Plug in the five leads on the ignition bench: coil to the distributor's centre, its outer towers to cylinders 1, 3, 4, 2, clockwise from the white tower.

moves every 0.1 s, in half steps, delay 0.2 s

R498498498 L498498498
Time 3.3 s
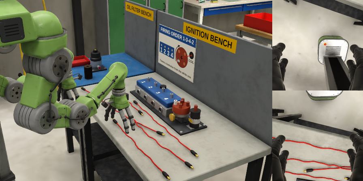C525 R477692565500600500432500574126t518426647i518574647m482574647r482426647e438645500 L410692616500600500567500426126t518574647i518426647m482426647r482574647e362647558

Le502508502
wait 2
R500498500
hold
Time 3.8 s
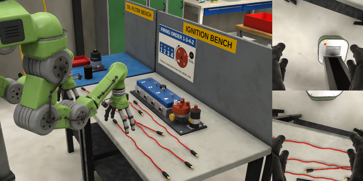C525 R477692565500600500433500574126t518426647i518574647m482574647r482426647e438645500 L410692616500600500567500426126t518574647i518426647m482426647r482574647e363648558

hold
hold
B502503498
B506511492
B512522483
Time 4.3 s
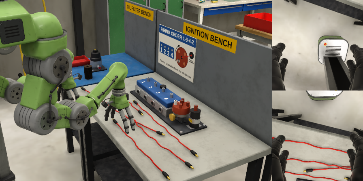C525 R477692565500600500433500574126t518426647i518574647m482574647r482426647e438645500 L410692616500600500567500426126t518574647i518426647m482426647r482574647e363648558

B519534474
B525543468
B530550463
L499504510 B532554460
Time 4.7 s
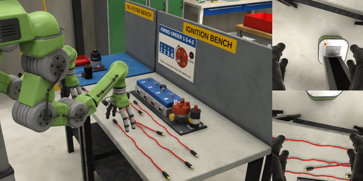C525 R478692570500600501437499578126t518426647i518574647m482574647r482426647e436645507 L414691624500600501563500422126t518574647i518426647m482426647r482574647e363648568

B533555459
B531553460
B528547463
B524540469
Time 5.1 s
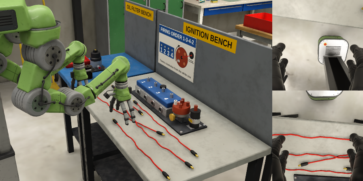C525 R480692588500600500448500585126t518426647i518574647m482574647r482426647e430645531 L424693650500600499552499415126t518574647i518426647m482426647r482574647e367648601

B518531476
B511521485
B505509493
hold
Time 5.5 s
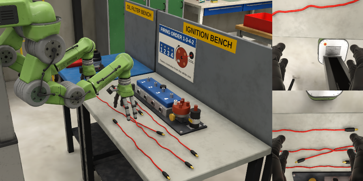C525 R483692596500600500454500589126t518426647i518574647m482574647r482426647e428645542 L432693662500600499546499411126t518574647i518426647m482426647r482574647e370648618

hold
hold
hold
hold
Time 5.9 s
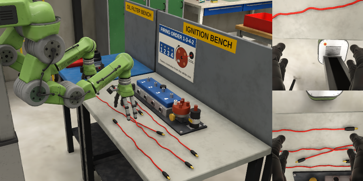C525 R483692594500600500454500589126t518426647i518574647m482574647r482426647e428645543 L432692661500600500545500411126t518574647i518426647m482426647r482574647e371648618

hold
hold
hold
hold
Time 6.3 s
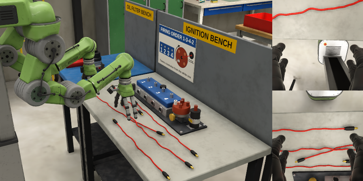C525 R483692595500600500454500589126t518426647i518574647m482574647r482426647e428645543 L432692662500600500546500411126t518574647i518426647m482426647r482574647e371648618

hold
R520506489497494492500t500505500i500495500m500495500r500505500 L504498501500504500500t500494500i500506500m500506500r500494500
R541512481492488483500t500511500i500489500m500489500r500511500 L508498503500506500500t500489500i500511500m500511500r500489500
R558514474487484476500t500511500i500489500m500489500r500511500 L512498504500508498500t500489500i500512500m500512500r500488500
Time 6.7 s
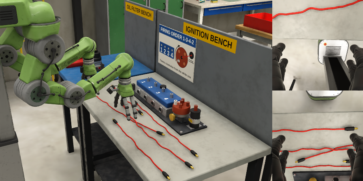C525 R483692595500600500454500589126t518426647i518573647m482573647r482427647e428645543 L432692662500600500545500411126t518574647i518426647m482426647r482574647e371648618

R569514469486482472500t500509499i500489499m500489499r500511499 L512498502500510498500t500491500i500511500m500511500r500489500
R573510468484480470500t500506500i500489500m500489500r500511500 L514496502500512498500t500494500i500511500m500511500r500489500
R573506468484478470500t500505500i500489500m500489500r500511500 L514494502500512498500t500495500i500511500m500511500r500489500
R571502467482478469500t500506500i500488500m500488500r500512500 L514494502500512500500t500495500i500511500m500511500r500489500
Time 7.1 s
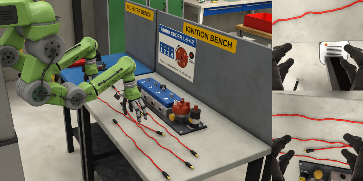C525 R497695589518598492445517582103t518440647i518559647m482559647r482441647e429647543 L435692663501600500539499408102t518560647i518441647m482441647r482559647e372648619

R571496471482480469500t500507500i500489500m500489500r500511500 L514496502500512500500t500493500i500511500m500511500r500489500
R570490475480478471500t500508500i500489500m500489500r500511500 L514496502498512498500t500492500i500511500m500511500r500489500
R568486477480478471500t500508500i500488500m500488500r500512500 L514496502498510498500t500491500i500512500m500512500r500488500
R566484479480478471500t500509500i500488500m500488500r500512500 L514496504500510498500t500491500i500512500m500512500r500488500
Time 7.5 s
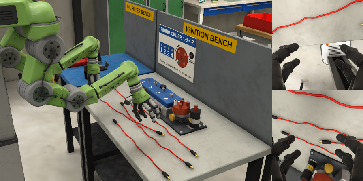C525 R515695582542589483438542567078t518449647i518543647m482543647r482457647e431650543 L438691663502600499530499405078t518551647i518457647m482457647r482543647e376648622

R563480480480478471500t500509500i500488500m500488500r500512500 L516494504500512498500t500491500i500512500m500512500r500488500
R563476484480478471500t500509500i500488500m500488500r500512500 L514494502500512498500t500492500i500512500m500512500r500488500
R560472486480478473500t500511500i500493500m500493500r500507500 L514496502500512498500t500489500i500507500m500507500r500493500
R558470490480480473500t500512500i500494500m500494500r500506500 L514496502500510500500t500488500i500506500m500506500r500494500
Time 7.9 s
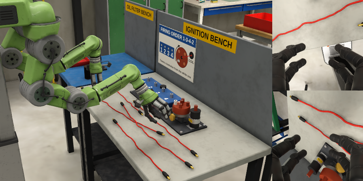C525 R530691578561576479439563549052t518461647i518529647m482529647r482471647e432652543 L442690664503600499522498402052t518539647i518471647m482471647r482529647e378648623

R556468492478480473500t500512500i500496500m500496500r500504500 L516496502500510500500t500488500i500504500m500504500r500496500
R553464497478478473500t500503499i500494498m500494498r500506498 L516494502500512498500t500496499i500506499m500506499r500494499
R551462499475478474500t500512496i500479493m500479493r500521493 L514494502500512498500t500487496i500521493m500521493r500479493
R548460503475478474500t500504500i500500501m500500501r500500501 L514494502500512498500t500496500i500501500m500501500r500499500
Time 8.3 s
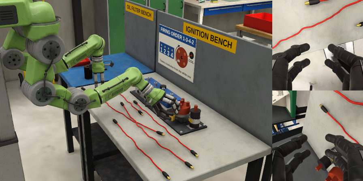C525 R543684577577560478446579528032t518474647i518522646m482522646r482478646e433653544 L445690665503600499514498401033t518526647i518478647m482478647r482522647e381648625

R546458504477478475500t500510498i500490497m500490497r500510497 L514496502500512498500t500490498i500510497m500510497r500490497
R541458508477478475500t500498502i500510503m500510503r500490503 L516496502500512498500t500502502i500490503m500490503r500510503
R539456509475478474500 L516494502500510498500t500503501
R537458513475478474500 L514494504500510500500
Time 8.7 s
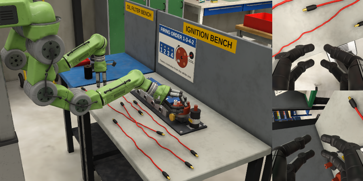C525 R553675578589542482459591506015t518482645i518513644m482513644r482487644e435654544 L449689666504600498505498400015t518518645i518487644m482487644r482513644e384647627

R534458517475478476500 L514494504500512500500
R530456520477480477500 L516494502500512498500
R527458522475480476500 L516494502500510498500
R525458526475478476500 L514494502500510498500
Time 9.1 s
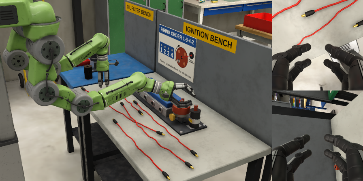C525 R561666582597523491475595483028t518478647i518522647m482522647r482478647e437655544 L453688667504600498497498400028t518522646i518478647m482478647r482522647e387647628

R522458527475478478500 L516494502500512498500
R518460529475478478500 L516494502500512500500
R516462532475478478500 L516492502500512500500
R513466534475478478500 L516494502500512498500
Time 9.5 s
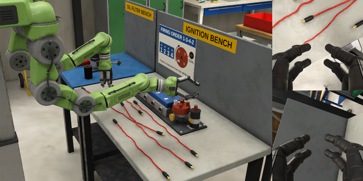C525 R567657588600507503495593463028t518478647i518522647m482522647r482478647e439655545 L456687667504600497488498401028t518522646i518478647m482478647r482522647e390646630

R511464536475478478500e508500501 L514494502500512498500e517506508
R507468535472478480500e514492502 L516494502500510498500
R505470537472478480500 L516492502500510498500
R505472539474478480500 L516492502500512500500
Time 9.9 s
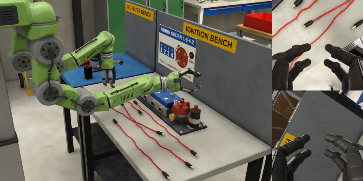C525 R570650597598495519515583446028t518478647i518522647m482522647r482478647e442655545 L460686668505600497480498402028t518522646i518478647m482478647r482522647e394646632

R502476541474478480500 L516494502502512500500
R500478540472478480500 L516494502502512498500
R497482538472478482500 L516492502500510498500
R495486538472478482500 L516492502500510500500
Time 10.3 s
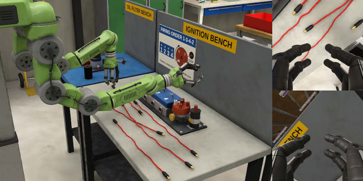C525 R571645606592486536535567435028t518478647i518522647m482522647r482478647e445655546 L464685669505600497471499404028t518522646i518478647m482478647r482522647e397645633

R493488539472478482500 L514492502500512500500
R491492539472478484500 L516492502500512498500
R491494537472476484500 L516492502500512498500
R489498535472476484500 L516492502500512498500
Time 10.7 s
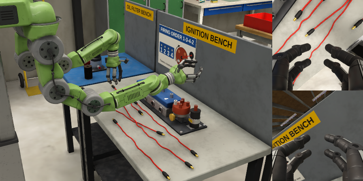C525 R570643615584485552553547430028t518478647i518522647m482522647r482478647e448656547 L468684670505600497464499407028t518522646i518478647m482478647r482522647e400644635

R489502533472478486500 L516492502500512500500
R488508529470478486500 L516492500502510500500
R488508527470476486500 L516490500502510500500
R487512524471476488500 L516492502500512498500
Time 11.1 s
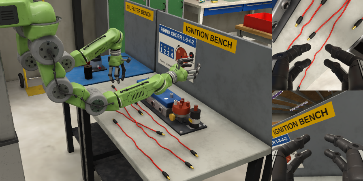C525 R567644623572489568568525432028t518478647i518522647m482522647r482478647e452655547 L471682670505600497456499410028t518522646i518478647m482478647r482522647e404642636

R487516522469478488500 L516490502500512498500
R485518518469478490500 L516490502500510500500
R486520514469478490500 L516492502500510500500
R486524510469478490500 L516490502502512498500
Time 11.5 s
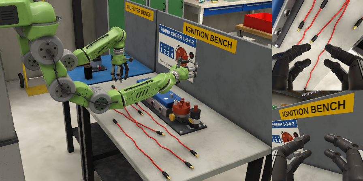C525 R565647628561498579579507439028t518478647i518522647m482522647r482478647e455653547 L475681671505600497449500414028t518522646i518478647m482478647r482522647e406641637

R487526506467478491500 L516490502502512498500
R488526500467478491500 L516490500500512500500
R489528494467478491500 L516490500500512500500
R489530488467478493500 L516490502500512500500
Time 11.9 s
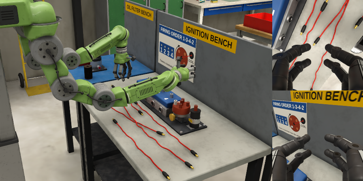C525 R562654630547516587588486455028t518478647i518522647m482522647r482478647e461649547 L479679671504600497441500419028t518522646i518478647m482478647r482522647e411639639

R492530485466480495500 L516490502502510500500
R493530479466480495500 L516488502502510500500
R491530475466480495500 L514490500500512500500
R492528467466480497500 L514488502500512498500
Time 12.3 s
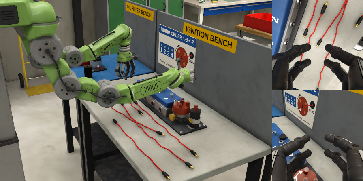C525 R560662627535535587593473474028t518478647i518522647m482522647r482478647e465645547 L483677672503600497435500424028t518522646i518478647m482478647r482522647e415637640

R495528461464482497500 L514488502502512498500
R496526455464482497500 L516488502502512500500
R497524451464482499500 L516490500500510500500e523494507
R497522445464484501500e528462500 L514488500500510500500e521496507
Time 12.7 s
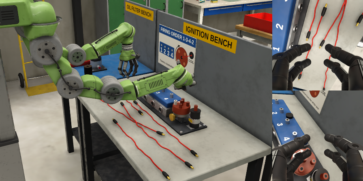C525 R559668619524555580594467494028t518478647i518522647m482522647r482478647e470640546 L487675673503600497428501430028t518522646i518478647m482478647r482522647e418634641

R500518439462484501500 L514488502502512500500
R499512435462484501500 L516486502502512500500
R498512429461486503500 L514488500502510500500
R500506423461486503500 L514486500500510500500
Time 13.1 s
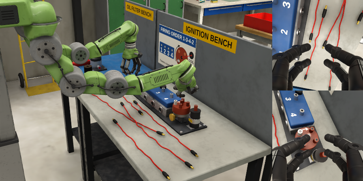C525 R559674606516575564594468515028t518478647i518522647m482522647r482478647e475633545 L491673673502600498423500436028t518522646i518478647m482478647r482522647e422633642

R503502420461486503500 L512488502500512500500
R502496415463488503500 L512486502502512500500
R502490411461490505500 L512488502502512500500
R503482407461490505500 L512486502502510500500
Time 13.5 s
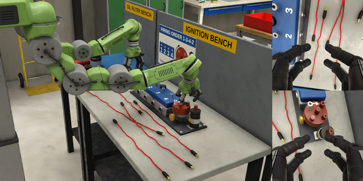C525 R560675589509590543592476531028t518478647i518522647m482522647r482478647e479626544 L494671673502600498418500443028t518522646i518478647m482478647r482522647e426630643

R501476405461490505500 L512486502502510500500
R502472401461492505500 L512484500502512500500
R501468403461494507500 L510486499502512502500
R499468423469494506500 L508488501502508500500
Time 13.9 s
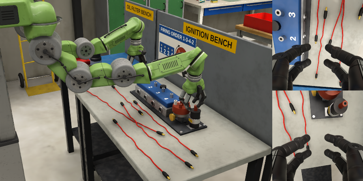C525 R561671568503598517590490542028t518478647i518522647m482522647r482478647e483619542 L498668674501600499413500450028t518522646i518478647m482478647r482522647e429627644

R497476447477496503500 L504492501500506500500
R496486473 L500494500
hold
hold
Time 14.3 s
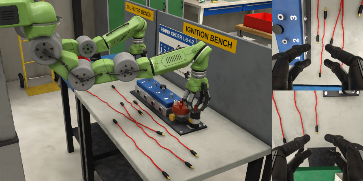C525 R561667555500600501589499546028t518478647i518522647m482522647r482478647e484614541 L500666674500600500411500454028t518522646i518478647m482478647r482522647e431625644

hold
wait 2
L494498499
R494496501
L494498501
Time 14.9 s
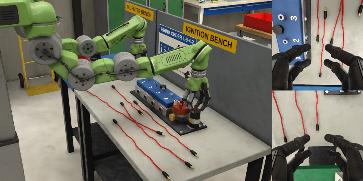C525 R561667555500600500589500546028t518478647i518522647m482522647r482478647e484614541 L499666674500600500411500454028t518522646i518478647m482478647r482522647e431625644

hold
hold
hold
R496502499e504504503 L496500499
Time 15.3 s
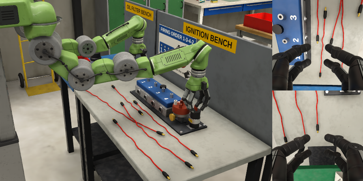C525 R561666555500600500589500546028t518478647i518522647m482522647r482478647e484614541 L499666674500600500411500454028t518522646i518478647m482478647r482522647e430625644

R496510499e506516503 L496508499
R494520499e506526503 L496522499e504524501
R496530501e506534503 L496534499e504534501
R496542501e506542503 L496542499e504544501
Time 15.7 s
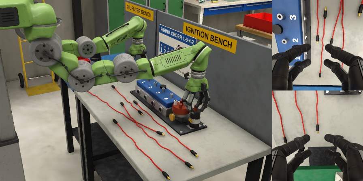C525 R560669555500600500589500546028t518478647i518522647m482522647r482478647e484617541 L499669674500600500411500454028t518522646i518478647m482478647r482522647e431628644

R496552499e504550503 L496552499e504552501
R496560499e504554503 L498560500e502556500
R496554499e504548503 L498554500e502550500
R496544499e504542503 L496544499e504544501
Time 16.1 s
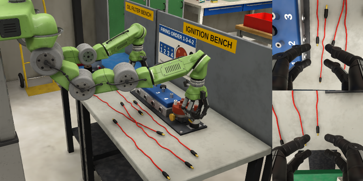C525 R560680555500600500589500546028t518478647i518522647m482522647r482478647e484628541 L499680674500600500411500454028t518522646i518478647m482478647r482522647e430639644

R496538499e506540503 L496538499e504542501
R496544499e506544503 L494544499e502544500
R496540501e506542503 L496542499e504542501
R496542501e504542503 L496542499e504542501
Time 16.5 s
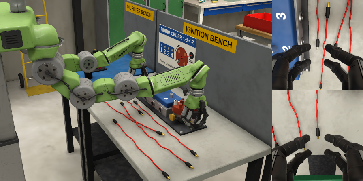C525 R560690555500600500589500546028t518478647i518522647m482522647r482478647e484637541 L499690674500600500411500454028t518522646i518478647m482478647r482522647e430648644

R496540499e504540503 L498540500e504540501
R496540499e504540503 L496538499e504540501
R496538499e506540503 L496540499e504542501
R496540499e506542503 L496542499e504542501
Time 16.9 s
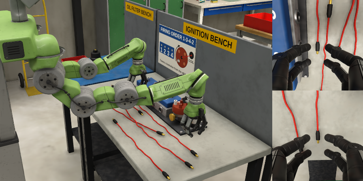C525 R560698555500600500589500546028t518478647i518522647m482522647r482478647e484644541 L499698674500600500411500454028t518522646i518478647m482478647r482522647e430655644

R496540499e504540503 L496542499e504542501
R496536499e504536503 L498534500e504538501
R496526501e506532503 L496526499e504532503
R496512501e506518503 L496512499e504518503
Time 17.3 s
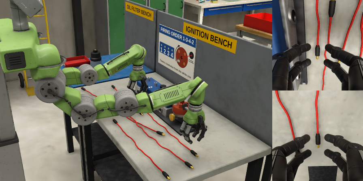C525 R560708555500600500589500546028t518478647i518522647m482522647r482478647e484655541 L499708674500600500411500454028t518522646i518478647m482478647r482522647e431666644

R496502499 L496504499e506508501
Le506500501
hold
hold
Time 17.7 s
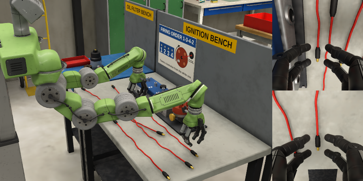C525 R560710555500600500589499546028t518478647i518522647m482522647r482478647e484658541 L499710674500600500411500454028t518522646i518478647m482478647r482522647e431669644

hold
R495524503498500500500t500502499i500497499m500497499r500503499 L493524505499500504500t500499500i500502500m500502500r500498500
R493550505t500508497i500488496m500488496r500512496 L491550509497500506500t500491497i500513496m500513496r500487496
R493564505t500503499i500496499m500496499r500504499 L493564507497500504500t500498500i500502500m500502500r500498500
R497556504500500500500t500508497i500489496m500489496r500511496 L495558503t500493498i500510497m500510497r500490497
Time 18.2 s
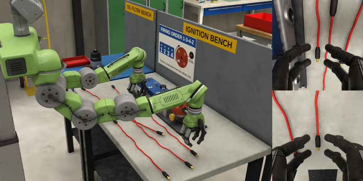C525 R560712555500600500589500546027t518478646i518521646m482521646r482479646e484659541 L499711674499600500411499454027t518522646i518479647m482479647r482521647e431669644

R496534499t500497502i500505502m500505502r500495502 L494536499t500502502i500496502m500496502r500504502
R496510499m500506502 Lt500502501
Rm500508503r500493503 Lm500494502r500505502
Ri500504501 Li500496501
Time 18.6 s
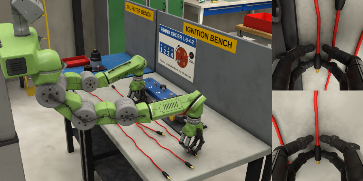C525 R560723556500600499589501546015t518483645i518515645m482515645r482484645e484665542 L498723675497600499411497454015t518517646i518485646m482485646r482516646e430675644

Rt500498501i500503501m500502501 Lr500501500
Rt500500501i500501501m500500501r500500501 Lt500499500i500499501m500499501r500498500
Rt500504500i500496500m500496500r500504500 Lt500495501i500504501m500504501r500494500
Rt500505500m500495500r500505500 Lt500495500m500504500
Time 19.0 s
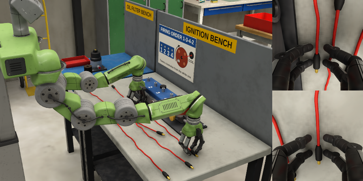C525 R560723556500600500589500546022t518481647i518519646m482520646r482481646e484664542 L498723675497600499411497454020t518519646i518483646m482483646r482519647e430675644

Rt500506500i500495500m500495500r500506500 Lt500495500i500505500m500505500r500494500
Rt500505500i500496500m500495500r500505500 Lt500494500i500506500m500501500r500497500
Rt500505500i500496500m500495500r500505500 Lt500495500i500506500r500499499
Rt500505500i500495500m500500499r500501500 Lt500495500i500506500
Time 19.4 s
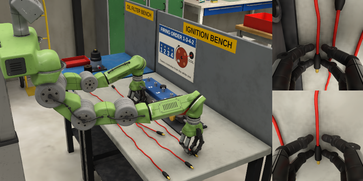C525 R560723556500600499589500546014t518485647i518516646m482516647r482485647e484664542 L498723675498600499411497454011t518514647i518487647m482485647r482514647e430675644

Rt500505500i500496500m500500499r500500499 Lt500494499i500506499
Rt500505499i500495500 Lt500494499i500507499
Rt500506500i500495500 L496504499500500502500t500496498i500505498m500505498r500496499
Ri500494499m500500501 Lt500483492i500523488m500523490r500478491
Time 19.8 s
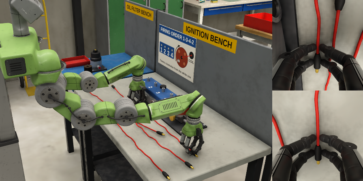C525 R560723556500600499589500546004t518491647i518511647m482516647r482485647e484664542 L498722675498600499411497454003t518509648i518490648m482485647r482515647e430675645

Rt500503499i500496499m500498500r500502500 Lt500472483i500538475m500537478r500464478
Rt500517491i500477488m500479491r500521491 Lt500467478i500545466m500543470r500457470
Rt500528483i500462476m500464479r500535480
Rt500534477i500455466m500457470r500542471
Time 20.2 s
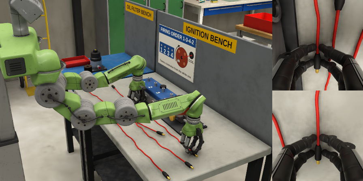C525 R560722556500600500589500546003t518492648i518511648m482516647r482485646e484664542 L498723675497600499411497454002t518508647i518491647m482487646r482512646e430674645

Rm500458471
Lr500459471
hold
hold
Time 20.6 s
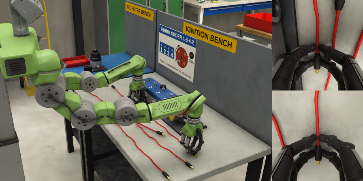C525 R560723556500600500589500546001t518492648i518509647m482513646r482489645e484664542 L498723675497600499411497454001t518508647i518491647m482487646r482512646e430674645

R495474503508504499500 L496474501495496493500
R493444505518508498500 L493444505490492484500
R489420507529512498500 L489418509485488476500
R483414508535516499500 L484414510480486473500
R483418510536516501500 L484420512478484471500
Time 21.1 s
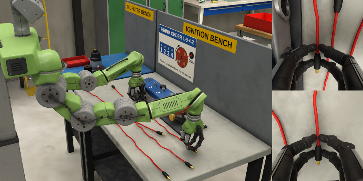C525 R559714557501599512591495541001t518492648i518509647m482513646r482489645e482661539 L498713676507599493414503450001t518508647i518491647m482487646r482512646e426673646

R484428512536516501500 L486430512478482471500
R486440512536516501500 L488442513480484471500
R486446514538516501500e481500473 L488446514480484469500
R484450516538516501500e481508475 L488452513480484469500
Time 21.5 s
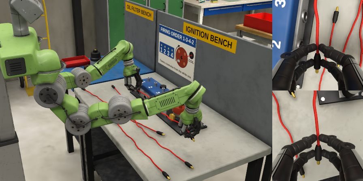C525 R556698560504593536595485527001t518492648i518509647m482513646r482489645e478657533 L496698678530593480422512439001t518508647i518491647m482487646r482512646e418671651

R484452516538516499500 L488454513478484469500
R485456520536516499500 L490460511478484471500
R485462524536516501500 L493464509480484471500
R485466532536514501500 L499470506480484469500
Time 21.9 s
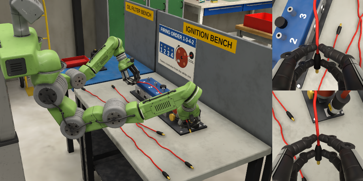C525 R554688565511580559597479510001t518493647i518509647m482513646r482489645e473660528 L494688681553580472434518428001t518508647i518491647m482487646r482512646e410675653

R487470537536514499500 L504472503480484469500
R488474543536516499500 L508476501480484469500
R487478547538516499500 L510480499480484469500
R488482555538516499500 L514486498480484469500
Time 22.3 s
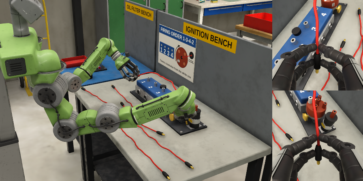C525 R552681573519562576597478494001t518493647i518509647m482513646r482489645e466665527 L496682681572562469447520418001t518508647i518491647m482487646r482512646e404681653

R490486559536516499500 L519490495480484469500
R491488565536516499500 L525494493480484469500
R490492571536516499500 L530496490480484469500
R492494576536516499500 L534500487478484469500
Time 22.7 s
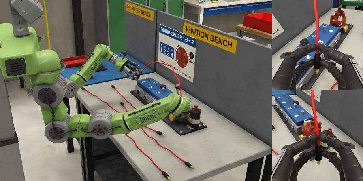C525 R550677586529540587596482477001t518493647i518509647m482513646r482489645e458674529 L501679681587540471461517409001t518508647i518491647m482487646r482512646e399689649

R495496580539516497500 L538502485478484469500
R498496585539516497500 L545502484480484469500
R502500591536516499500 L553504481482484469500
R511504598531514498500 L572506474484486472500
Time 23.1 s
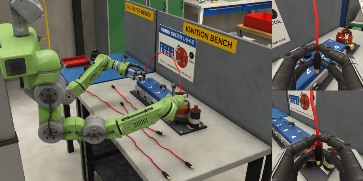C525 R550676603539516591592489462000t518493647i518509647m482513646r482489645e451683534 L510678678596516477475510404001t518508647i518491647m482487646r482512646e397696643

R520510602525512497500 L585510471487488478500
R524514588516508498500 L582512473492492487500
R523514568510504499500 L570514477495496493500
R518508545 L549510484499498496500
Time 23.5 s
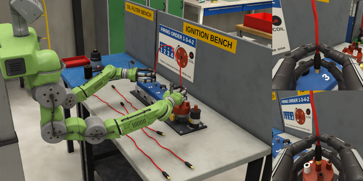C525 R554677623547499588588497453000t518493647i518509647m482513646r482489645e452686542 L526680674599499484484503401001t518508647i518491647m482487646r482512646e402698640

R510504530 L530506488500498498500
R504500515 L513500492
hold
R498498500500502500500
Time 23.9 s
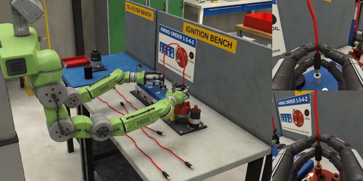C525 R558679630547497588588498453000t518493647i518509647m482513646r482489645e456686546 L534681672599497485485502401001t518508647i518491647m482487646r482512646e407697640

hold
hold
hold
hold
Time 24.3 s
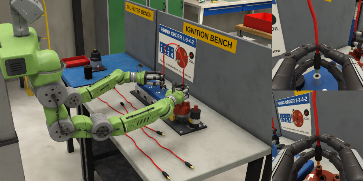C525 R558679630548497588588498452000t518493647i518509647m482513646r482489645e456686546 L534681672599497485486502401001t518508647i518491647m482487646r482512646e407696640

R498500498 L500498498
R501500496
R500498498 L500498498
hold
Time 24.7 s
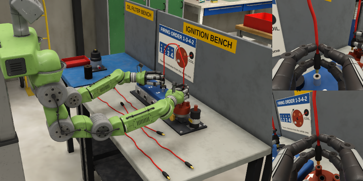C525 R558679630548497588588498452000t518493647i518509647m482513646r482489645e456686546 L534681672599497485486502401001t518508647i518491647m482487646r482512646e407696640

hold
hold
R496502499 L498504500498500500500
R496506499502500500500 L498510502494500499500
R496508499 L498510502
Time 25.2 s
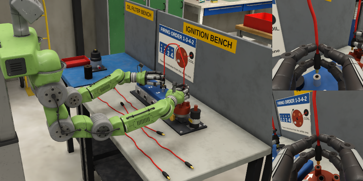C525 R558679630548497588588498452000t518493647i518509647m482513646r482489645e456686546 L534681672599497485485502401001t518508647i518491647m482487646r482512646e407696641

R498506500 L498508500
R498508500 L498508500
R498510500 L498512498
R498514498 L498512500
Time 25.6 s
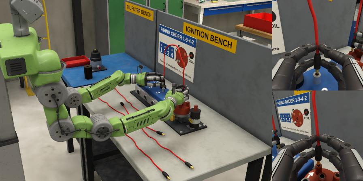C525 R558681630548497588588498452000t518493647i518509647m482513646r482489645e456687546 L534684672599497486486500401001t518508647i518491647m482487646r482512646e407697640

R498512498 L500514500
R498510500 L500510500
hold
hold
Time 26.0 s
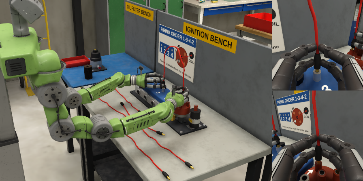C525 R558683630548496588588498452000t518493647i518509647m482514646r482489645e456687546 L535686672599496486486500401001t518508647i518491647m482487646r482512646e407697641

hold
hold
R500512500 L498512500500500502500
R500520500 L500520500
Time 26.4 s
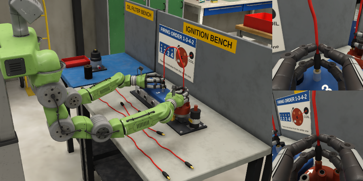C525 R558683630548496588588498452000t518493647i518509647m482514646r482489645e456688546 L535686672599496486486500401001t518508647i518491647m482487646r482512646e407697641

R500526500 L502526500
R502528502497500504500 L502528500499500504500
R502534502 L502534500
R504538503 L504538501
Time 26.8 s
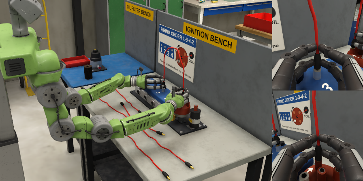C525 R558684630548496588588498452000t518493647i518509647m482514646r482489645e457688546 L535688672599496486486500401001t518508647i518491647m482488646r482512646e408697641

R504538503 L504536501
R502528502
R500518502 L502518500
R498506500498500502500 L500506500500500502500
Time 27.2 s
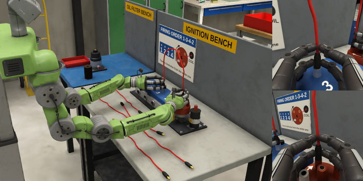C525 R558686630548496588588498452000t518493647i518509647m482514646r482489645e457688547 L534689672599496486486500401001t518508647i518491647m482487646r482512646e408698641

R498500500 L498500498
R498496500500498500500 L498496498
hold
R496496499 L498496498
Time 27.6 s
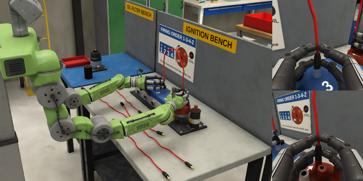C525 R558686630548497588588498452000t518493647i518509647m482514646r482489645e457689546 L535689672599496486486500401001t518508647i518491647m482487646r482512646e407698640

hold
hold
R498504500500500500500t501529481i500460471m500461475r500536476 L498504500t500471481i500540471m500539474r500462475
R498512500t501514491i500477486m500477488r500521489 L500512500t500486491i500523486m500523488r500478488
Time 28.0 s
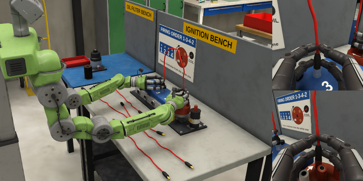C525 R558686630547496588588498453000t518493647i518509647m482514646r482489645e456689546 L535689672599497486486500401001t518508647i518491647m482487646r482512646e407698640

Rt501495498i500501497m500497498r500500499 Lt500504498i500499497m500502498r500499498
R500508500t501489499i500510499m500505500r500492501 L500508500t500511500i500490500m500494501r500507501
R500502500t501488500i500511500m500505500r500491501 L498504500t500511500i500489500m500493500r500507501
R498496500i500510501m500505501r500492501 L498496500t500508501m500494501r500506501
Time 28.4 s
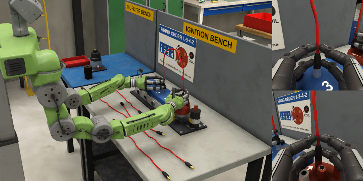C525 R558686630548496588588498452004t518490645i518510646m482515646r482488646e457689546 L535689672599496486486500401004t518510645i518490646m482486646r482514646e407698640

Rt500498501i500503501m500502501r500497501 L496488497t500502500i500497500m500497500r500502500
R494492497 Lm500500501
Rr500501500 Lm500501500
Ri500499500
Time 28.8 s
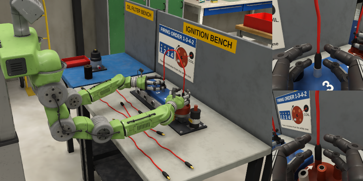C525 R558686630547497588588498453024t519480647i518520646m482520647r482480647e456689546 L535689672599497486486500401023t518520646i518480646m482480647r482520646e407698640

hold
hold
R483494473496500499500t500497500i500503500m500502500r500498500 L469494504502502502500t500502500i500497500m500497500r500503500
R469488447492496499500 L440486508505504507500
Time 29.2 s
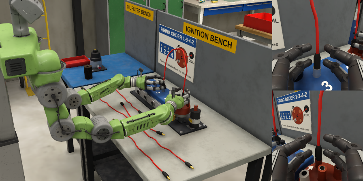C525 R558686630547497588588498452022t519481647i518519647m482520647r482480647e456689546 L535689672599497486486500401023t518520646i518481646m482481647r482519646e407698640

R463484432482490500500i500502500 L426484506512510516500r500502500
R467484431472486500500 L431484501517514523500
R477492432465484501500 L449490491520516529500
R487502436464484501500 L466496481520516531500
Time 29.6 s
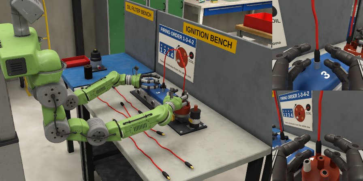C525 R552683620544505590590493457028t519478647i518522647m482521647r482479647e451688540 L523687673598505481481504402028t518522646i518478646m482478647r482522646e400699640

R493502436464484501500 L478496473520516531500
R493500434464482501500 L481496465520516529500
R493498432462482501500 L481494461520516529500
R493502432461484503500 L484494457520516531500
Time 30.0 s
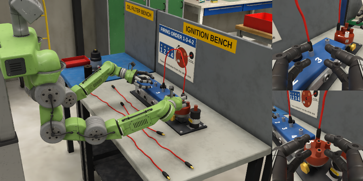C525 R549684606534528590594484470028t519478647i518522647m482522647r482478647e454682536 L516687668592529473469513406028t518522646i518478646m482478647r482522646e401694641

R493502432461484503500 L486496456522516531500e530474502
R493502432464484501500 L484498455520516529500
R491504430464482501500 L480500457520516529500
R488506428462482501500 L476502454520516531500
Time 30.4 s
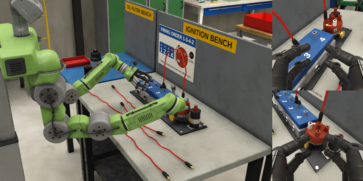C525 R548685592523552582597479486028t519478647i518522647m482522647r482478647e460674533 L513687659580552470455519413028t518522646i518478646m482478647r482522646e406689640

R484506423462484501500 L472504452520516531500
R480508423462484501500 L466504451520516529500
R477512418464484501500 L460508452520516529500
R473514416464482501500 L454512451520516531500
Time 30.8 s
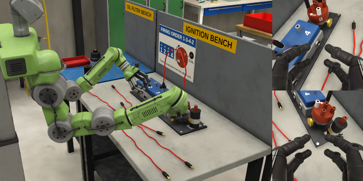C525 R545688576514571569597478503028t519478647i518522647m482522647r482478647e463667530 L507688650564572471441520422028t518522646i518478646m482478647r482522646e409684637

R470518411461482503500 L449518448520516531500
R466520409461484503500 L443520446520518531500
R462524406462484501500 L439524447520516531500
R461528404462484501500 L437526447520516531500
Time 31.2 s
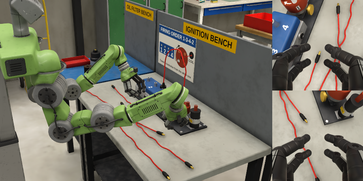C525 R540691560508585552596480518028t519478647i518522647m482522647r482478647e462663528 L498691641546585477431519430028t518522646i518478646m482478647r482522646e409680632

R459530403464482501500 L435532447518516531500
R461534406463482503500 L435536447518516531500
R462540408461484503500 L436540449520516531500
R463542414464484501500 L442544452518516531500
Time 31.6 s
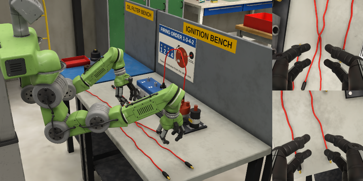C525 R531698537502597525593488535028t519478647i518522647m482522647r482478647e457664525 L483698628522597487419511443028t518522646i518478646m482478647r482522646e403676622

R469538431469488502500 L453540461515512524500
R478528453478492501500 L465530473510508517500
R487516476 L482518487505504511500
R495506493496498501500 L493506495
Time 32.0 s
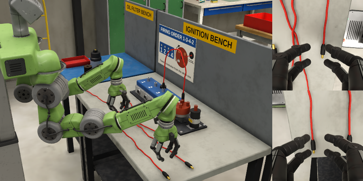C525 R525706521500600505589498545028t519478647i518522647m482522647r482478647e453669525 L473706620505600498413503451028t518522646i518478646m482478647r482522646e399674618

hold
R498498502
hold
hold
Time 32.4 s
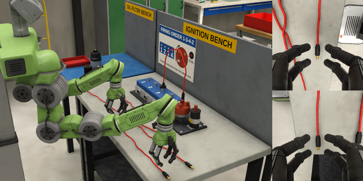C525 R524708518499600500588501547028t519478647i518522647m482522647r482478647e452671525 L471708619500600500412500453028t518522646i518478646m482478647r482522646e399673617

R496498501
L498500502
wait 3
R496516501t500503499i500497499m500496499r500504499 L496516501i500501500m500502499r500499500
R496536499t500507498i500491497m500490497r500510497 L494536501t500493498i500510497m500511496r500490497
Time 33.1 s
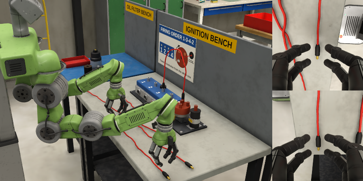C525 R524708518499600500588501547028t519478647i518522647m482522647r482478647e452671525 L471708619500600500412500453028t518522646i518478646m482478647r482522646e399673617

R498546500t500503499i500497499m500496499r500504499 L494546501t500499500i500501500m500502500r500498500
R498546500t500499501i500501501m500502501r500498501e494528501 L496546499t500495499i500507498m500507498r500493498e496522499
R498546500 L498546500t500502502i500497502m500496502r500503502
R498542500 L498542502500502498500t500502501r500503501
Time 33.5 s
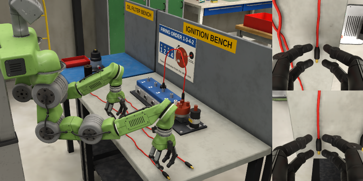C525 R524715518499600500588501547017t519483645i518516645m482515645r482485645e451676525 L470714619500600500412500453019t518518645i518483645m482484645r482517645e398678617

R498524500 L498526502
Ri500501500m500501500
R496500501
hold
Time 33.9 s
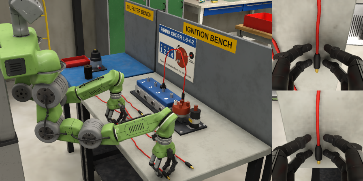C525 R524723518499600500588501547023t519480647i518519646m482519647r482481647e450681525 L470723619500600500412500453023t518520647i518481647m482481647r482519646e396683617

Rm500501500
Li500499500
hold
Rm500501500r500499500 L500500502
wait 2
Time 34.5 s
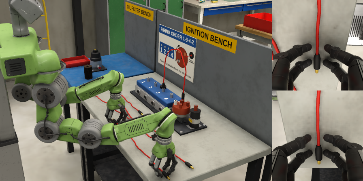C525 R524723518499600500588501547024t519480647i518520646m482520646r482481647e450681525 L470723619500600500412500453024t518520647i518480647m482480647r482520646e396683617

hold
Rt500506499i500496500m500496500r500505500 Lt500495500i500505500m500505500r500495500
Rt500506500
Ri500496500m500496500r500505500 Lt500495500i500505500m500505500
Rt500504500i500496500m500496500r500505500 Lt500495500i500505500m500505500r500495500
Rt500505500i500496500m500496500r500505500 Lt500495500i500505500m500505500r500495500
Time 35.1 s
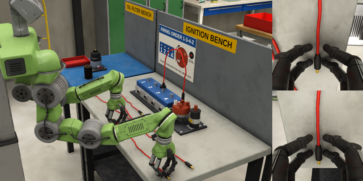C525 R524723518499600500588501547015t519485647i518517646m482517646r482484647e450681525 L471723619500600500412500453016t518516647i518484647m482484647r482516646e397683617

Rt500505500i500496500m500501500r500505500 Lt500495500i500505500m500501500r500501500
Rt500505500i500496500m500501500r500500499 Lt500495500i500505500m500500499r500501499
Rt500505500i500496500r500499499 Lt500495500i500505500m500500499
Rt500505500i500495500r500499500 Lt500495500i500506500
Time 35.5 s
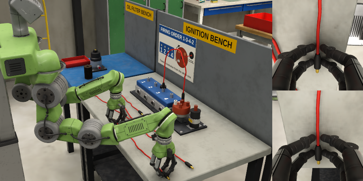C525 R524723518499600500588501547006t519491647i518512646m482517647r482487647e450681525 L470723619500600500412500453005t518510647i518489647m482485647r482515647e397683617

Rt500506499i500495500 Lt500493499i500507499
Rt500507499i500494499 Lt500497499i500504499m500501500
Rt500503499i500497499m500499500r500501500 Lt500484492i500521489m500519492r500482493
Rt500515492i500480490m500482493r500518492 Lt500473484i500537476m500534481r500467482
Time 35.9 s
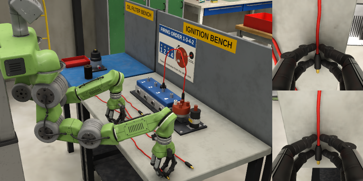C525 R524723518499600500588501547003t519493648i518512648m482517647r482486647e450680525 L470722619501600500412500453003t518509648i518490648m482485647r482516646e397683617

Rt500526484i500464478m500466482r500534481 L498502500t500466477i500546465m500542471r500458472
Rt500534476i500454466m500457471r500542470 Li500545465
Rr500540472
Ri500455467 Lr500460473
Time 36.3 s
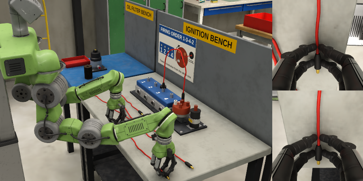C525 R524723518499600500588501547002t519493648i518511647m482514646r482489646e450680525 L470723619500600500412500453001t518508648i518491647m482488646r482513645e397683617

hold
hold
R507474511508504499500 L507474507495496493500
R513446524516508498500 L518446517490492486500
R523422538525512497500 L531426526485488478500
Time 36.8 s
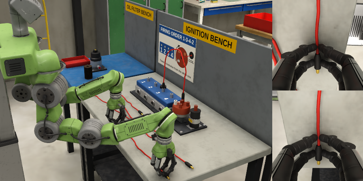C525 R524723518499600500588501547001t519493648i518511647m482514646r482490645e450680525 L470722619500600500412500453001t518508648i518491647m482488646r482513645e397683617

R528418548533516498500 L538420533481486473500e515490522
R533420555536516499500e519458495 L545422537480486469500e519494525
R534430559536516499500 L549432539480484469500e519494527
R538438562536516501500 L551442541480484471500e520498529
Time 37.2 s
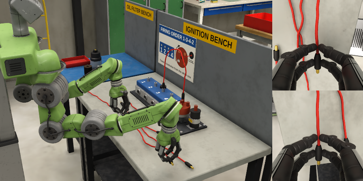C525 R530707527501598520593491537001t519494648i518511647m482514646r482490645e455669524 L479707624518598489417509445001t518508648i518491647m482488646r482513645e398679620

R539444566536516499500 L553446542480484471500
R539452568536516499500 L553452544482484469500
R537454568537516497500 L553454542482484469500
R533456567539516497500 L551458541480486469500
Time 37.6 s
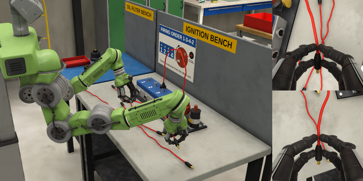C525 R540693543506588547596483520001t518494647i518511647m482514646r482490645e463661522 L493693634542588477428517433001t518508647i518491647m482488646r482513645e403678628

R531460569539516497500 L549462539480486467500
R529466569537516497500 L545468537480484467500
R525470568537516497500 L542472534480484469500
R519472567536516499500 L538476531480484469500
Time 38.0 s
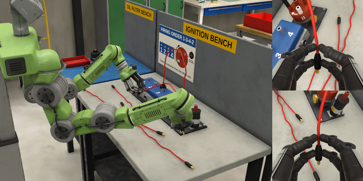C525 R547685558513573567598479504001t518494647i518511647m482514646r482490645e465661523 L504685642562573471440521423001t518508647i518491647m482488646r482513645e405680633

R515476569536518499500 L534482529480484469500
R511480568537518497500 L531486526480484467500
R507486568537516497500 L527490524480484467500
R503488567537516497500 L524494519478484469500
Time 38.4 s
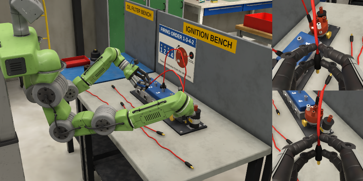C525 R552679572522553582597480486001t518494647i518511647m482514646r482490645e463666525 L513680648579553470454520414001t518508647i518491647m482488646r482513645e404685635

R501492567537518497500 L520498517478484469500
R499496568536518499500 L520500513480484469500
R498496572538516499500t500533477 L523500511480484469500
R500498575539516497500 L529502510480484469500
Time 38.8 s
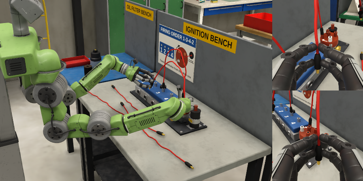C525 R553676587533530589594485470001t518494647i518511647m482514646r482490645e457675529 L519678652592529473468515406001t518508647i518491647m482488646r482513645e400692634

R503500579537516497500 L537504509480484469500
R516506587533516498500 L556508504482486471500
R528510591527514498500 L573510496485488476500
R531514581518510498500 L578514491490490484500
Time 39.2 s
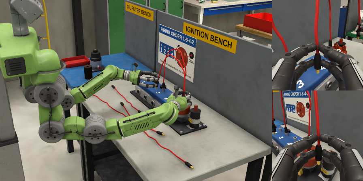C525 R555675604543506590590494457001t518494647i518511647m482514646r482490645e453682535 L528678654598506481481506402001t518507647i518491647m482488646r482513645e400696633

R529514565510506499500 L568514489495494491500
R520510545 L548510488
R510506530502502498500 L528504490
R502502514 L511502491500500500500
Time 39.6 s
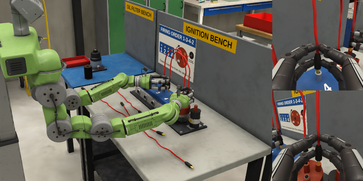C525 R563678618547498588588498453001t518494647i518511647m482514646r482490645e458683541 L543681653599497485486503401001t518507647i518491647m482488646r482513645e409695633

hold
hold
hold
hold
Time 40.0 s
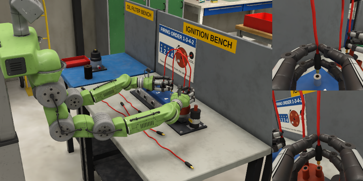C525 R563679620547497588588498453001t518494647i518511647m482514646r482490645e459683542 L544681652599497485486503401001t518507647i518491647m482488646r482513645e411695633

hold
hold
R498498498
hold
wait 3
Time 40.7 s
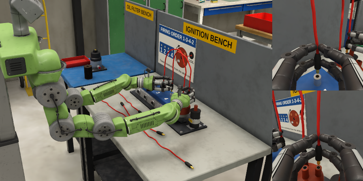C525 R563679620547497588588498453001t518494647i518511647m482514646r482490645e459683542 L544681652599497485486503401001t518507647i518491647m482488646r482513645e411695633

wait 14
R496502499500500498500 L498504500501500496500
R496508499502500498500 L498510502499500494500
R496510501502500498500 L498510502
R496508501 L498508500
R496508499 L498510500
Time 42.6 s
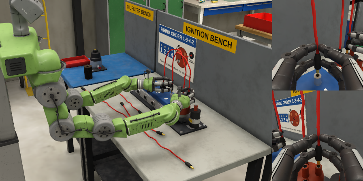C525 R563680620547496588588498453001t518494647i518511647m482514646r482490645e459683542 L544683653599495486486503401001t518507647i518491647m482488646r482513645e411696633

R498510500 L498512500
R498512500 L498512500
R498514500 L498514500
R498510500 L498510500
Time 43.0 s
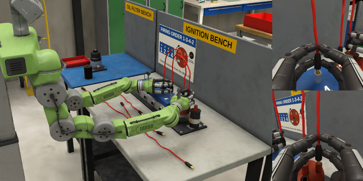C525 R563682620547496588588497453001t518494647i518511647m482514646r482490645e459685542 L544685653599494485486502401001t518507647i518491647m482488646r482513645e411697633

hold
hold
hold
R498508500
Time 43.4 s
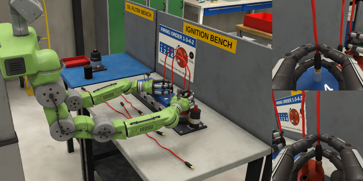C525 R563683620547495588588497452001t518494647i518511647m482514646r482490645e459685542 L544686652599494486486503401001t518507647i518491647m482488646r482513645e411697633

R498514500500500502500 L500512500500500502500
R500520502 L500520500
R502526502497500504500 L502526500499500504500
R500528502 L502528502
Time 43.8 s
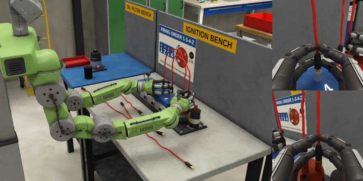C525 R563684620547495588588497452001t518494647i518511647m482514646r482490645e459685542 L544687652599494486486502401001t518507647i518491647m482488646r482513645e411697633

R502534502 L502534502
R504538503497500504500 L504538503499500504500
R504538503 L504538503
R502528502 L504528503
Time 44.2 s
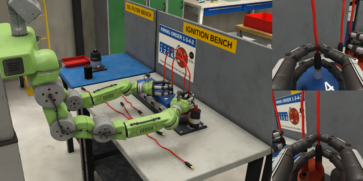C525 R563686620548495588588497452001t518494647i518511647m482514646r482490645e461686543 L544689653599494486486502401001t518507647i518491647m482488646r482513645e412697634

R500518502497500504500 L502518500
R498506502498500502500 L498506500502500502500
R498500500 L498500500
R496496499500500500500 L498496500
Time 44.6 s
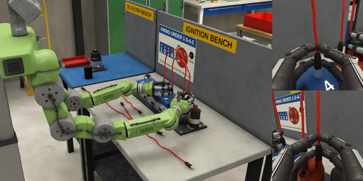C525 R563686620548495588588497452001t518494647i518511647m482514646r482490645e460686543 L544689653599494486486502401001t518507647i518491647m482488646r482513645e411698633

R496496499 L498496500500500500500
hold
hold
hold
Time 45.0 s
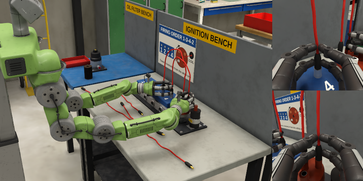C525 R563686620548496588588498452001t518494647i518511647m482514646r482490645e459686542 L544689653599495486486503401001t518507647i518491647m482488646r482513645e411698633

hold
R498506502t500530480i500459471m500462475r500536476 L498504500500500500500t501470480i500541470m500537475r500463476
R498512502t500514490i500476486m500477488r500520489 L500512500t501486490i500523485m500522488r500478489
Rt500494498i500499497m500497498r500500499 Lt501504498i500500497m500501499r500498499
R500508500t500488499i500508499m500504500r500491501 L498508500t501511500i500490500m500493501r500506502
R500504500t500487500i500510500m500504500r500490501 L498504500t501512500i500489500m500492501r500506501
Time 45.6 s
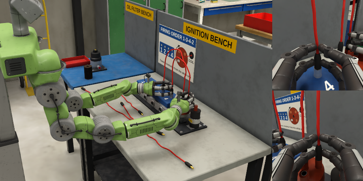C525 R563686620548495588588497452002t518493647i518511647m482515646r482489645e459686543 L544689652599494486486503401002t518509646i518490647m482488646r482513645e411698633

R500496500t500491501i500509501m500504501r500491501 L498496500t500508501i500490501m500493501r500506501
Rt500498501i500503501m500502501 Lt500502500i500496500m500497500r500503500
Rr500496501 Li500499500m500500499r500501500
Ri500499500r500501500 L496496499i500501500m500501500r500499500
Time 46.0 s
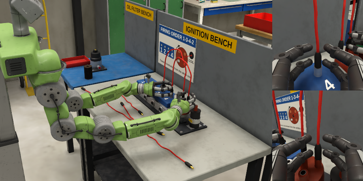C525 R564686620548496588588498452024t518480646i518520646m482519646r482480646e459686542 L545689653599495486486502401024t519520646i518480647m482480647r482520647e411698633

Rr500502500
Rr500503500
hold
hold
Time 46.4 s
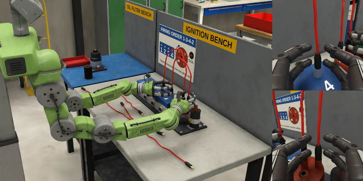C525 R563686620548496588588497452023t518481647i518519647m482520647r482479647e459686542 L544689653599495486486503401023t519520646i518481647m482481647r482519647e411698633

hold
R481492473496498499500t500499500i500501500r500499500 L467492504502502502500t500501500i500499500m500499500r500502500
R469488447492496501500t500497500i500503500m500502500r500497500 L438488508505504507500t500502500i500497500m500497500r500503500
R460484440480490499500 L424486512512508516500
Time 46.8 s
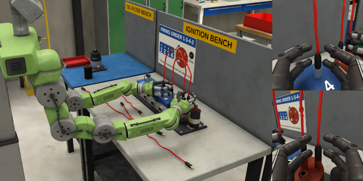C525 R563686618547496588588497453023t518481647i518519647m482520647r482481647e458686541 L543688653599495485485503401023t519520646i518481647m482481647r482519647e409698633

R456486450470486500500 L423486518517514523500
R455492476465484501500 L429490531520516529500
R451500501463484503500 L436496540520516531500
R447500521464484501500 L439498548520516531500
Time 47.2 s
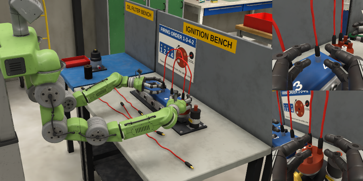C525 R554684608540513591591489461028t518478647i518522647m482521647r482478647e453684536 L527686656597512478476511403028t519522647i518478647m482478647r482522647e401698634

R443500531464484501500 L436496552522516531500
R440498536464484501500 L436494552522516531500
R438498538464484501500 L434494553522516531500
R440500542464484501500 L436496554520518531500
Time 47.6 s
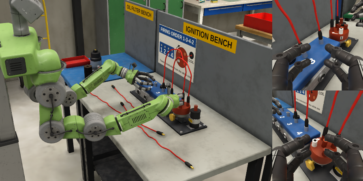C525 R542685614530537588595482475028t518478647i518522647m482522647r482478647e451679539 L514687667589536471463519409028t519522647i518478647m482478647r482522647e401692641

R441502544463484503500 L438496556520518531500
R443504545463484503500 L439498558522516531500
R446506543464484501500 L441500561522516531500
R448506541464484501500e512476542 L441504561522516531500
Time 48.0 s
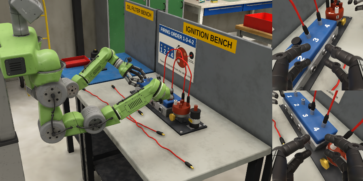C525 R530687623520560578597479491028t518478647i518522647m482522647r482478647e450673545 L501687679575558469448523417028t519522647i518478647m482478647r482522647e403683650

R448510541464484501500e512472546 L443506563522516531500e511470524
R452512542464484501500 L445510565522516531500
R456514542465484501500 L446512567520516533500
R460516541465484501500 L446514569520516531500
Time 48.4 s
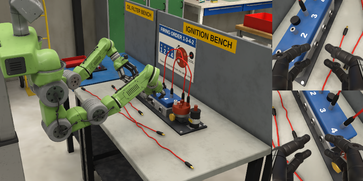C525 R519689632512578561597479508028t518478647i518522647m482522647r482478647e451667554 L489690692557577472435522427028t519522647i518478647m482478647r482522647e406674658

R460520539463486503500 L448518572522516531500
R462522539464486501500 L450520572522516531500
R467526538465484501500e511470566 L452524572522514531500
R467530538465484501500e514478571 L452528572524514530500e513486520
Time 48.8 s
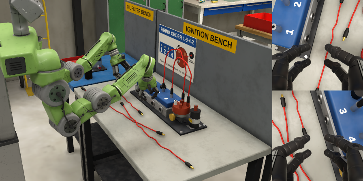C525 R511694641505592539596485524028t518478647i518522647m482522647r482478647e453659565 L477694708536591479422516439028t519522647i518478647m482478647r482522647e409665666

R467532538464486501500 L452532570524516530500
R467536538464486501500 L454536568522516531500
R469540534468486500500 L457540565522514529500
R474536525474488500500 L465536550519512523500
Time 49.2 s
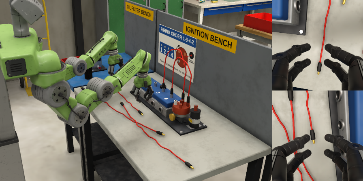C525 R505701648501599517593493536028t518478647i518522647m482522647r482478647e455655577 L468700722516598489415508449028t519522647i518478647m482478647r482522647e411662670

R482526516482492500500 L475526533514508516500
R489512507492496499500 L488512514509504509500
L496504499
hold
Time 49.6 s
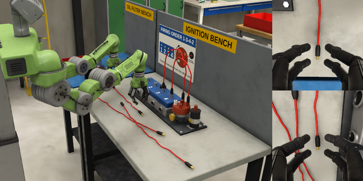C525 R500708653500600499590501543028t518478647i518522647m482522647r482478647e456649589 L461708733500600499410500456028t519522647i518478647m482478647r482522647e414663674

hold
hold
L498498498
R501498496 L499498496
hold
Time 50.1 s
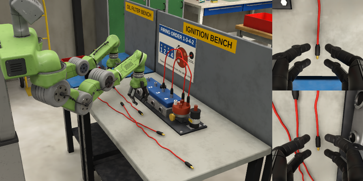C525 R500708653500600499590500544028t518478647i518522647m482522647r482478647e456649590 L461708733500600500410500456028t519522647i518478647m482478647r482522647e414664674

L499496494
hold
hold
Re503530505 Le502510502
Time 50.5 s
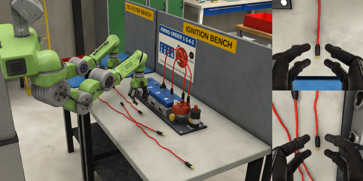C525 R500708653500600499590500544028t518478647i518522647m482522647r482478647e456649589 L461708733500600500410500456028t519522647i518478647m482478647r482522647e414664674

hold
L499498496
R499510496t500503499i500497499m500496499r500503499 L499506496t500498499i500503499m500504499r500496499
R497528494t500508498i500490497m500489497r500511497 L497524495t500492497i500512496m500513496r500487496
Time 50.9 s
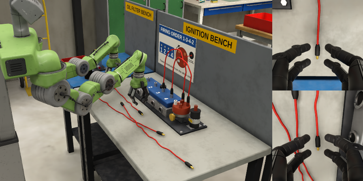C525 R500708653500600499590500544028t518478647i518522647m482522647r482478647e456653590 L461708733500600500410500456028t519522647i518478647m482478647r482522647e414665674

R497542492t500503499i500497499m500496499r500504499 L496540497t500498499i500504499m500504499r500496499
R497546494t500499501i500501501m500503501r500499501 L498546498t500492498i500512496m500512496r500488496
R499546496 L498544498t500503502i500495502m500494502r500506502
R499546496r500497501 L499544496
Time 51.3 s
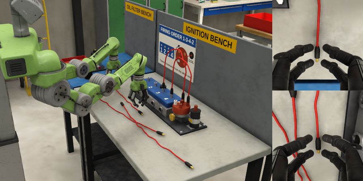C525 R500715652500600499590501544018t518483646i518517645m482515645r482484645e456657589 L461714733500600500410500456016t519517645i518485644m482485645r482514645e414669673

R499534496m500501500 L499534496
R499516496 L499514496
hold
hold
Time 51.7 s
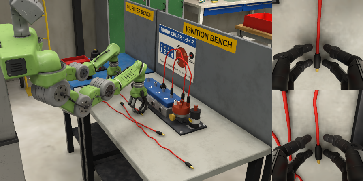C525 R500723652500600499590500544023t518480647i518519646m482520647r482480647e456661589 L461723733500600500410500456022t519519646i518481646m482481646r482519646e413672673

Rt500499500i500501500 L498498498
Rt500505500i500496500m500495500r500505500 Lt500495500i500504500m500504500r500496500
hold
Rt500505500i500496500m500495500r500505500 Lt500495500i500504500m500505500r500495500
Rt500505500i500496500m500495500r500505500 Lt500495500i500504500m500505500r500495500
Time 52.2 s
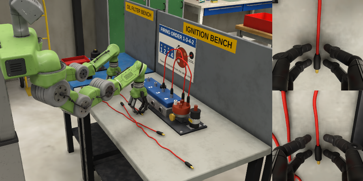C525 R500723652500600500590500544020t518482647i518518646m482518647r482482647e456661589 L461723733500600500410500456019t519517647i518482646m482482646r482518646e413672673

Rt500505500i500496500m500495500r500505500 Lt500495500i500504500m500505500r500495500
Rt500505500i500496500m500501500r500501500 Lt500495500i500504500m500499500r500500501
Rt500505500i500496500m500501500 Lt500495500i500504500m500499500r500501500
Rt500505500i500496500r500500499 Lt500495500i500504500
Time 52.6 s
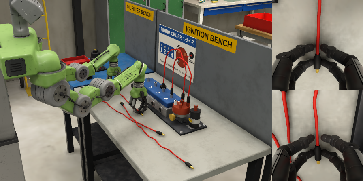C525 R500723652500600499590500544009t518489647i518513646m482515647r482485647e456661589 L461723733500600500410500456008t519511647i518487646m482485647r482515647e413672673

Rt500505500i500495500 Lt500495500i500504501
Rt500506500 Lt500494500i500505500
Rt500507499i500494499 Lt500493499i500507499
Rt500504499i500493499 Lt500491496i500511496m500509497r500491497
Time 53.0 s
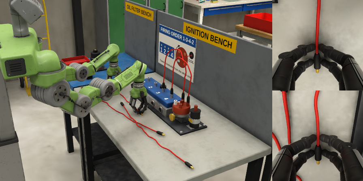C525 R500723652500600500590500544004t518492647i518511647m482516647r482485646e456661589 L461723733500600500410500456003t519508648i518488647m482484647r482515647e413672673

Rt500510495i500488495m500489496r500509497 Lt500479488i500529484m500527487r500473487
Rt500522488i500471484m500472487r500526488 Lt500469479i500542470m500540475r500461475
Rt500532479i500458470m500460474r500538476 Lt500465476i500546466m500542471r500458471
Rt500535476i500455466m500458471r500541472
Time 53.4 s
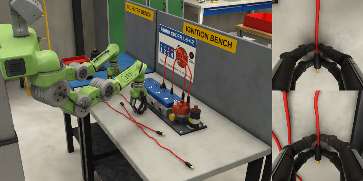C525 R500722652500600500590500544003t518492648i518511648m482515647r482486646e456660589 L461722733500600500410500456002t519507648i518489648m482487646r482513646e413672673

hold
hold
R504480488506502501500r500539473 L506476487497496492500
R511454477516506500500 L514450474492492485500
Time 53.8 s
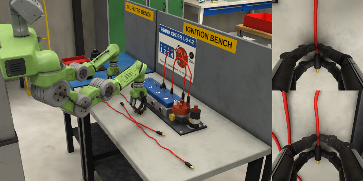C525 R500723652500600500590500544001t518493648i518510647m482513646r482488645e456661589 L461722733500600500410500456001t519506648i518490647m482488646r482512646e413672673

R519428466524510499500 L520428456489486478500e489494492
R522422457528512500500e502516442 L524422443487482474500e495500495
R527424451532512500500 L529424437486482470500
R531434450532512502500 L531434434484482470500
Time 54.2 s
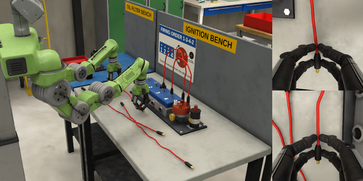C525 R504710647501599515592493538001t518493648i518510647m482513646r482489645e455664579 L466710725515599494415510448000t519506648i518490647m482488646r482512646e411672671

R533440452532512502500 L536442432484480470500
R533448452530512502500 L538448433484482470500
R533454448530512502500 L538452431484482470500
R533456448530512500500 L538456427484482470500
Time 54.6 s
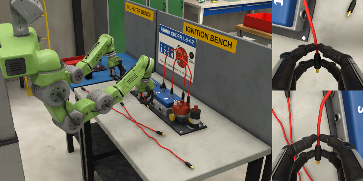C525 R510699639502594535595487528001t518493648i518510647m482513646r482489645e455666569 L472699713534593489425520437000t519506648i518490647m482488646r482512646e408673666

R536460446530512500500 L539460423484482470500
R536464446532512500500 L539462423484482472500
R537466449532512502500 L543464423484482472500
R539468449532512502500 L545468421484482470500
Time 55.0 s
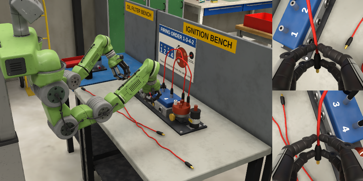C525 R519689627507581558597482514001t518493648i518510647m482513646r482489645e455671554 L482689696558580485442527423000t519506648i518489647m482488646r482512646e403679656

R543472449530512500500 L547472420484482470500
R543476449530512500500 L548474418486482470500
R545476450532512500500e509526463 L550474414486482470500e492522471
R545478450532512500500 L552478412486482470500
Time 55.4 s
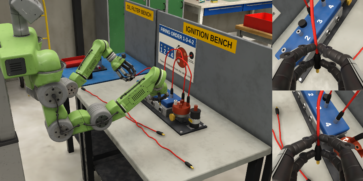C525 R528683618512566574598481502001t518493648i518510647m482513646r482489645e456675545 L493682679575565486459529413000t519506648i518489647m482488646r482512646e400688646

R547482452530512500500 L553482410486482468500
R549484452530514500500 L555484411486482470500
R549488454530512500500 L554488413486484470500
R548490456530512500500 L557492411486484470500
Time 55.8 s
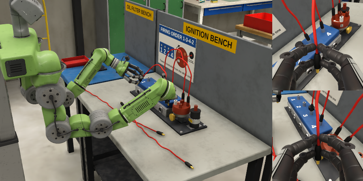C525 R538678607519548586598483488001t518493648i518510647m482513646r482489645e458679538 L505678661588546491477526406000t519506648i518489647m482488646r482512646e397695634

R550492458528512500500 L559492411488482472500
R552494459528512500500 L560492413488482472500
R552494463528512500500 L562494414488482472500
R551494467530512500500 L564498416488482472500
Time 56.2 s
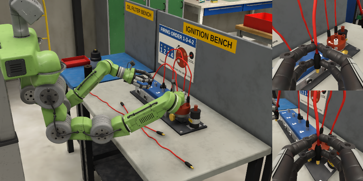C525 R550676599526529592596487477001t518493647i518510647m482513646r482489645e461682533 L518675642596527500494520402000t519506648i518489647m482488646r482512646e396700624

R552496475530512500500 L568496418488484472500
R553498485528512500500 L573500425488484472500
R548502515524512499500 L584504447487484474500
R544506544522512499500 L591508470489488478500
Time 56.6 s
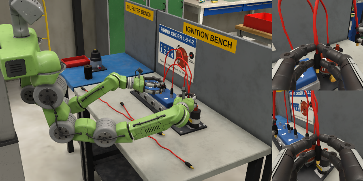C525 R560675593532512594595493469001t518493647i518510647m482513646r482489645e464683531 L531674627599511509508512401000t519505648i518490647m482488646r482512646e399702619

R534510561516508500500 L581510495494492485500t500467477
R524512562 L563512509497496492500
R512506548502502498500 L545510512
R506502531 L527506510498498500500
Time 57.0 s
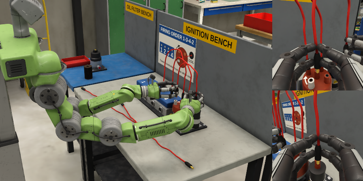C525 R570676601538498593593498462001t518493647i518510647m482513646r482489645e469683534 L549676622599498516516504401000t519505647i518490647m482488646r482512646e411699614

R500502516 L511502506
hold
hold
hold
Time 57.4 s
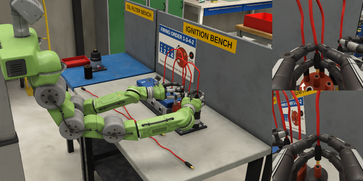C525 R572678607538498592592497462000t518493647i518510647m482513646r482489645e471682537 L555677623598497517517503402000t519505647i518490647m482488646r482512646e417697615

hold
L498498502
R495496503 L497498504
hold
R495496503 L497498504
hold
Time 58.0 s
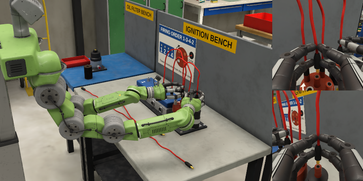C525 R572677607538498592592497462000t518493647i518510647m482513646r482489645e471682538 L555677624598497517517503402000t519505648i518490647m482488646r482512646e417697615

hold
hold
hold
R496500499 L496506499503500496500
R498504500 L494512499505500495500
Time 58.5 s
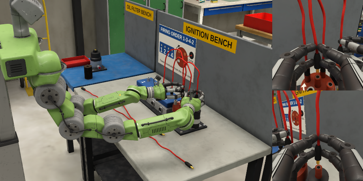C525 R572677608538498592592497462000t518494647i518510647m482513646r482489645e471682538 L555677624598497517517503402000t519505648i518490647m482488646r482512646e418697615

R498508500 L494514499
R498508500 L496508499
R496510501 L498508502
R496510501 L498510502
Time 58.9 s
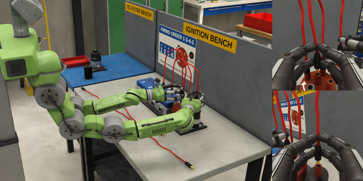C525 R572679607538498592592497462000t518494647i518510647m482513646r482489645e471683537 L554680623598495517517504402000t519505648i518490647m482488646r482512646e417698615

R496512501 L498512502
R498512502 L498512502
R498510502 L498510502
hold
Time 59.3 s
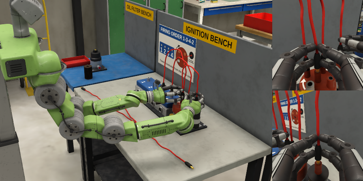C525 R572681607539497592592497461000t518494647i518510647m482513646r482489645e471683537 L554682623598494517517504402000t519505648i518490647m482488646r482512646e416699615

hold
R498512502 L500512502
R499520504498500502500 L500520502500500502500
R499526504 L500526502
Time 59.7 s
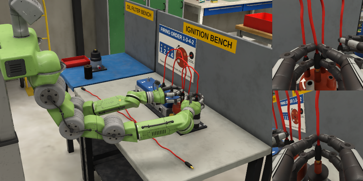C525 R572682607538497592592497461000t518494647i518510647m482513646r482489645e471683538 L554682623598494517517504402000t519505648i518490647m482488646r482512646e417699615

R499526504 L501528504499500504500
R500534502497500504500 L501534504
R501538504497500506500 L503538505
R503536505 L503538505499500506500
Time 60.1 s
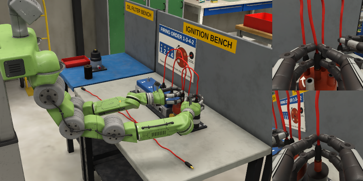C525 R572683607539497592592496461000t518494647i518510647m482513646r482489645e472684538 L554684624598494517517504402000t519505647i518489647m482488646r482512646e417699615

R501528504 L503528505
R499516504498500502500 L502516502499500504500
R498504502 L498504502502498502500
R498498502 L498500502
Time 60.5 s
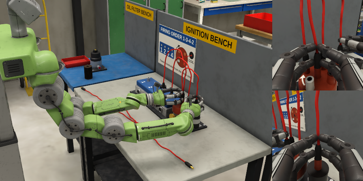C525 R572684607539497592592497461000t518494647i518510647m482513646r482489645e472684538 L554685624598494517517504402000t519505647i518489647m482488646r482512646e417700615

R496496501500500500500 L496496501500500500500
R496494501 L496494501
hold
hold
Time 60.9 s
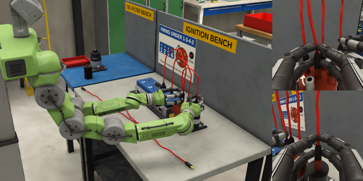C525 R572684607539497592592497461000t518494647i518510647m482513646r482489645e471684538 L555685624598494517517504402000t519505648i518489647m482488646r482512646e416700615

hold
R498504502t500529480i500460471m500462475r500536476 L498504502500500500500t500471480i500542470m500538475r500462475
R498512502500500500500t500514490i500477486m500477488r500521489 L498512502t500487490i500524485m500522488r500478488
Rt500495498i500500497m500498498r500500499 L498510502t500506498i500501497m500501499r500499499
R497508504t500488500i500509500m500506501r500492502 L498508502t500513500i500492500m500493501r500507501
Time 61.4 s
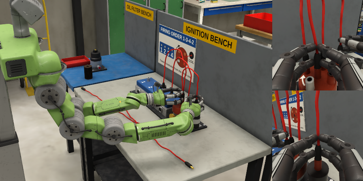C525 R572684607539497592592497461000t518494647i518510647m482513646r482489645e471684538 L555685624598494517517504402000t519505647i518489647m482488646r482512646e416700615

R498502502t500487501i500511500m500506501r500492501 L498502502t500513500i500490500m500493501r500507501
R496496501t500491501i500510501m500506501r500493501 L498496502t500509501i500490501m500493501r500507501
R496490501t500498500i500504500m500503500r500497500 L496490499t500502500i500496500m500497500r500503500
Ri500499500m500501500r500500501 Lm500499500r500501500
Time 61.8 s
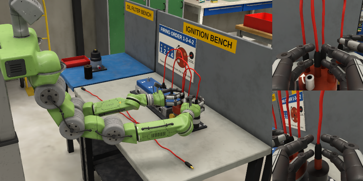C525 R572685607539498592592497461018t518483646i518516646m482517647r482483646e471685538 L555686624598495517517504402017t519517647i518484646m482483646r482517646e416700615

Ri500498500m500499500r500501500 Li500501500m500501500r500499500
R496498499i500499500
R497498495t500498500i500503500m500502500r500498500 L494498501t500502500i500498500m500498500r500502500
R487494474496498499500 L470494498502502502500
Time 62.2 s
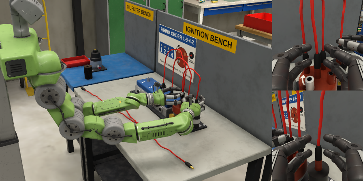C525 R572684608539498592592497461023t518480647i518519647m482520647r482480647e471684538 L554685623598495517517504402023t519520647i518480647m482480647r482520647e416700615

R476488452492496499500 L444490494505504507500
R470484439484492498500r500499500 L430488494508510515500
R470484437474488496500 L430488496513514522500
R475492446470486498500 L441492506515518526500
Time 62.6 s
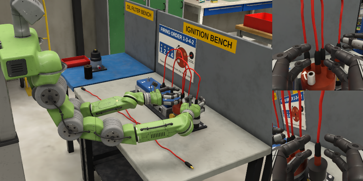C525 R569683601537501593593495463027t518479647i518522647m482522647r482479647e468685533 L547684622599498515515507401027t519521647i518478647m482478647r482522647e408702615

R480498457468486498500 L451496516514520528500
R481502461468486498500 L459498523514520528500
R481500461468484498500 L458500528516520530500
R481500461470484498500 L457500532516520530500
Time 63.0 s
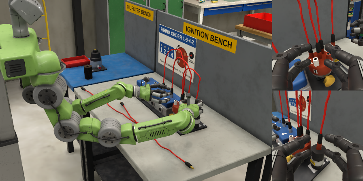C525 R564682590529520594595487473028t518479647i518522647m482522647r482478647e469681529 L535683624599516503500519402027t519522647i518478647m482478647r482522647e401700618

R479502463470486500500 L457500532516520528500
R479502465468486498500 L457502534514520528500
R479502465468486498500 L459502537514520530500
R481502465468486498500 L460502539516520530500
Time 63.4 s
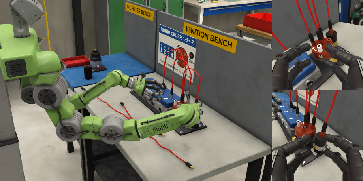C525 R560684581520540589597481487028t518479647i518522647m482522647r482478647e472675527 L527684630593536492481528406027t519522647i518478647m482478647r482522647e401697623

R483504465468486498500 L460504539516520530500
R483506463468486498500 L458506539516518530500
R483506463470486500500 L456506538516518530500
R485508464470486500500 L456508538514518530500
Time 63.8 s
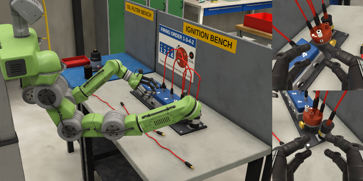C525 R556685574513557581597478500028t518479647i518522647m482522647r482478647e474671526 L519686636584553485464533413027t519522647i518478647m482478647r482522647e403692626

R487508464468486498500 L456508540514520530500
R487512462468486498500 L456510540516520530500
R487512462468486498500 L456512540516518530500
R489514460468486498500 L454514540516518530500
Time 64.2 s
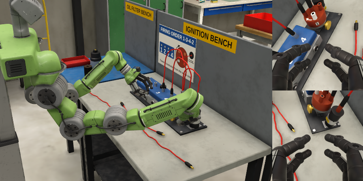C525 R553688565506576565596478516028t518479647i518522647m482522647r482478647e476664526 L509688644566573482443532424027t519522647i518478647m482478647r482522647e407684632

R492514458468486498500 L454516540516518530500
R492518456470488498500 L452518538516518530500
R494520459470488498500 L452518538516518528500
R494522459468486498500 L452522538514518528500
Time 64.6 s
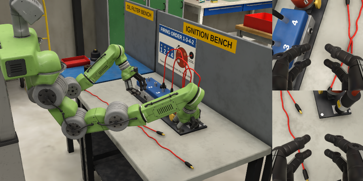C525 R552692555502588547594482530028t518479647i518522647m482522647r482478647e477661527 L499692652547587483428527436027t519522647i518478647m482478647r482522647e410677636

R494524459468486498500e503494510 L452524538514518528500e513480512
R494526459468486498500e501498510 L455528536516520530500e513480508
R496530459468486498500 L455532536516520530500
R496536459470488498500 L455536534516518528500
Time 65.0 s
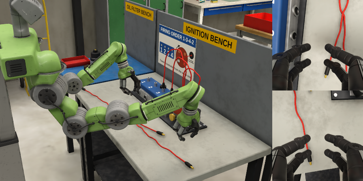C525 R551697547500596529590488541028t518479647i518522647m482522647r482478647e477660528 L490697659529595487417519448027t519522647i518478647m482478647r482522647e411673637

R493538461470488498500 L457538532517518527500
R494530471476490497500 L466532524513514522500
R495524481482492498500 L475524517508510515500
R495512489 L487512508505504509500
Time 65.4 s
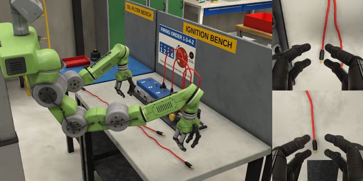C525 R550705537499600507586497551028t518479647i518522647m482522647r482478647e477664530 L481704667508600496408506462027t519522647i518478647m482478647r482522647e412671638

L494504503
R498498500
hold
Re495484503 Le494466497
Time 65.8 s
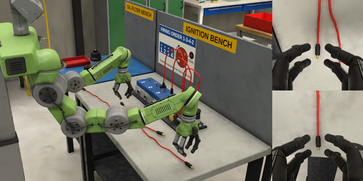C525 R550708534500600500584500554028t518479647i518522647m482522647r482478647e476668531 L478708670500600500406500466027t519522647i518478647m482478647r482522647e412672638

hold
R496508499t500502499i500497499m500497499r500504499e498496502 L496508501t500498499i500503499m500504499r500496499
R496526499t500507498i500489497m500489497r500511497 L496526501t500492497i500511496m500512496r500488496
R498542500t500502500i500497499m500496499r500504499 L498540500t500497499i500504499m500504499r500496499e500520500
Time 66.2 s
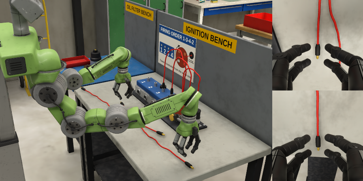C525 R550708534500600500584500554028t518479647i518522647m482522647r482478647e476667531 L478708670500600500406500466027t519522647i518478647m482478647r482522647e411668637

R498546500t500507498i500490497m500489497r500510496 L498546500t500493498i500511497m500510497r500490497e496520499
R498546500t500497502i500504502m500505502r500495502 L498546500t500504502i500495502m500495502r500506502
R498544500t500497501r500494502 L498546502m500494502r500506502
R496532499m500507502 L498534502
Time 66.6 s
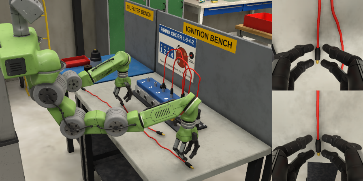C525 R550717534500600500584501554013t518485645i518514644m482513644r482488644e475673531 L478717670500600500406500466011t519515644i518488644m482487644r482512644e410673637

R496516499 L496518499i500497501
hold
Ri500502500
hold
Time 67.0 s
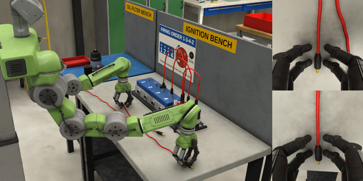C525 R550723534500600500584500554022t518481646i518519646m482519646r482481646e474675531 L478723670500600500406500466023t519520647i518480646m482480646r482519646e409675636

Rm500502500r500498500
hold
Ri500502501 L498500498
hold
Rt501499501m500501501 L498500498t499500500
Rm500501501r500499501
hold
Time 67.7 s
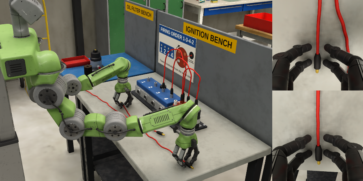C525 R550723534500600500584500554023t519480647i518520646m482520647r482479647e474675531 L478723669500600500406500466024t518520647i518480646m482480646r482520646e409676636

Rt500503500i500498500m500498500r500502500 Lt500497500i500502500m500502500r500498500
Rt500506500i500495500m500495500r500505500 Lt500495500i500505500m500504500r500496500
Lm500504500r500496500
Rt500506500i500495500m500495500r500505500 Lt500495500i500505500m500504500r500495500
Rt500506500i500495500m500495500r500505500 Lt500495500i500505500m500504500r500496500
Rt500506500i500495500m500495500r500505500 Lt501495500i500505500m500504500r500495500
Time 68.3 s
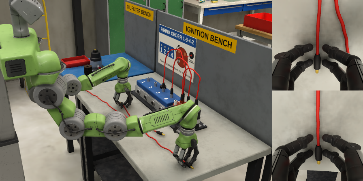C525 R550723534500600500584500554014t519486647i518516647m482516647r482483647e474675531 L478723669500600500406500466015t518515646i518484646m482484646r482516646e409676636

Rt500506500i500495500m500500499r500501500 Lt501495500i500505500m500499500r500501500
Rt500506500i500495500 Lt500495500i500505500m500499500r500501500
Rt500506499i500494499m500500499 Lt500495500i500505500
Rt500507499i500493499 Lt500494500i500506500
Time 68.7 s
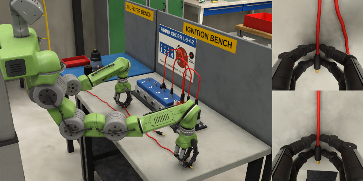C525 R550723534500600500584500554004t519492647i518512647m482515647r482485647e474675531 L478723669500600500406500466004t519509647i518489647m482485647r482515647e409676636

Rt500504498i500497499r500503499 Lt500493499i500507499
Rt500516492i500480490m500482493r500520491 Lt500491496i500511495m500510497r500490497
Rt500527484i500464478m500467482r500535480 Lt500479488i500529483m500528487r500473487
Rt500535476i500455466m500457471r500543470 Lt500468479i500542469m500540474r500460474
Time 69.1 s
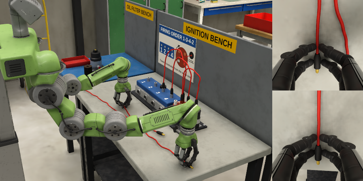C525 R550722534500600500584500554003t519492648i518511648m482516646r482486647e475675531 L478722669501600500406501466003t518508649i518490648m482484647r482515647e409675636

Lt500466476i500546465m500542470r500457470
Ri500456467m500458472r500541471 Lt500466477i500545466m500541471r500458471
Rt500534477
hold
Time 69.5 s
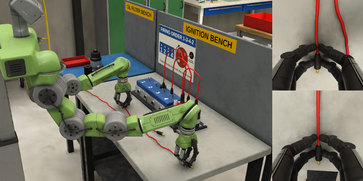C525 R550723534500600500584500554001t519493648i518510647m482514646r482489646e475675531 L478723669500600500406500466001t518507647i518491647m482488646r482512646e409675636

hold
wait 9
R497476508506506497500 L501476506495496493500
R494450515517512496500 L502450516490492486500
R493428521525516495500 L500430526485488480500
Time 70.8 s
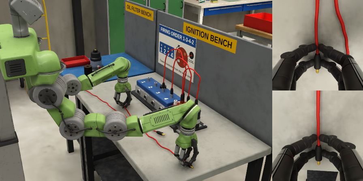C525 R550723534500600500584500554001t519493648i518510647m482514646r482489646e475675531 L478723669500600500406500466001t518507647i518491647m482488646r482512646e409675636

R489424525529518496500 L498426530481486477500
R488426527531518496500 L502430533481486475500
R488436531533520496500 L503436535481486475500
R489444533533520496500 L505446537479484477500
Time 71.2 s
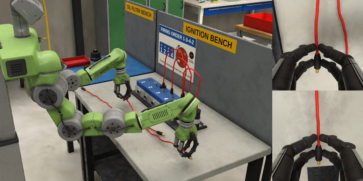C525 R549708539505598518590488543001t519493648i518510647m482514646r482489646e471668528 L479708674516598489410510457001t518507647i518491647m482488646r482512646e406668642

R489450533533520496500 L505450539479484477500
R489454535533520496500 L505456539481486475500
R489456535533520496500 L505458537481486473500
R487458535533520496500 L503462537481484475500
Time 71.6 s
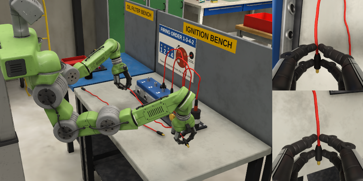C525 R548697547512591539594477525001t518493648i518510647m482514646r482489646e466666526 L481697682534591478418517445001t518507647i518491647m482488646r482512646e404663649

R487462539533520494500 L505464539481484475500
R486468541533518494500 L505468537481484475500
R486470542533518496500 L505470535481484475500
R486472546533520496500 L506474533481484475500
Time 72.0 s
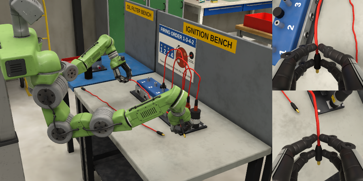C525 R546689554521581554595471507001t518493648i518510647m482514646r482489646e461668525 L483689689550582471427522435001t518507647i518491647m482488646r482512646e402662653

R483474548533520494500 L506476533481486475500
R483476552533520494500 L506478533481486475500
R480478556533518494500 L506480531481484473500
R480484558533518496500 L508486529481484475500
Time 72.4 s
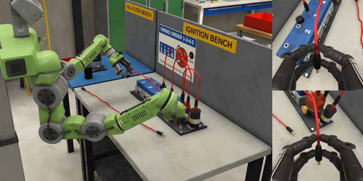C525 R543682566534564569593468483001t518493648i518510647m482514646r482489646e451675526 L486683697568565467440524424001t518507647i518491647m482488646r482512646e398664659

R480486560533520496500 L508488527481484475500
R479488566533520494500 L509490525481484475500
R479490568533520494500 L507496523481484475500
R478494570533520494500 L509496523481484473500
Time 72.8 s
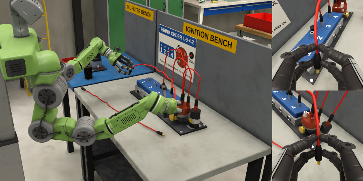C525 R540678579546546576588472463001t518493648i518510647m482514646r482489646e439683530 L488679704582547467454522414000t518507647i518491647m482488646r482512646e396668661

R478496572531520494500 L511498522481484473500
R478496574531520494500 L513500522481484475500
R481496576533520494500 L516500518481484475500
R487498577533520494500 L522500517481484475500
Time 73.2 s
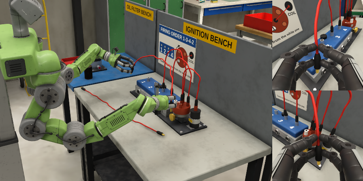C525 R536677594559526576581479445001t518493647i518510647m482514646r482489646e428690532 L491678709592526472467516407000t518507647i518491647m482488646r482512646e394673661

R495500580533518494500 L531502512481484475500
R517504581529516494500 L552506503483486477500
R538508578525516495500 L572510494486488482500
R548510565519512497500 L576510488492492487500
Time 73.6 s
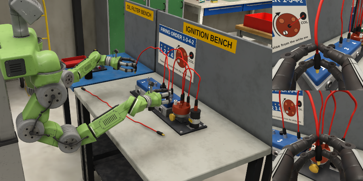C525 R535676611570507571572491431001t518493647i518510647m482514646r482489646e425693535 L497678713598506480480507402000t518507647i518491647m482488646r482512646e396678660

R546510549510506497500 L564510487495494493500
R534508531 L546508488
R522504517 L530504490500498498500
R509502505 L513498492
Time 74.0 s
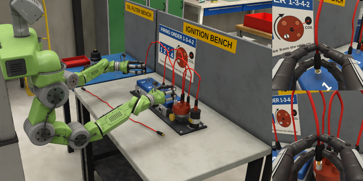C525 R545678624575498566566497425001t518493647i518510647m482514646r482489646e434693542 L512681712599498485485502401000t518507647i518491647m482488646r482512646e402678660

R504498501
hold
hold
hold
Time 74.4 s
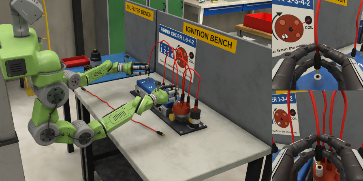C525 R547679626575498566566497425001t518493647i518510647m482514646r482489646e436692543 L514681711599497486486502401000t518507647i518491647m482488646r482512646e403678660

L498498498
R499498496
R501500492
L499496496
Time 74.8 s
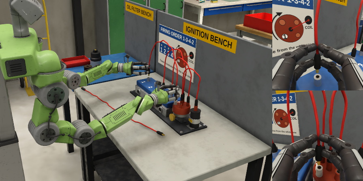C525 R547679626575498566566497425001t518493647i518510647m482514646r482489646e436692543 L514681711599497486486502401000t518507647i518491647m482488646r482512646e403678660

hold
hold
hold
R498500500504500499500 L498504498
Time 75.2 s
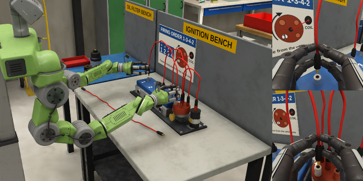C525 R547679625575498566566497425001t518493647i518510647m482514646r482489646e436693543 L514681711599497486486503401000t518507647i518491647m482488646r482512646e403678660

R498504500 L496510499498500500500
R498508500504500499500 L498512500
R498508500 L498508498
R498508500 L499508496
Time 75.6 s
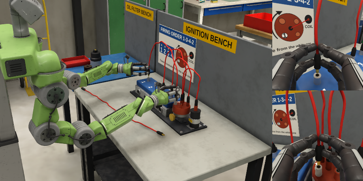C525 R547680626575496566566499425001t518493647i518510647m482514646r482489646e436694543 L514683711599497486486502401000t518507647i518491647m482488646r482512646e403679660

R498510498 L499510496
R498514498 L498512498
R500514498 L500512498500500502500
R500510498 L500510498
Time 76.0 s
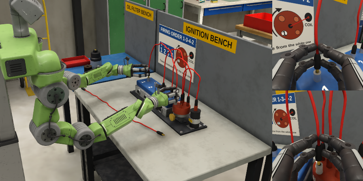C525 R547682626575495566566499425001t518493647i518510647m482514646r482489646e436695543 L514685711599497486486502401000t518507647i518491647m482488646r482512646e403680660

hold
hold
R500506500498500502500
R500508500 L500508498
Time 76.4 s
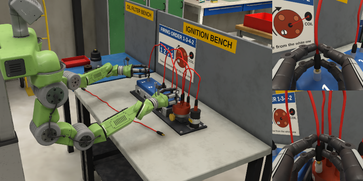C525 R547683626575495566566499425001t518493647i518510647m482514646r482490646e436696543 L514686711599497486486502401000t518507647i518491647m482488646r482512646e404680660

R500514500 L500512498
R500520500 L500520498
R500526500 L502524498
R502528500499500504500 L502528498
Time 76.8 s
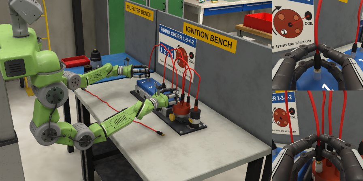C525 R547684626575495566566498425001t518493647i518510647m482514646r482490646e436697543 L514687711599497486486502401000t518507647i518491647m482488646r482512646e404680661

R504534501 L502534500497500504500
R504540503 L504538501497500506500
R504538503495500505500 L506534501
R504528503 L504528501
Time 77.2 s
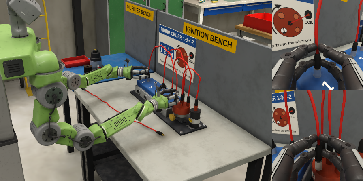C525 R547686626575495566566499425001t518493647i518510647m482514646r482490646e437698543 L514689711599497486486501401000t518507647i518491647m482488646r482512646e405680661

R502518502498500502500 L502518498499500504500
R500506500 L500506498500500502500
R498500500 L498500498
R498496500 L498496498500500500500
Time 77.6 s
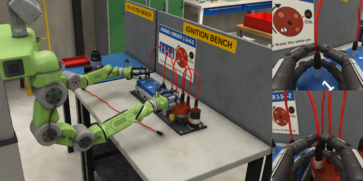C525 R547686626575495566566499425001t518494647i518510647m482514646r482490646e436698543 L514689711599497486486502401000t518507647i518491647m482488646r482512646e405680661

R498496500500500500500
hold
hold
hold
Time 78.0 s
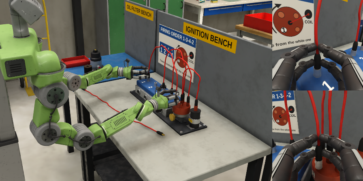C525 R547686626575496566566499425001t518493647i518510647m482514646r482490646e435697543 L514688711599497486486501401000t518507647i518491647m482488646r482512646e404681660

R498498498
R498506500t500529481i500461473m500462477r500536476 L500506498t500471481i500540471m500537476r500463476
R500512500t500512491i500479488m500479490r500519490 L500512498t500488491i500521487m500520490r500480489
Rt500494498i500501498m500498499r500498499 L500512498500500502500t500506498i500498497m500500499r500500499
R500508498t500488500i500509500m500504501r500492501 L500508498t500511500i500491500m500493501r500507501
R500504498t500488501i500511501m500505501r500491501 L500504498t500512501i500489500m500493501r500507501
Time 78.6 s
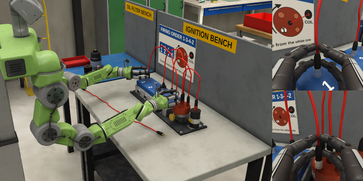C525 R547686626575495566566499425002t518493647i518510647m482515646r482489646e436697543 L514688711599497486486502401002t518508647i518490647m482488646r482512646e404681660

R500496498t500492501i500509501m500505501r500492501 L498494498t500508501m500494501r500507501
R498490498t500498500i500503500m500502500r500497500 L496488497500500498500t500502500i500497500m500498500r500502500
Rr500501500
Rt500501500i500499500 Lt500499500m500501500
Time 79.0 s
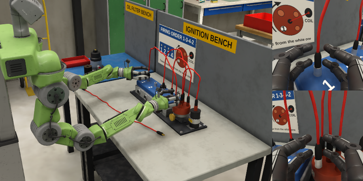C525 R548686626575496566566499425024t518480647i518520647m482520647r482480647e436697543 L515689711599498486486501401024t518520647i518480646m482480647r482520647e404681660

Rr500501500
L500500498
hold
hold
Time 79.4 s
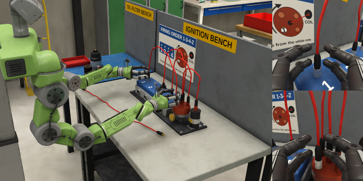C525 R547686626575496566566499425022t518481647i518519647m482519647r482481647e436697543 L514688711599497486486501401023t518519647i518481646m482481647r482520646e404681660

L499500496
hold
hold
hold
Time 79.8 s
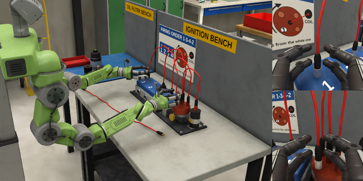C525 R547686626575496566566499425022t518481647i518519647m482519647r482481647e436697543 L514689711599497486486501401022t518519647i518481646m482481647r482520646e404681660

hold
R479494479496496499500t500497500i500503500m500503500r500497500 L471492502502502502500t500503500i500497500m500497500r500502500
R457488460492494499500 L445486506505504507500
R448486450484488500500m500502500 L430484509508506513500r500502500
R452486453476482501500 L432484507511508520500
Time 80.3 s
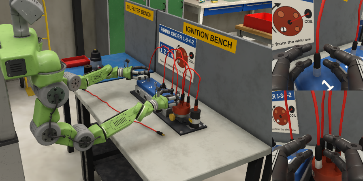C525 R545686623574497567567497426025t518479647i518520647m482521647r482480647e431698540 L511689712599499485485502401025t518521647i518479646m482480647r482520646e400681659

R462492465470478500500 L444488508513508524500
R475496474469478502500 L458494510513510526500
R483500479469478502500 L464498511513510526500
R484500482467478502500 L464496513513510526500
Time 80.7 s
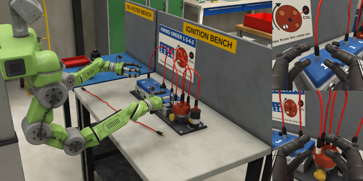C525 R535684615565510575576485437028t518478647i518522647m482522647r482478647e428697535 L498686713597514481480507402028t518522647i518478646m482478647r482522647e396678661

R482498481468478500500 L462494511513510526500
R482496483470478500500 L462492509513510526500
R484500484469478502500 L464494509515508526500
R488500484469478502500 L464496511515508526500
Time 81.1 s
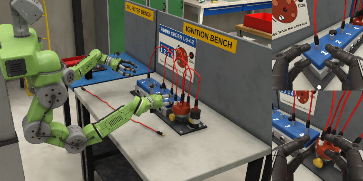C525 R532685612553528580584473454028t518478647i518522647m482522647r482478647e431693535 L490687716591534476471511405028t518522647i518478646m482478647r482522647e395672664

R488502486469478502500 L464498511513510526500
R487502488469478502500 L464496511513510526500
R488502486467478502500 L462498509513510526500
R488504486467480502500 L458500508513508526500
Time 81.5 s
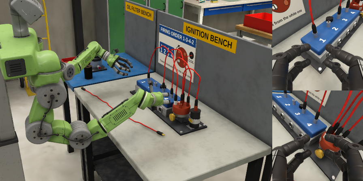C525 R528686609540546579590465475028t518478647i518522647m482522647r482478647e438687537 L483687719582552475463515408028t518522647i518478646m482478647r482522647e395665668

R490504486469480502500 L455500506513508526500
R490506486469478502500 L453502506513510526500
R491508489469478502500 L449504505513510526500
R493508489467478502500 L445508506513510526500
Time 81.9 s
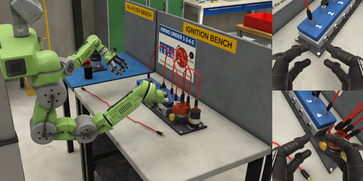C525 R526687607528564572593463497028t518478647i518522647m482522647r482478647e444681539 L473688721569568476454515412028t518522647i518478646m482478647r482522647e395660669

R493510489467478502500 L441508506513510526500
R493512489469480502500 L437510503513508526500
R496514487469480502500 L433512501515508524500
R496514487470478500500 L429514500513510526500
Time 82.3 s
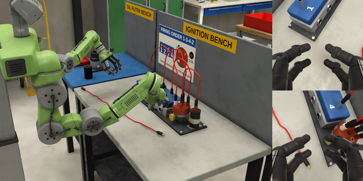C525 R524690604516579559592466520028t518478647i518522647m482522647r482478647e450674543 L461690723554582479446514417028t518522647i518478646m482478647r482522647e394657669

R496516487470478500500 L425516500513510526500
R497520490467480502500 L423520500513510526500
R499522490467480502500 L421522499513510526500
R499524490470480500500 L421524499513510526500
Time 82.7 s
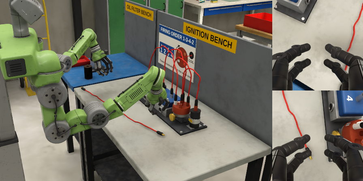C525 R524694602508591542587473541028t518478647i518522647m482522647r482478647e455668547 L446694724537592485438512422028t518522647i518478646m482478647r482522647e390657665

R497526490470478500500 L423528500513510526500
R497528490470478500500 L425530500513508526500
R497532490470480500500 L426534498513508526500
R497536490470482500500 L430536498511508526500
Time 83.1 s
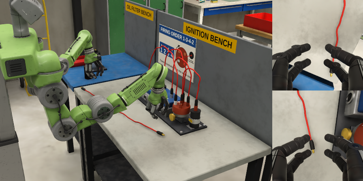C525 R523700599502598521579486559028t518478647i518522647m482522647r482478647e458665553 L429700725519598492431507428028t518522647i518478646m482478647r482522647e387661661

R497532492476484501500 L444530498509508521500
R497522494484488500500 L462524497506506515500
R499512496 L480512497
R499502496498498500500 L492502497502500502500
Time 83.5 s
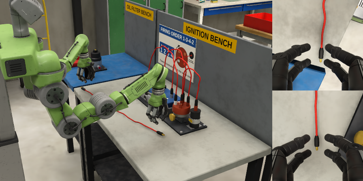C525 R523707597500600501571499571028t518478647i518522647m482522647r482478647e460665557 L415707725503600499427501432028t518522647i518478646m482478647r482522647e385667657

hold
L501498496
hold
hold
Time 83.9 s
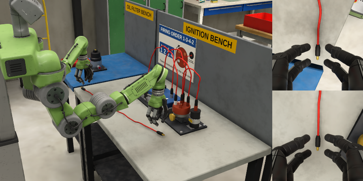C525 R523708597500600499570501572028t518478647i518522647m482522647r482478647e460665558 L413708725501600500427501432028t518522647i518478646m482478647r482522647e385667657

R500528498500508500500t500503499i500496499m500496499r500504499 L500526498t500498499i500502499m500503499r500497499
R500556498500514500500t500508497i500489496m500489496r500511496 L498554498t500490497i500513496m500514496r500487496
R501570496t500503499i500496499m500496499r500504499 L499568496t500498499i500503499m500503499r500497499
R501562496t500499501i500502501m500502501r500498501 L500562498t500491497i500513496m500513495r500487495
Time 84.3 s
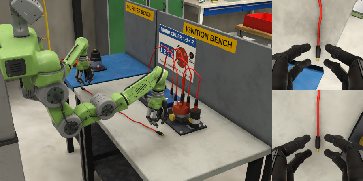C525 R523712597500600499572501569024t518480646i518520646m482520646r482480646e460667558 L413712725501600500426500432026t518521646i518479646m482480646r482520646e385669657

R499540496 L499538496t500504502i500495502m500494502r500506502
R498512498t500498501 L499512496i500494503
Lm500491503r500510504
Lr500504502
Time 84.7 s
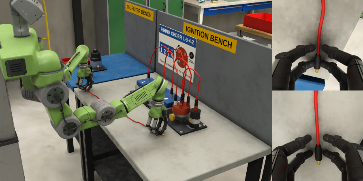C525 R523723597500600499574501567023t518481647i518519646m482519646r482481646e459674557 L413722725500600500427500432019t518518646i518483645m482483645r482517645e384676655

Lm500499500
Lr500499500
L498496498
L498494498
hold
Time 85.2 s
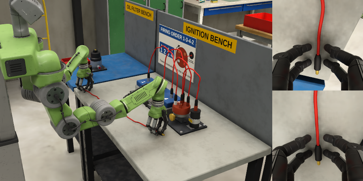C525 R523723597500600499574501567023t518480647i518519646m482519646r482481646e459674557 L413722725501600500427501432024t518520647i518480647m482480646r482520647e384676655

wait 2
Rt500505500i500496500m500496500r500504500 Lt500495500i500505500m500504501r500494500
hold
Rt500505500i500496500m500496500r500504500 Lt500495500i500506500m500505500r500494500
Rt500505500i500496500m500496500r500504500 Lt500495500i500506500m500506500r500494500
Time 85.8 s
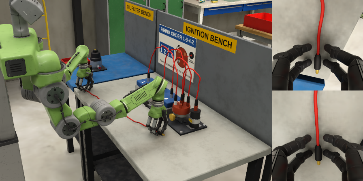C525 R523723597500600499574501567019t518483647i518518646m482518646r482482646e459674557 L413722725501600500427501432019t518517647i518482647m482481647r482517647e384676655

Rt500505500i500496500m500496500r500504500 Lt500495500i500506500m500506500r500494500
Rt500505500i500496500m500500501r500505500 Lt500495500i500506500m500501500r500499500
Rt500505500i500496500m500501500r500499500 Lt500495500i500506500r500500499
Rt500505500i500496500 Lt500495500i500506500
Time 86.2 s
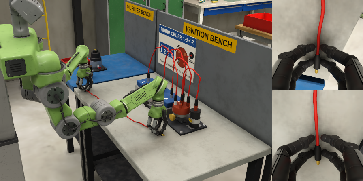C525 R523723597500600499574501567009t518488647i518514646m482515647r482485647e459674557 L413722725501600500427501432007t518512647i518488647m482485648r482513648e384676655

Rt500505499i500495500 Lt500494499i500507499m500501499
Rt500506500i500494500 Lt500492499i500508499
Rt500507500 Lt500491496i500512494m500510496r500490496
Rt500508496i500490496m500491497r500509497 Lt500479489i500529483m500528487r500473487
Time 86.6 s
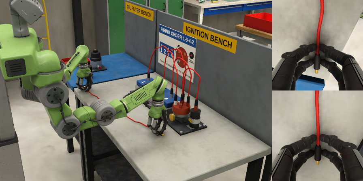C525 R523723597500600499574501567003t518492647i518511647m482516647r482484647e459674557 L413722725501600500427501432002t518509648i518491648m482485647r482514647e384676655

Rt500521488i500471484m500472487r500527487 Lt500468479i500543468m500541474r500459474
Rt500532479i500457470m500459475r500540475 Lt500465476i500546463m500544469r500457469
Rt500535476i500454465m500457470r500542471 Lm500543470
Lr500457470
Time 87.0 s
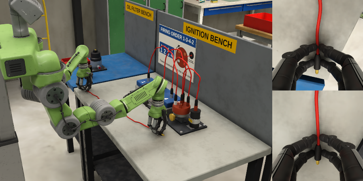C525 R523722597500600499574501567002t518493648i518510648m482513646r482488646e459674557 L413722725501600500427501432000t519508648i518492648m482488646r482512646e384676655

Ri500455466
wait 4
L500500498
hold
hold
R501474494508506501500 L512474500497498494500
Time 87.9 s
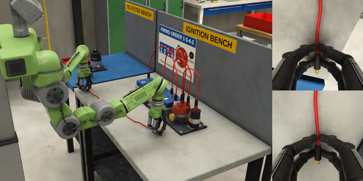C525 R523722597500600499574501567001t518493648i518510647m482513646r482488645e459674557 L413722725501600500427501432000t518508648i518493648m482488646r482512646e384676655

R506446489518512502500 L528446502492494485500
R511426481528516502500e506480471 L542426504489492476500
R511424477532518502500e505494478 L554422505486490472500e509444536
R511426475534518505500 L562424506486490470500
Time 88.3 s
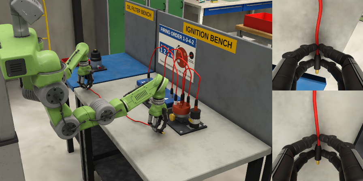C525 R524716596499600508578496563001t518493648i518510647m482513646r482489645e459671553 L418715726508600496428503430000t518507648i518493648m482488646r482512646e385669659

R513436476536518505500 L568434505484490470500
R516442474536518505500 L572440506484490470500
R516448474536518505500e499480462 L572448506486488470500e514482532
R516452474534520505500 L572452506486488470500t500467477e514494532
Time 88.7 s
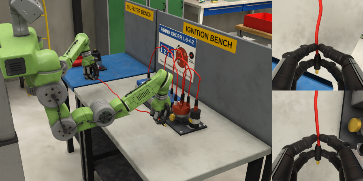C525 R527701592500595532585483549001t518493648i518510647m482513646r482489645e459669545 L432700727529595487435509424000t518507647i518493648m482488646r482512646e387658666

R514456474534520505500 L574456506486490468500e514496528
R513460476536518505500e500500482 L574460502486490468500i500545464e515504524
R515464478536518503500e500498482 L573464498486490470500e514510518
R515468480534520503500 L572466494486488470500
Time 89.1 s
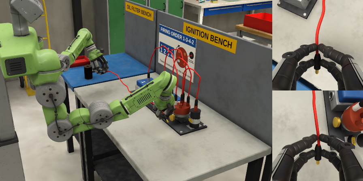C525 R530691588503584555592476531001t518493648i518510647m482513646r482489645e458667537 L448690729550584480444514418000t518507647i518493648m482488646r482512646e390657672

R515470482534520503500 L570468489486488468500
R514472486536520505500 L567474483486488468500
R516474490536518505500 L564478478486490468500
R515480494534518503500 L562484472484490468500
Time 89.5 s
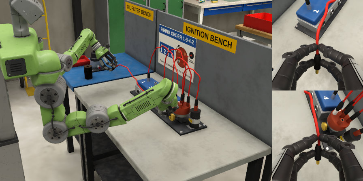C525 R533684585510570571595473514001t518493648i518510647m482513646r482489645e456669533 L462684728566571476452515413000t518507647i518493648m482488646r482512646e392658673

R516484498534520503500 L561486468484488468500
R516488500536520505500 L556490463486488470500
R514488502536518503500 L554492457486490470500
R515492506534518503500 L553496453486490470500
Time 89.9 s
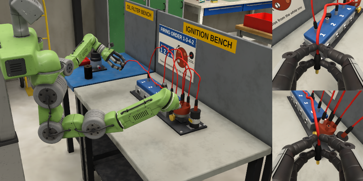C525 R538679584520548585597475491001t518493648i518510647m482513646r482489645e452674529 L478679722583549475464514408000t518507647i518493648m482488646r482512646e393667668

R517494510534520503500 L553498449484490470500
R516496516536520503500 L554500445484490468500
R517496523536520503500 L558502443484488468500
R517498535536520503500 L567502441486488470500
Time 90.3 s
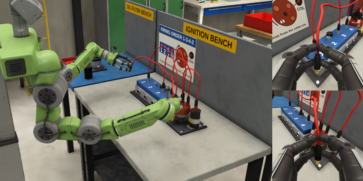C525 R542677586530529591595481475000t518494647i518510647m482513646r482489645e448679529 L489678713592531477473511404000t518507647i518493648m482488646r482512646e393674661

R519498549534518503500 L575504438486490470500
R520506571526516504500 L585508439489492476500
R522510588518512502500 L590510448492494483500
R520512586512508500500 L580510461495496489500
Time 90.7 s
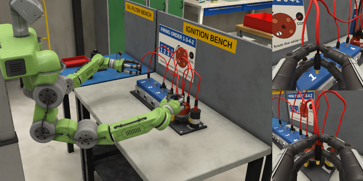C525 R546676593542507591591492459000t518494647i518510647m482513646r482489645e444685531 L503678701598507483482505402000t518507647i518493648m482488646r482512646e395683651

R518510571508504499500 L565512471497498494500
R514508548 L545508482
R508504529 L530504488500500498500
R502502514 L513500494
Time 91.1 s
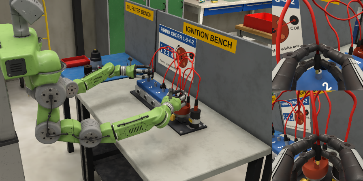C525 R552678610547498588588498453000t518494647i518510647m482513646r482489645e447687537 L520680693599498486486502401000t518507647i518493647m482488646r482512646e402685648

hold
hold
hold
hold
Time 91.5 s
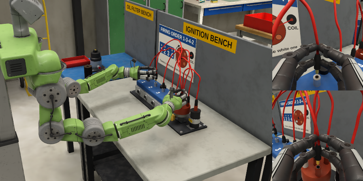C525 R553679614547498588588498453000t518494647i518510647m482513646r482489645e449687538 L524681691599497486486502401000t518507647i518493647m482488646r482512646e404685649

hold
L498498500
R498498500
hold
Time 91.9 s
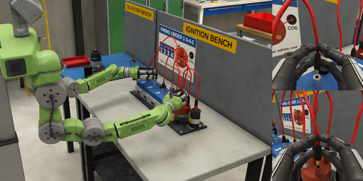C525 R553679614547498588588498453000t518494647i518510647m482513646r482489645e449687538 L524681691599497486486502401000t518507647i518493647m482488646r482512646e404685649

hold
L498498500
hold
hold
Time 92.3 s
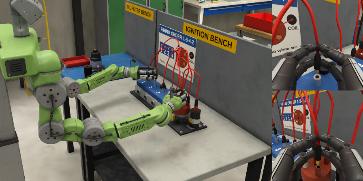C525 R553679615547498588588498453000t518494647i518509647m482513646r482489645e449687538 L524681691599497486486502401000t518507647i518493647m482488646r482512646e405685649

hold
hold
hold
hold
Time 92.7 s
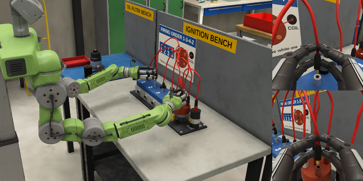C525 R553679615547498588588498453000t518494647i518509647m482513646r482489645e449687538 L524681692599497486486502401000t518507647i518493647m482488646r482512646e405685649

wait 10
R498502500503500494500 L496502499497500494500
R496506497507500491500 L494508499493500489500
R496510497505500493500 L494512499
R498510498 L496508499
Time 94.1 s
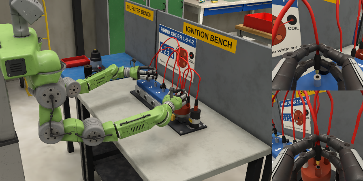C525 R553679615547497588588497453000t518495647i518509647m482513646r482489645e449687538 L524681691599496486486502401000t518507647i518493647m482488646r482512646e404686649

R498508498 L498508500
R498510498 L498510498
R498514500 L498512498
R500514500 L500514498498500500500
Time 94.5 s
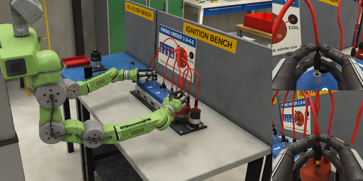C525 R553682614547493588588495453000t518495647i518508647m482513646r482489645e449690538 L524684692599492486486500401000t518507647i518493647m482488646r482512646e404688649

L500510500
R498508500
hold
R500506500500500502500
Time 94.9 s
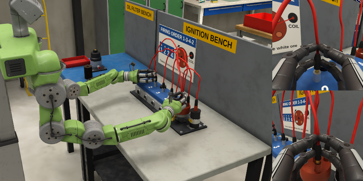C525 R553683614547493588588495453000t518495647i518508647m482513646r482489645e449690538 L524685692599491486486499401000t518507647i518493647m482488646r482512646e405688649

hold
hold
R500512500 L500512498
R500520500498500502500 L500520500500500502500
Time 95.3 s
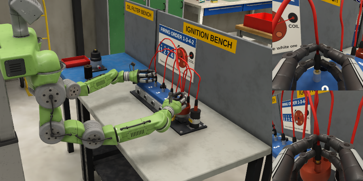C525 R553683614547493588588495453000t518495647i518508647m482513646r482489645e449690538 L524685692599492486486499401000t518507647i518493647m482488646r482512646e405688649

R502526502 L502526500
R502528502 L502528500
R502534502497500504500 L502534500499500504500
R504538503497500506500 L504538501
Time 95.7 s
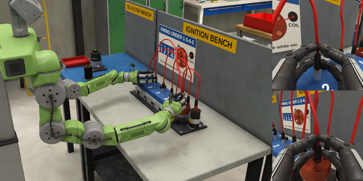C525 R553685614547493588588495453000t518495647i518508647m482513646r482489645e449691539 L524687692599491486486499401000t518507647i518493647m482488646r482512646e405688649

R504534503 L506536501497500506500
R504528503 L504528501
R502518502498500502500 L502516500499500504500
R500506500 L500504498502500502500
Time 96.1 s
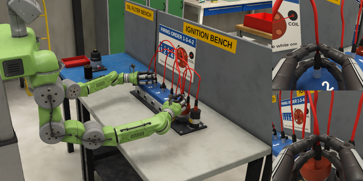C525 R553686614547493588588496452000t518495647i518508647m482513646r482489645e450691539 L524688692599491486486499401000t518507647i518493647m482488646r482512646e406688650

R498500500498500500500 L500500498
R498496500 L498496498500500500500
R498496500500500500500
L498496498
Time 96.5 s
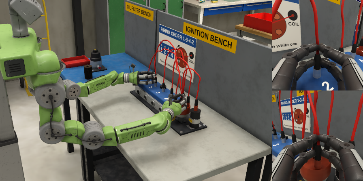C525 R553686614547493588588495452000t518495647i518508647m482513646r482489645e449691538 L524688692599492486486499401000t518507647i518493647m482488646r482512646e405689649

hold
hold
R498504500t500529481i500460471m500461475r500538476 L500504500500500500500t500470481i500541470m500539475r500461474
R500512500500500500500t500513491i500478486m500477488r500522489 L500512500t500486491i500523486m500523488r500477488
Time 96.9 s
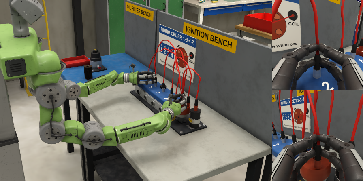C525 R553686614547493588588495452000t518495647i518508647m482513646r482489645e449691538 L524688692599492486486499401000t518507647i518493647m482488646r482512646e404689649

Rt500494498i500501497m500498498r500501499 Lt500505498i500498497m500501498r500498498
R500508500t500487500i500510500m500506501r500493501 L500508498t500511499i500488499m500493500r500507500
R498504500t500486501i500512501m500507501r500492501 L500502498t500512500i500486500m500492501r500507500
R498496500t500491501i500511501m500506501r500493501 L498496500t500508501i500489501m500493501r500507501
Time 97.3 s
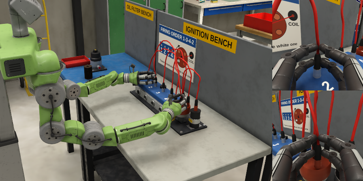C525 R553686614547493588588495452003t518491645i518510646m482514646r482487646e449691538 L524688692599491486486500401003t519510646i518491646m482487646r482514646e405689649

Rt500498500i500504500m500503500r500497500 L496490499t500502501i500496501m500497501r500503501
Rm500501500r500500499 Lt500499500m500501500
R496496497i500499500m500499500r500501500 Li500501500m500501500r500499500
hold
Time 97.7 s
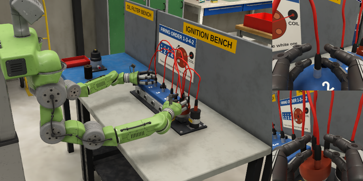C525 R553686614547494588588495452024t518480647i518520647m482520647r482480647e449691538 L524688692599492486486499401024t519520647i518480647m482480647r482520647e404689649

L500500498
hold
hold
R495498495 L494496499
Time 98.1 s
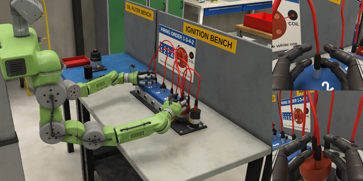C525 R553686614547494588588495452023t518481647i518519647m482519647r482481647e449691538 L524688692599492486486499401022t519519646i518481647m482481647r482519647e404689649

R487496480 L475496503
R477492461 L455494506
R467488443 L434490507
R461486432e480506487 L422484507e456506486
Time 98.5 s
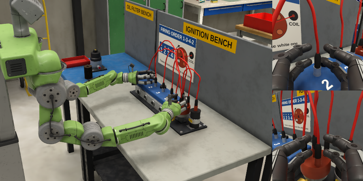C525 R551685610548494588588495452023t518481647i518519647m482519647r482481647e446692536 L519688692599492486486499401022t519519646i518481647m482481647r482519647e401690648

R459484428 L420484509
R461482428 L420482511
R461482430 L422482511
R463478434 L424480512
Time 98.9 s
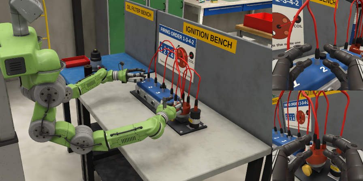C525 R544683598548494588588495452023t518481647i518519647m482519647r482481647e439693532 L505685694599492486486499401022t519519646i518481647m482481647r482519647e394691645

R471482448 L438482508
R479486463 L457488504
R489494480 L479492503
L494498501
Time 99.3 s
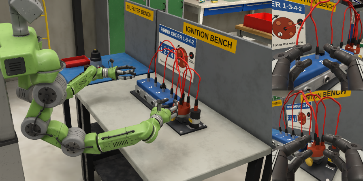C525 R537679585548494588588495452023t518481647i518519647m482519647r482481647e431694529 L491681696599492486486499401022t519519646i518481647m482481647r482519647e386693642

hold
hold
R498498498
hold
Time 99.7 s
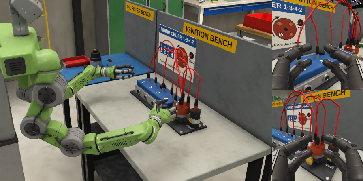C525 R536679584547494588588495452023t518481647i518519647m482519647r482481647e430694528 L490681697599492486486499401022t519519646i518481647m482481647r482519647e385693642

hold
hold
hold
hold
hold
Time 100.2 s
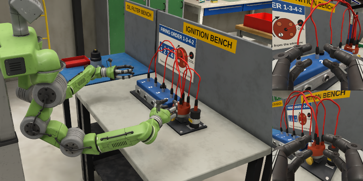C525 R536679584547494588588495452023t518481647i518519647m482519647r482481647e430694528 L489681697599492486486499401022t519519646i518481647m482481647r482519647e385693642

hold
hold
hold
hold
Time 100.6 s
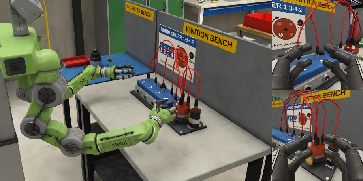C525 R536679584547494588588495452023t518481647i518519647m482519647r482481647e430694528 L489681697599492486486499401022t519519646i518481647m482481647r482519647e385693642

done
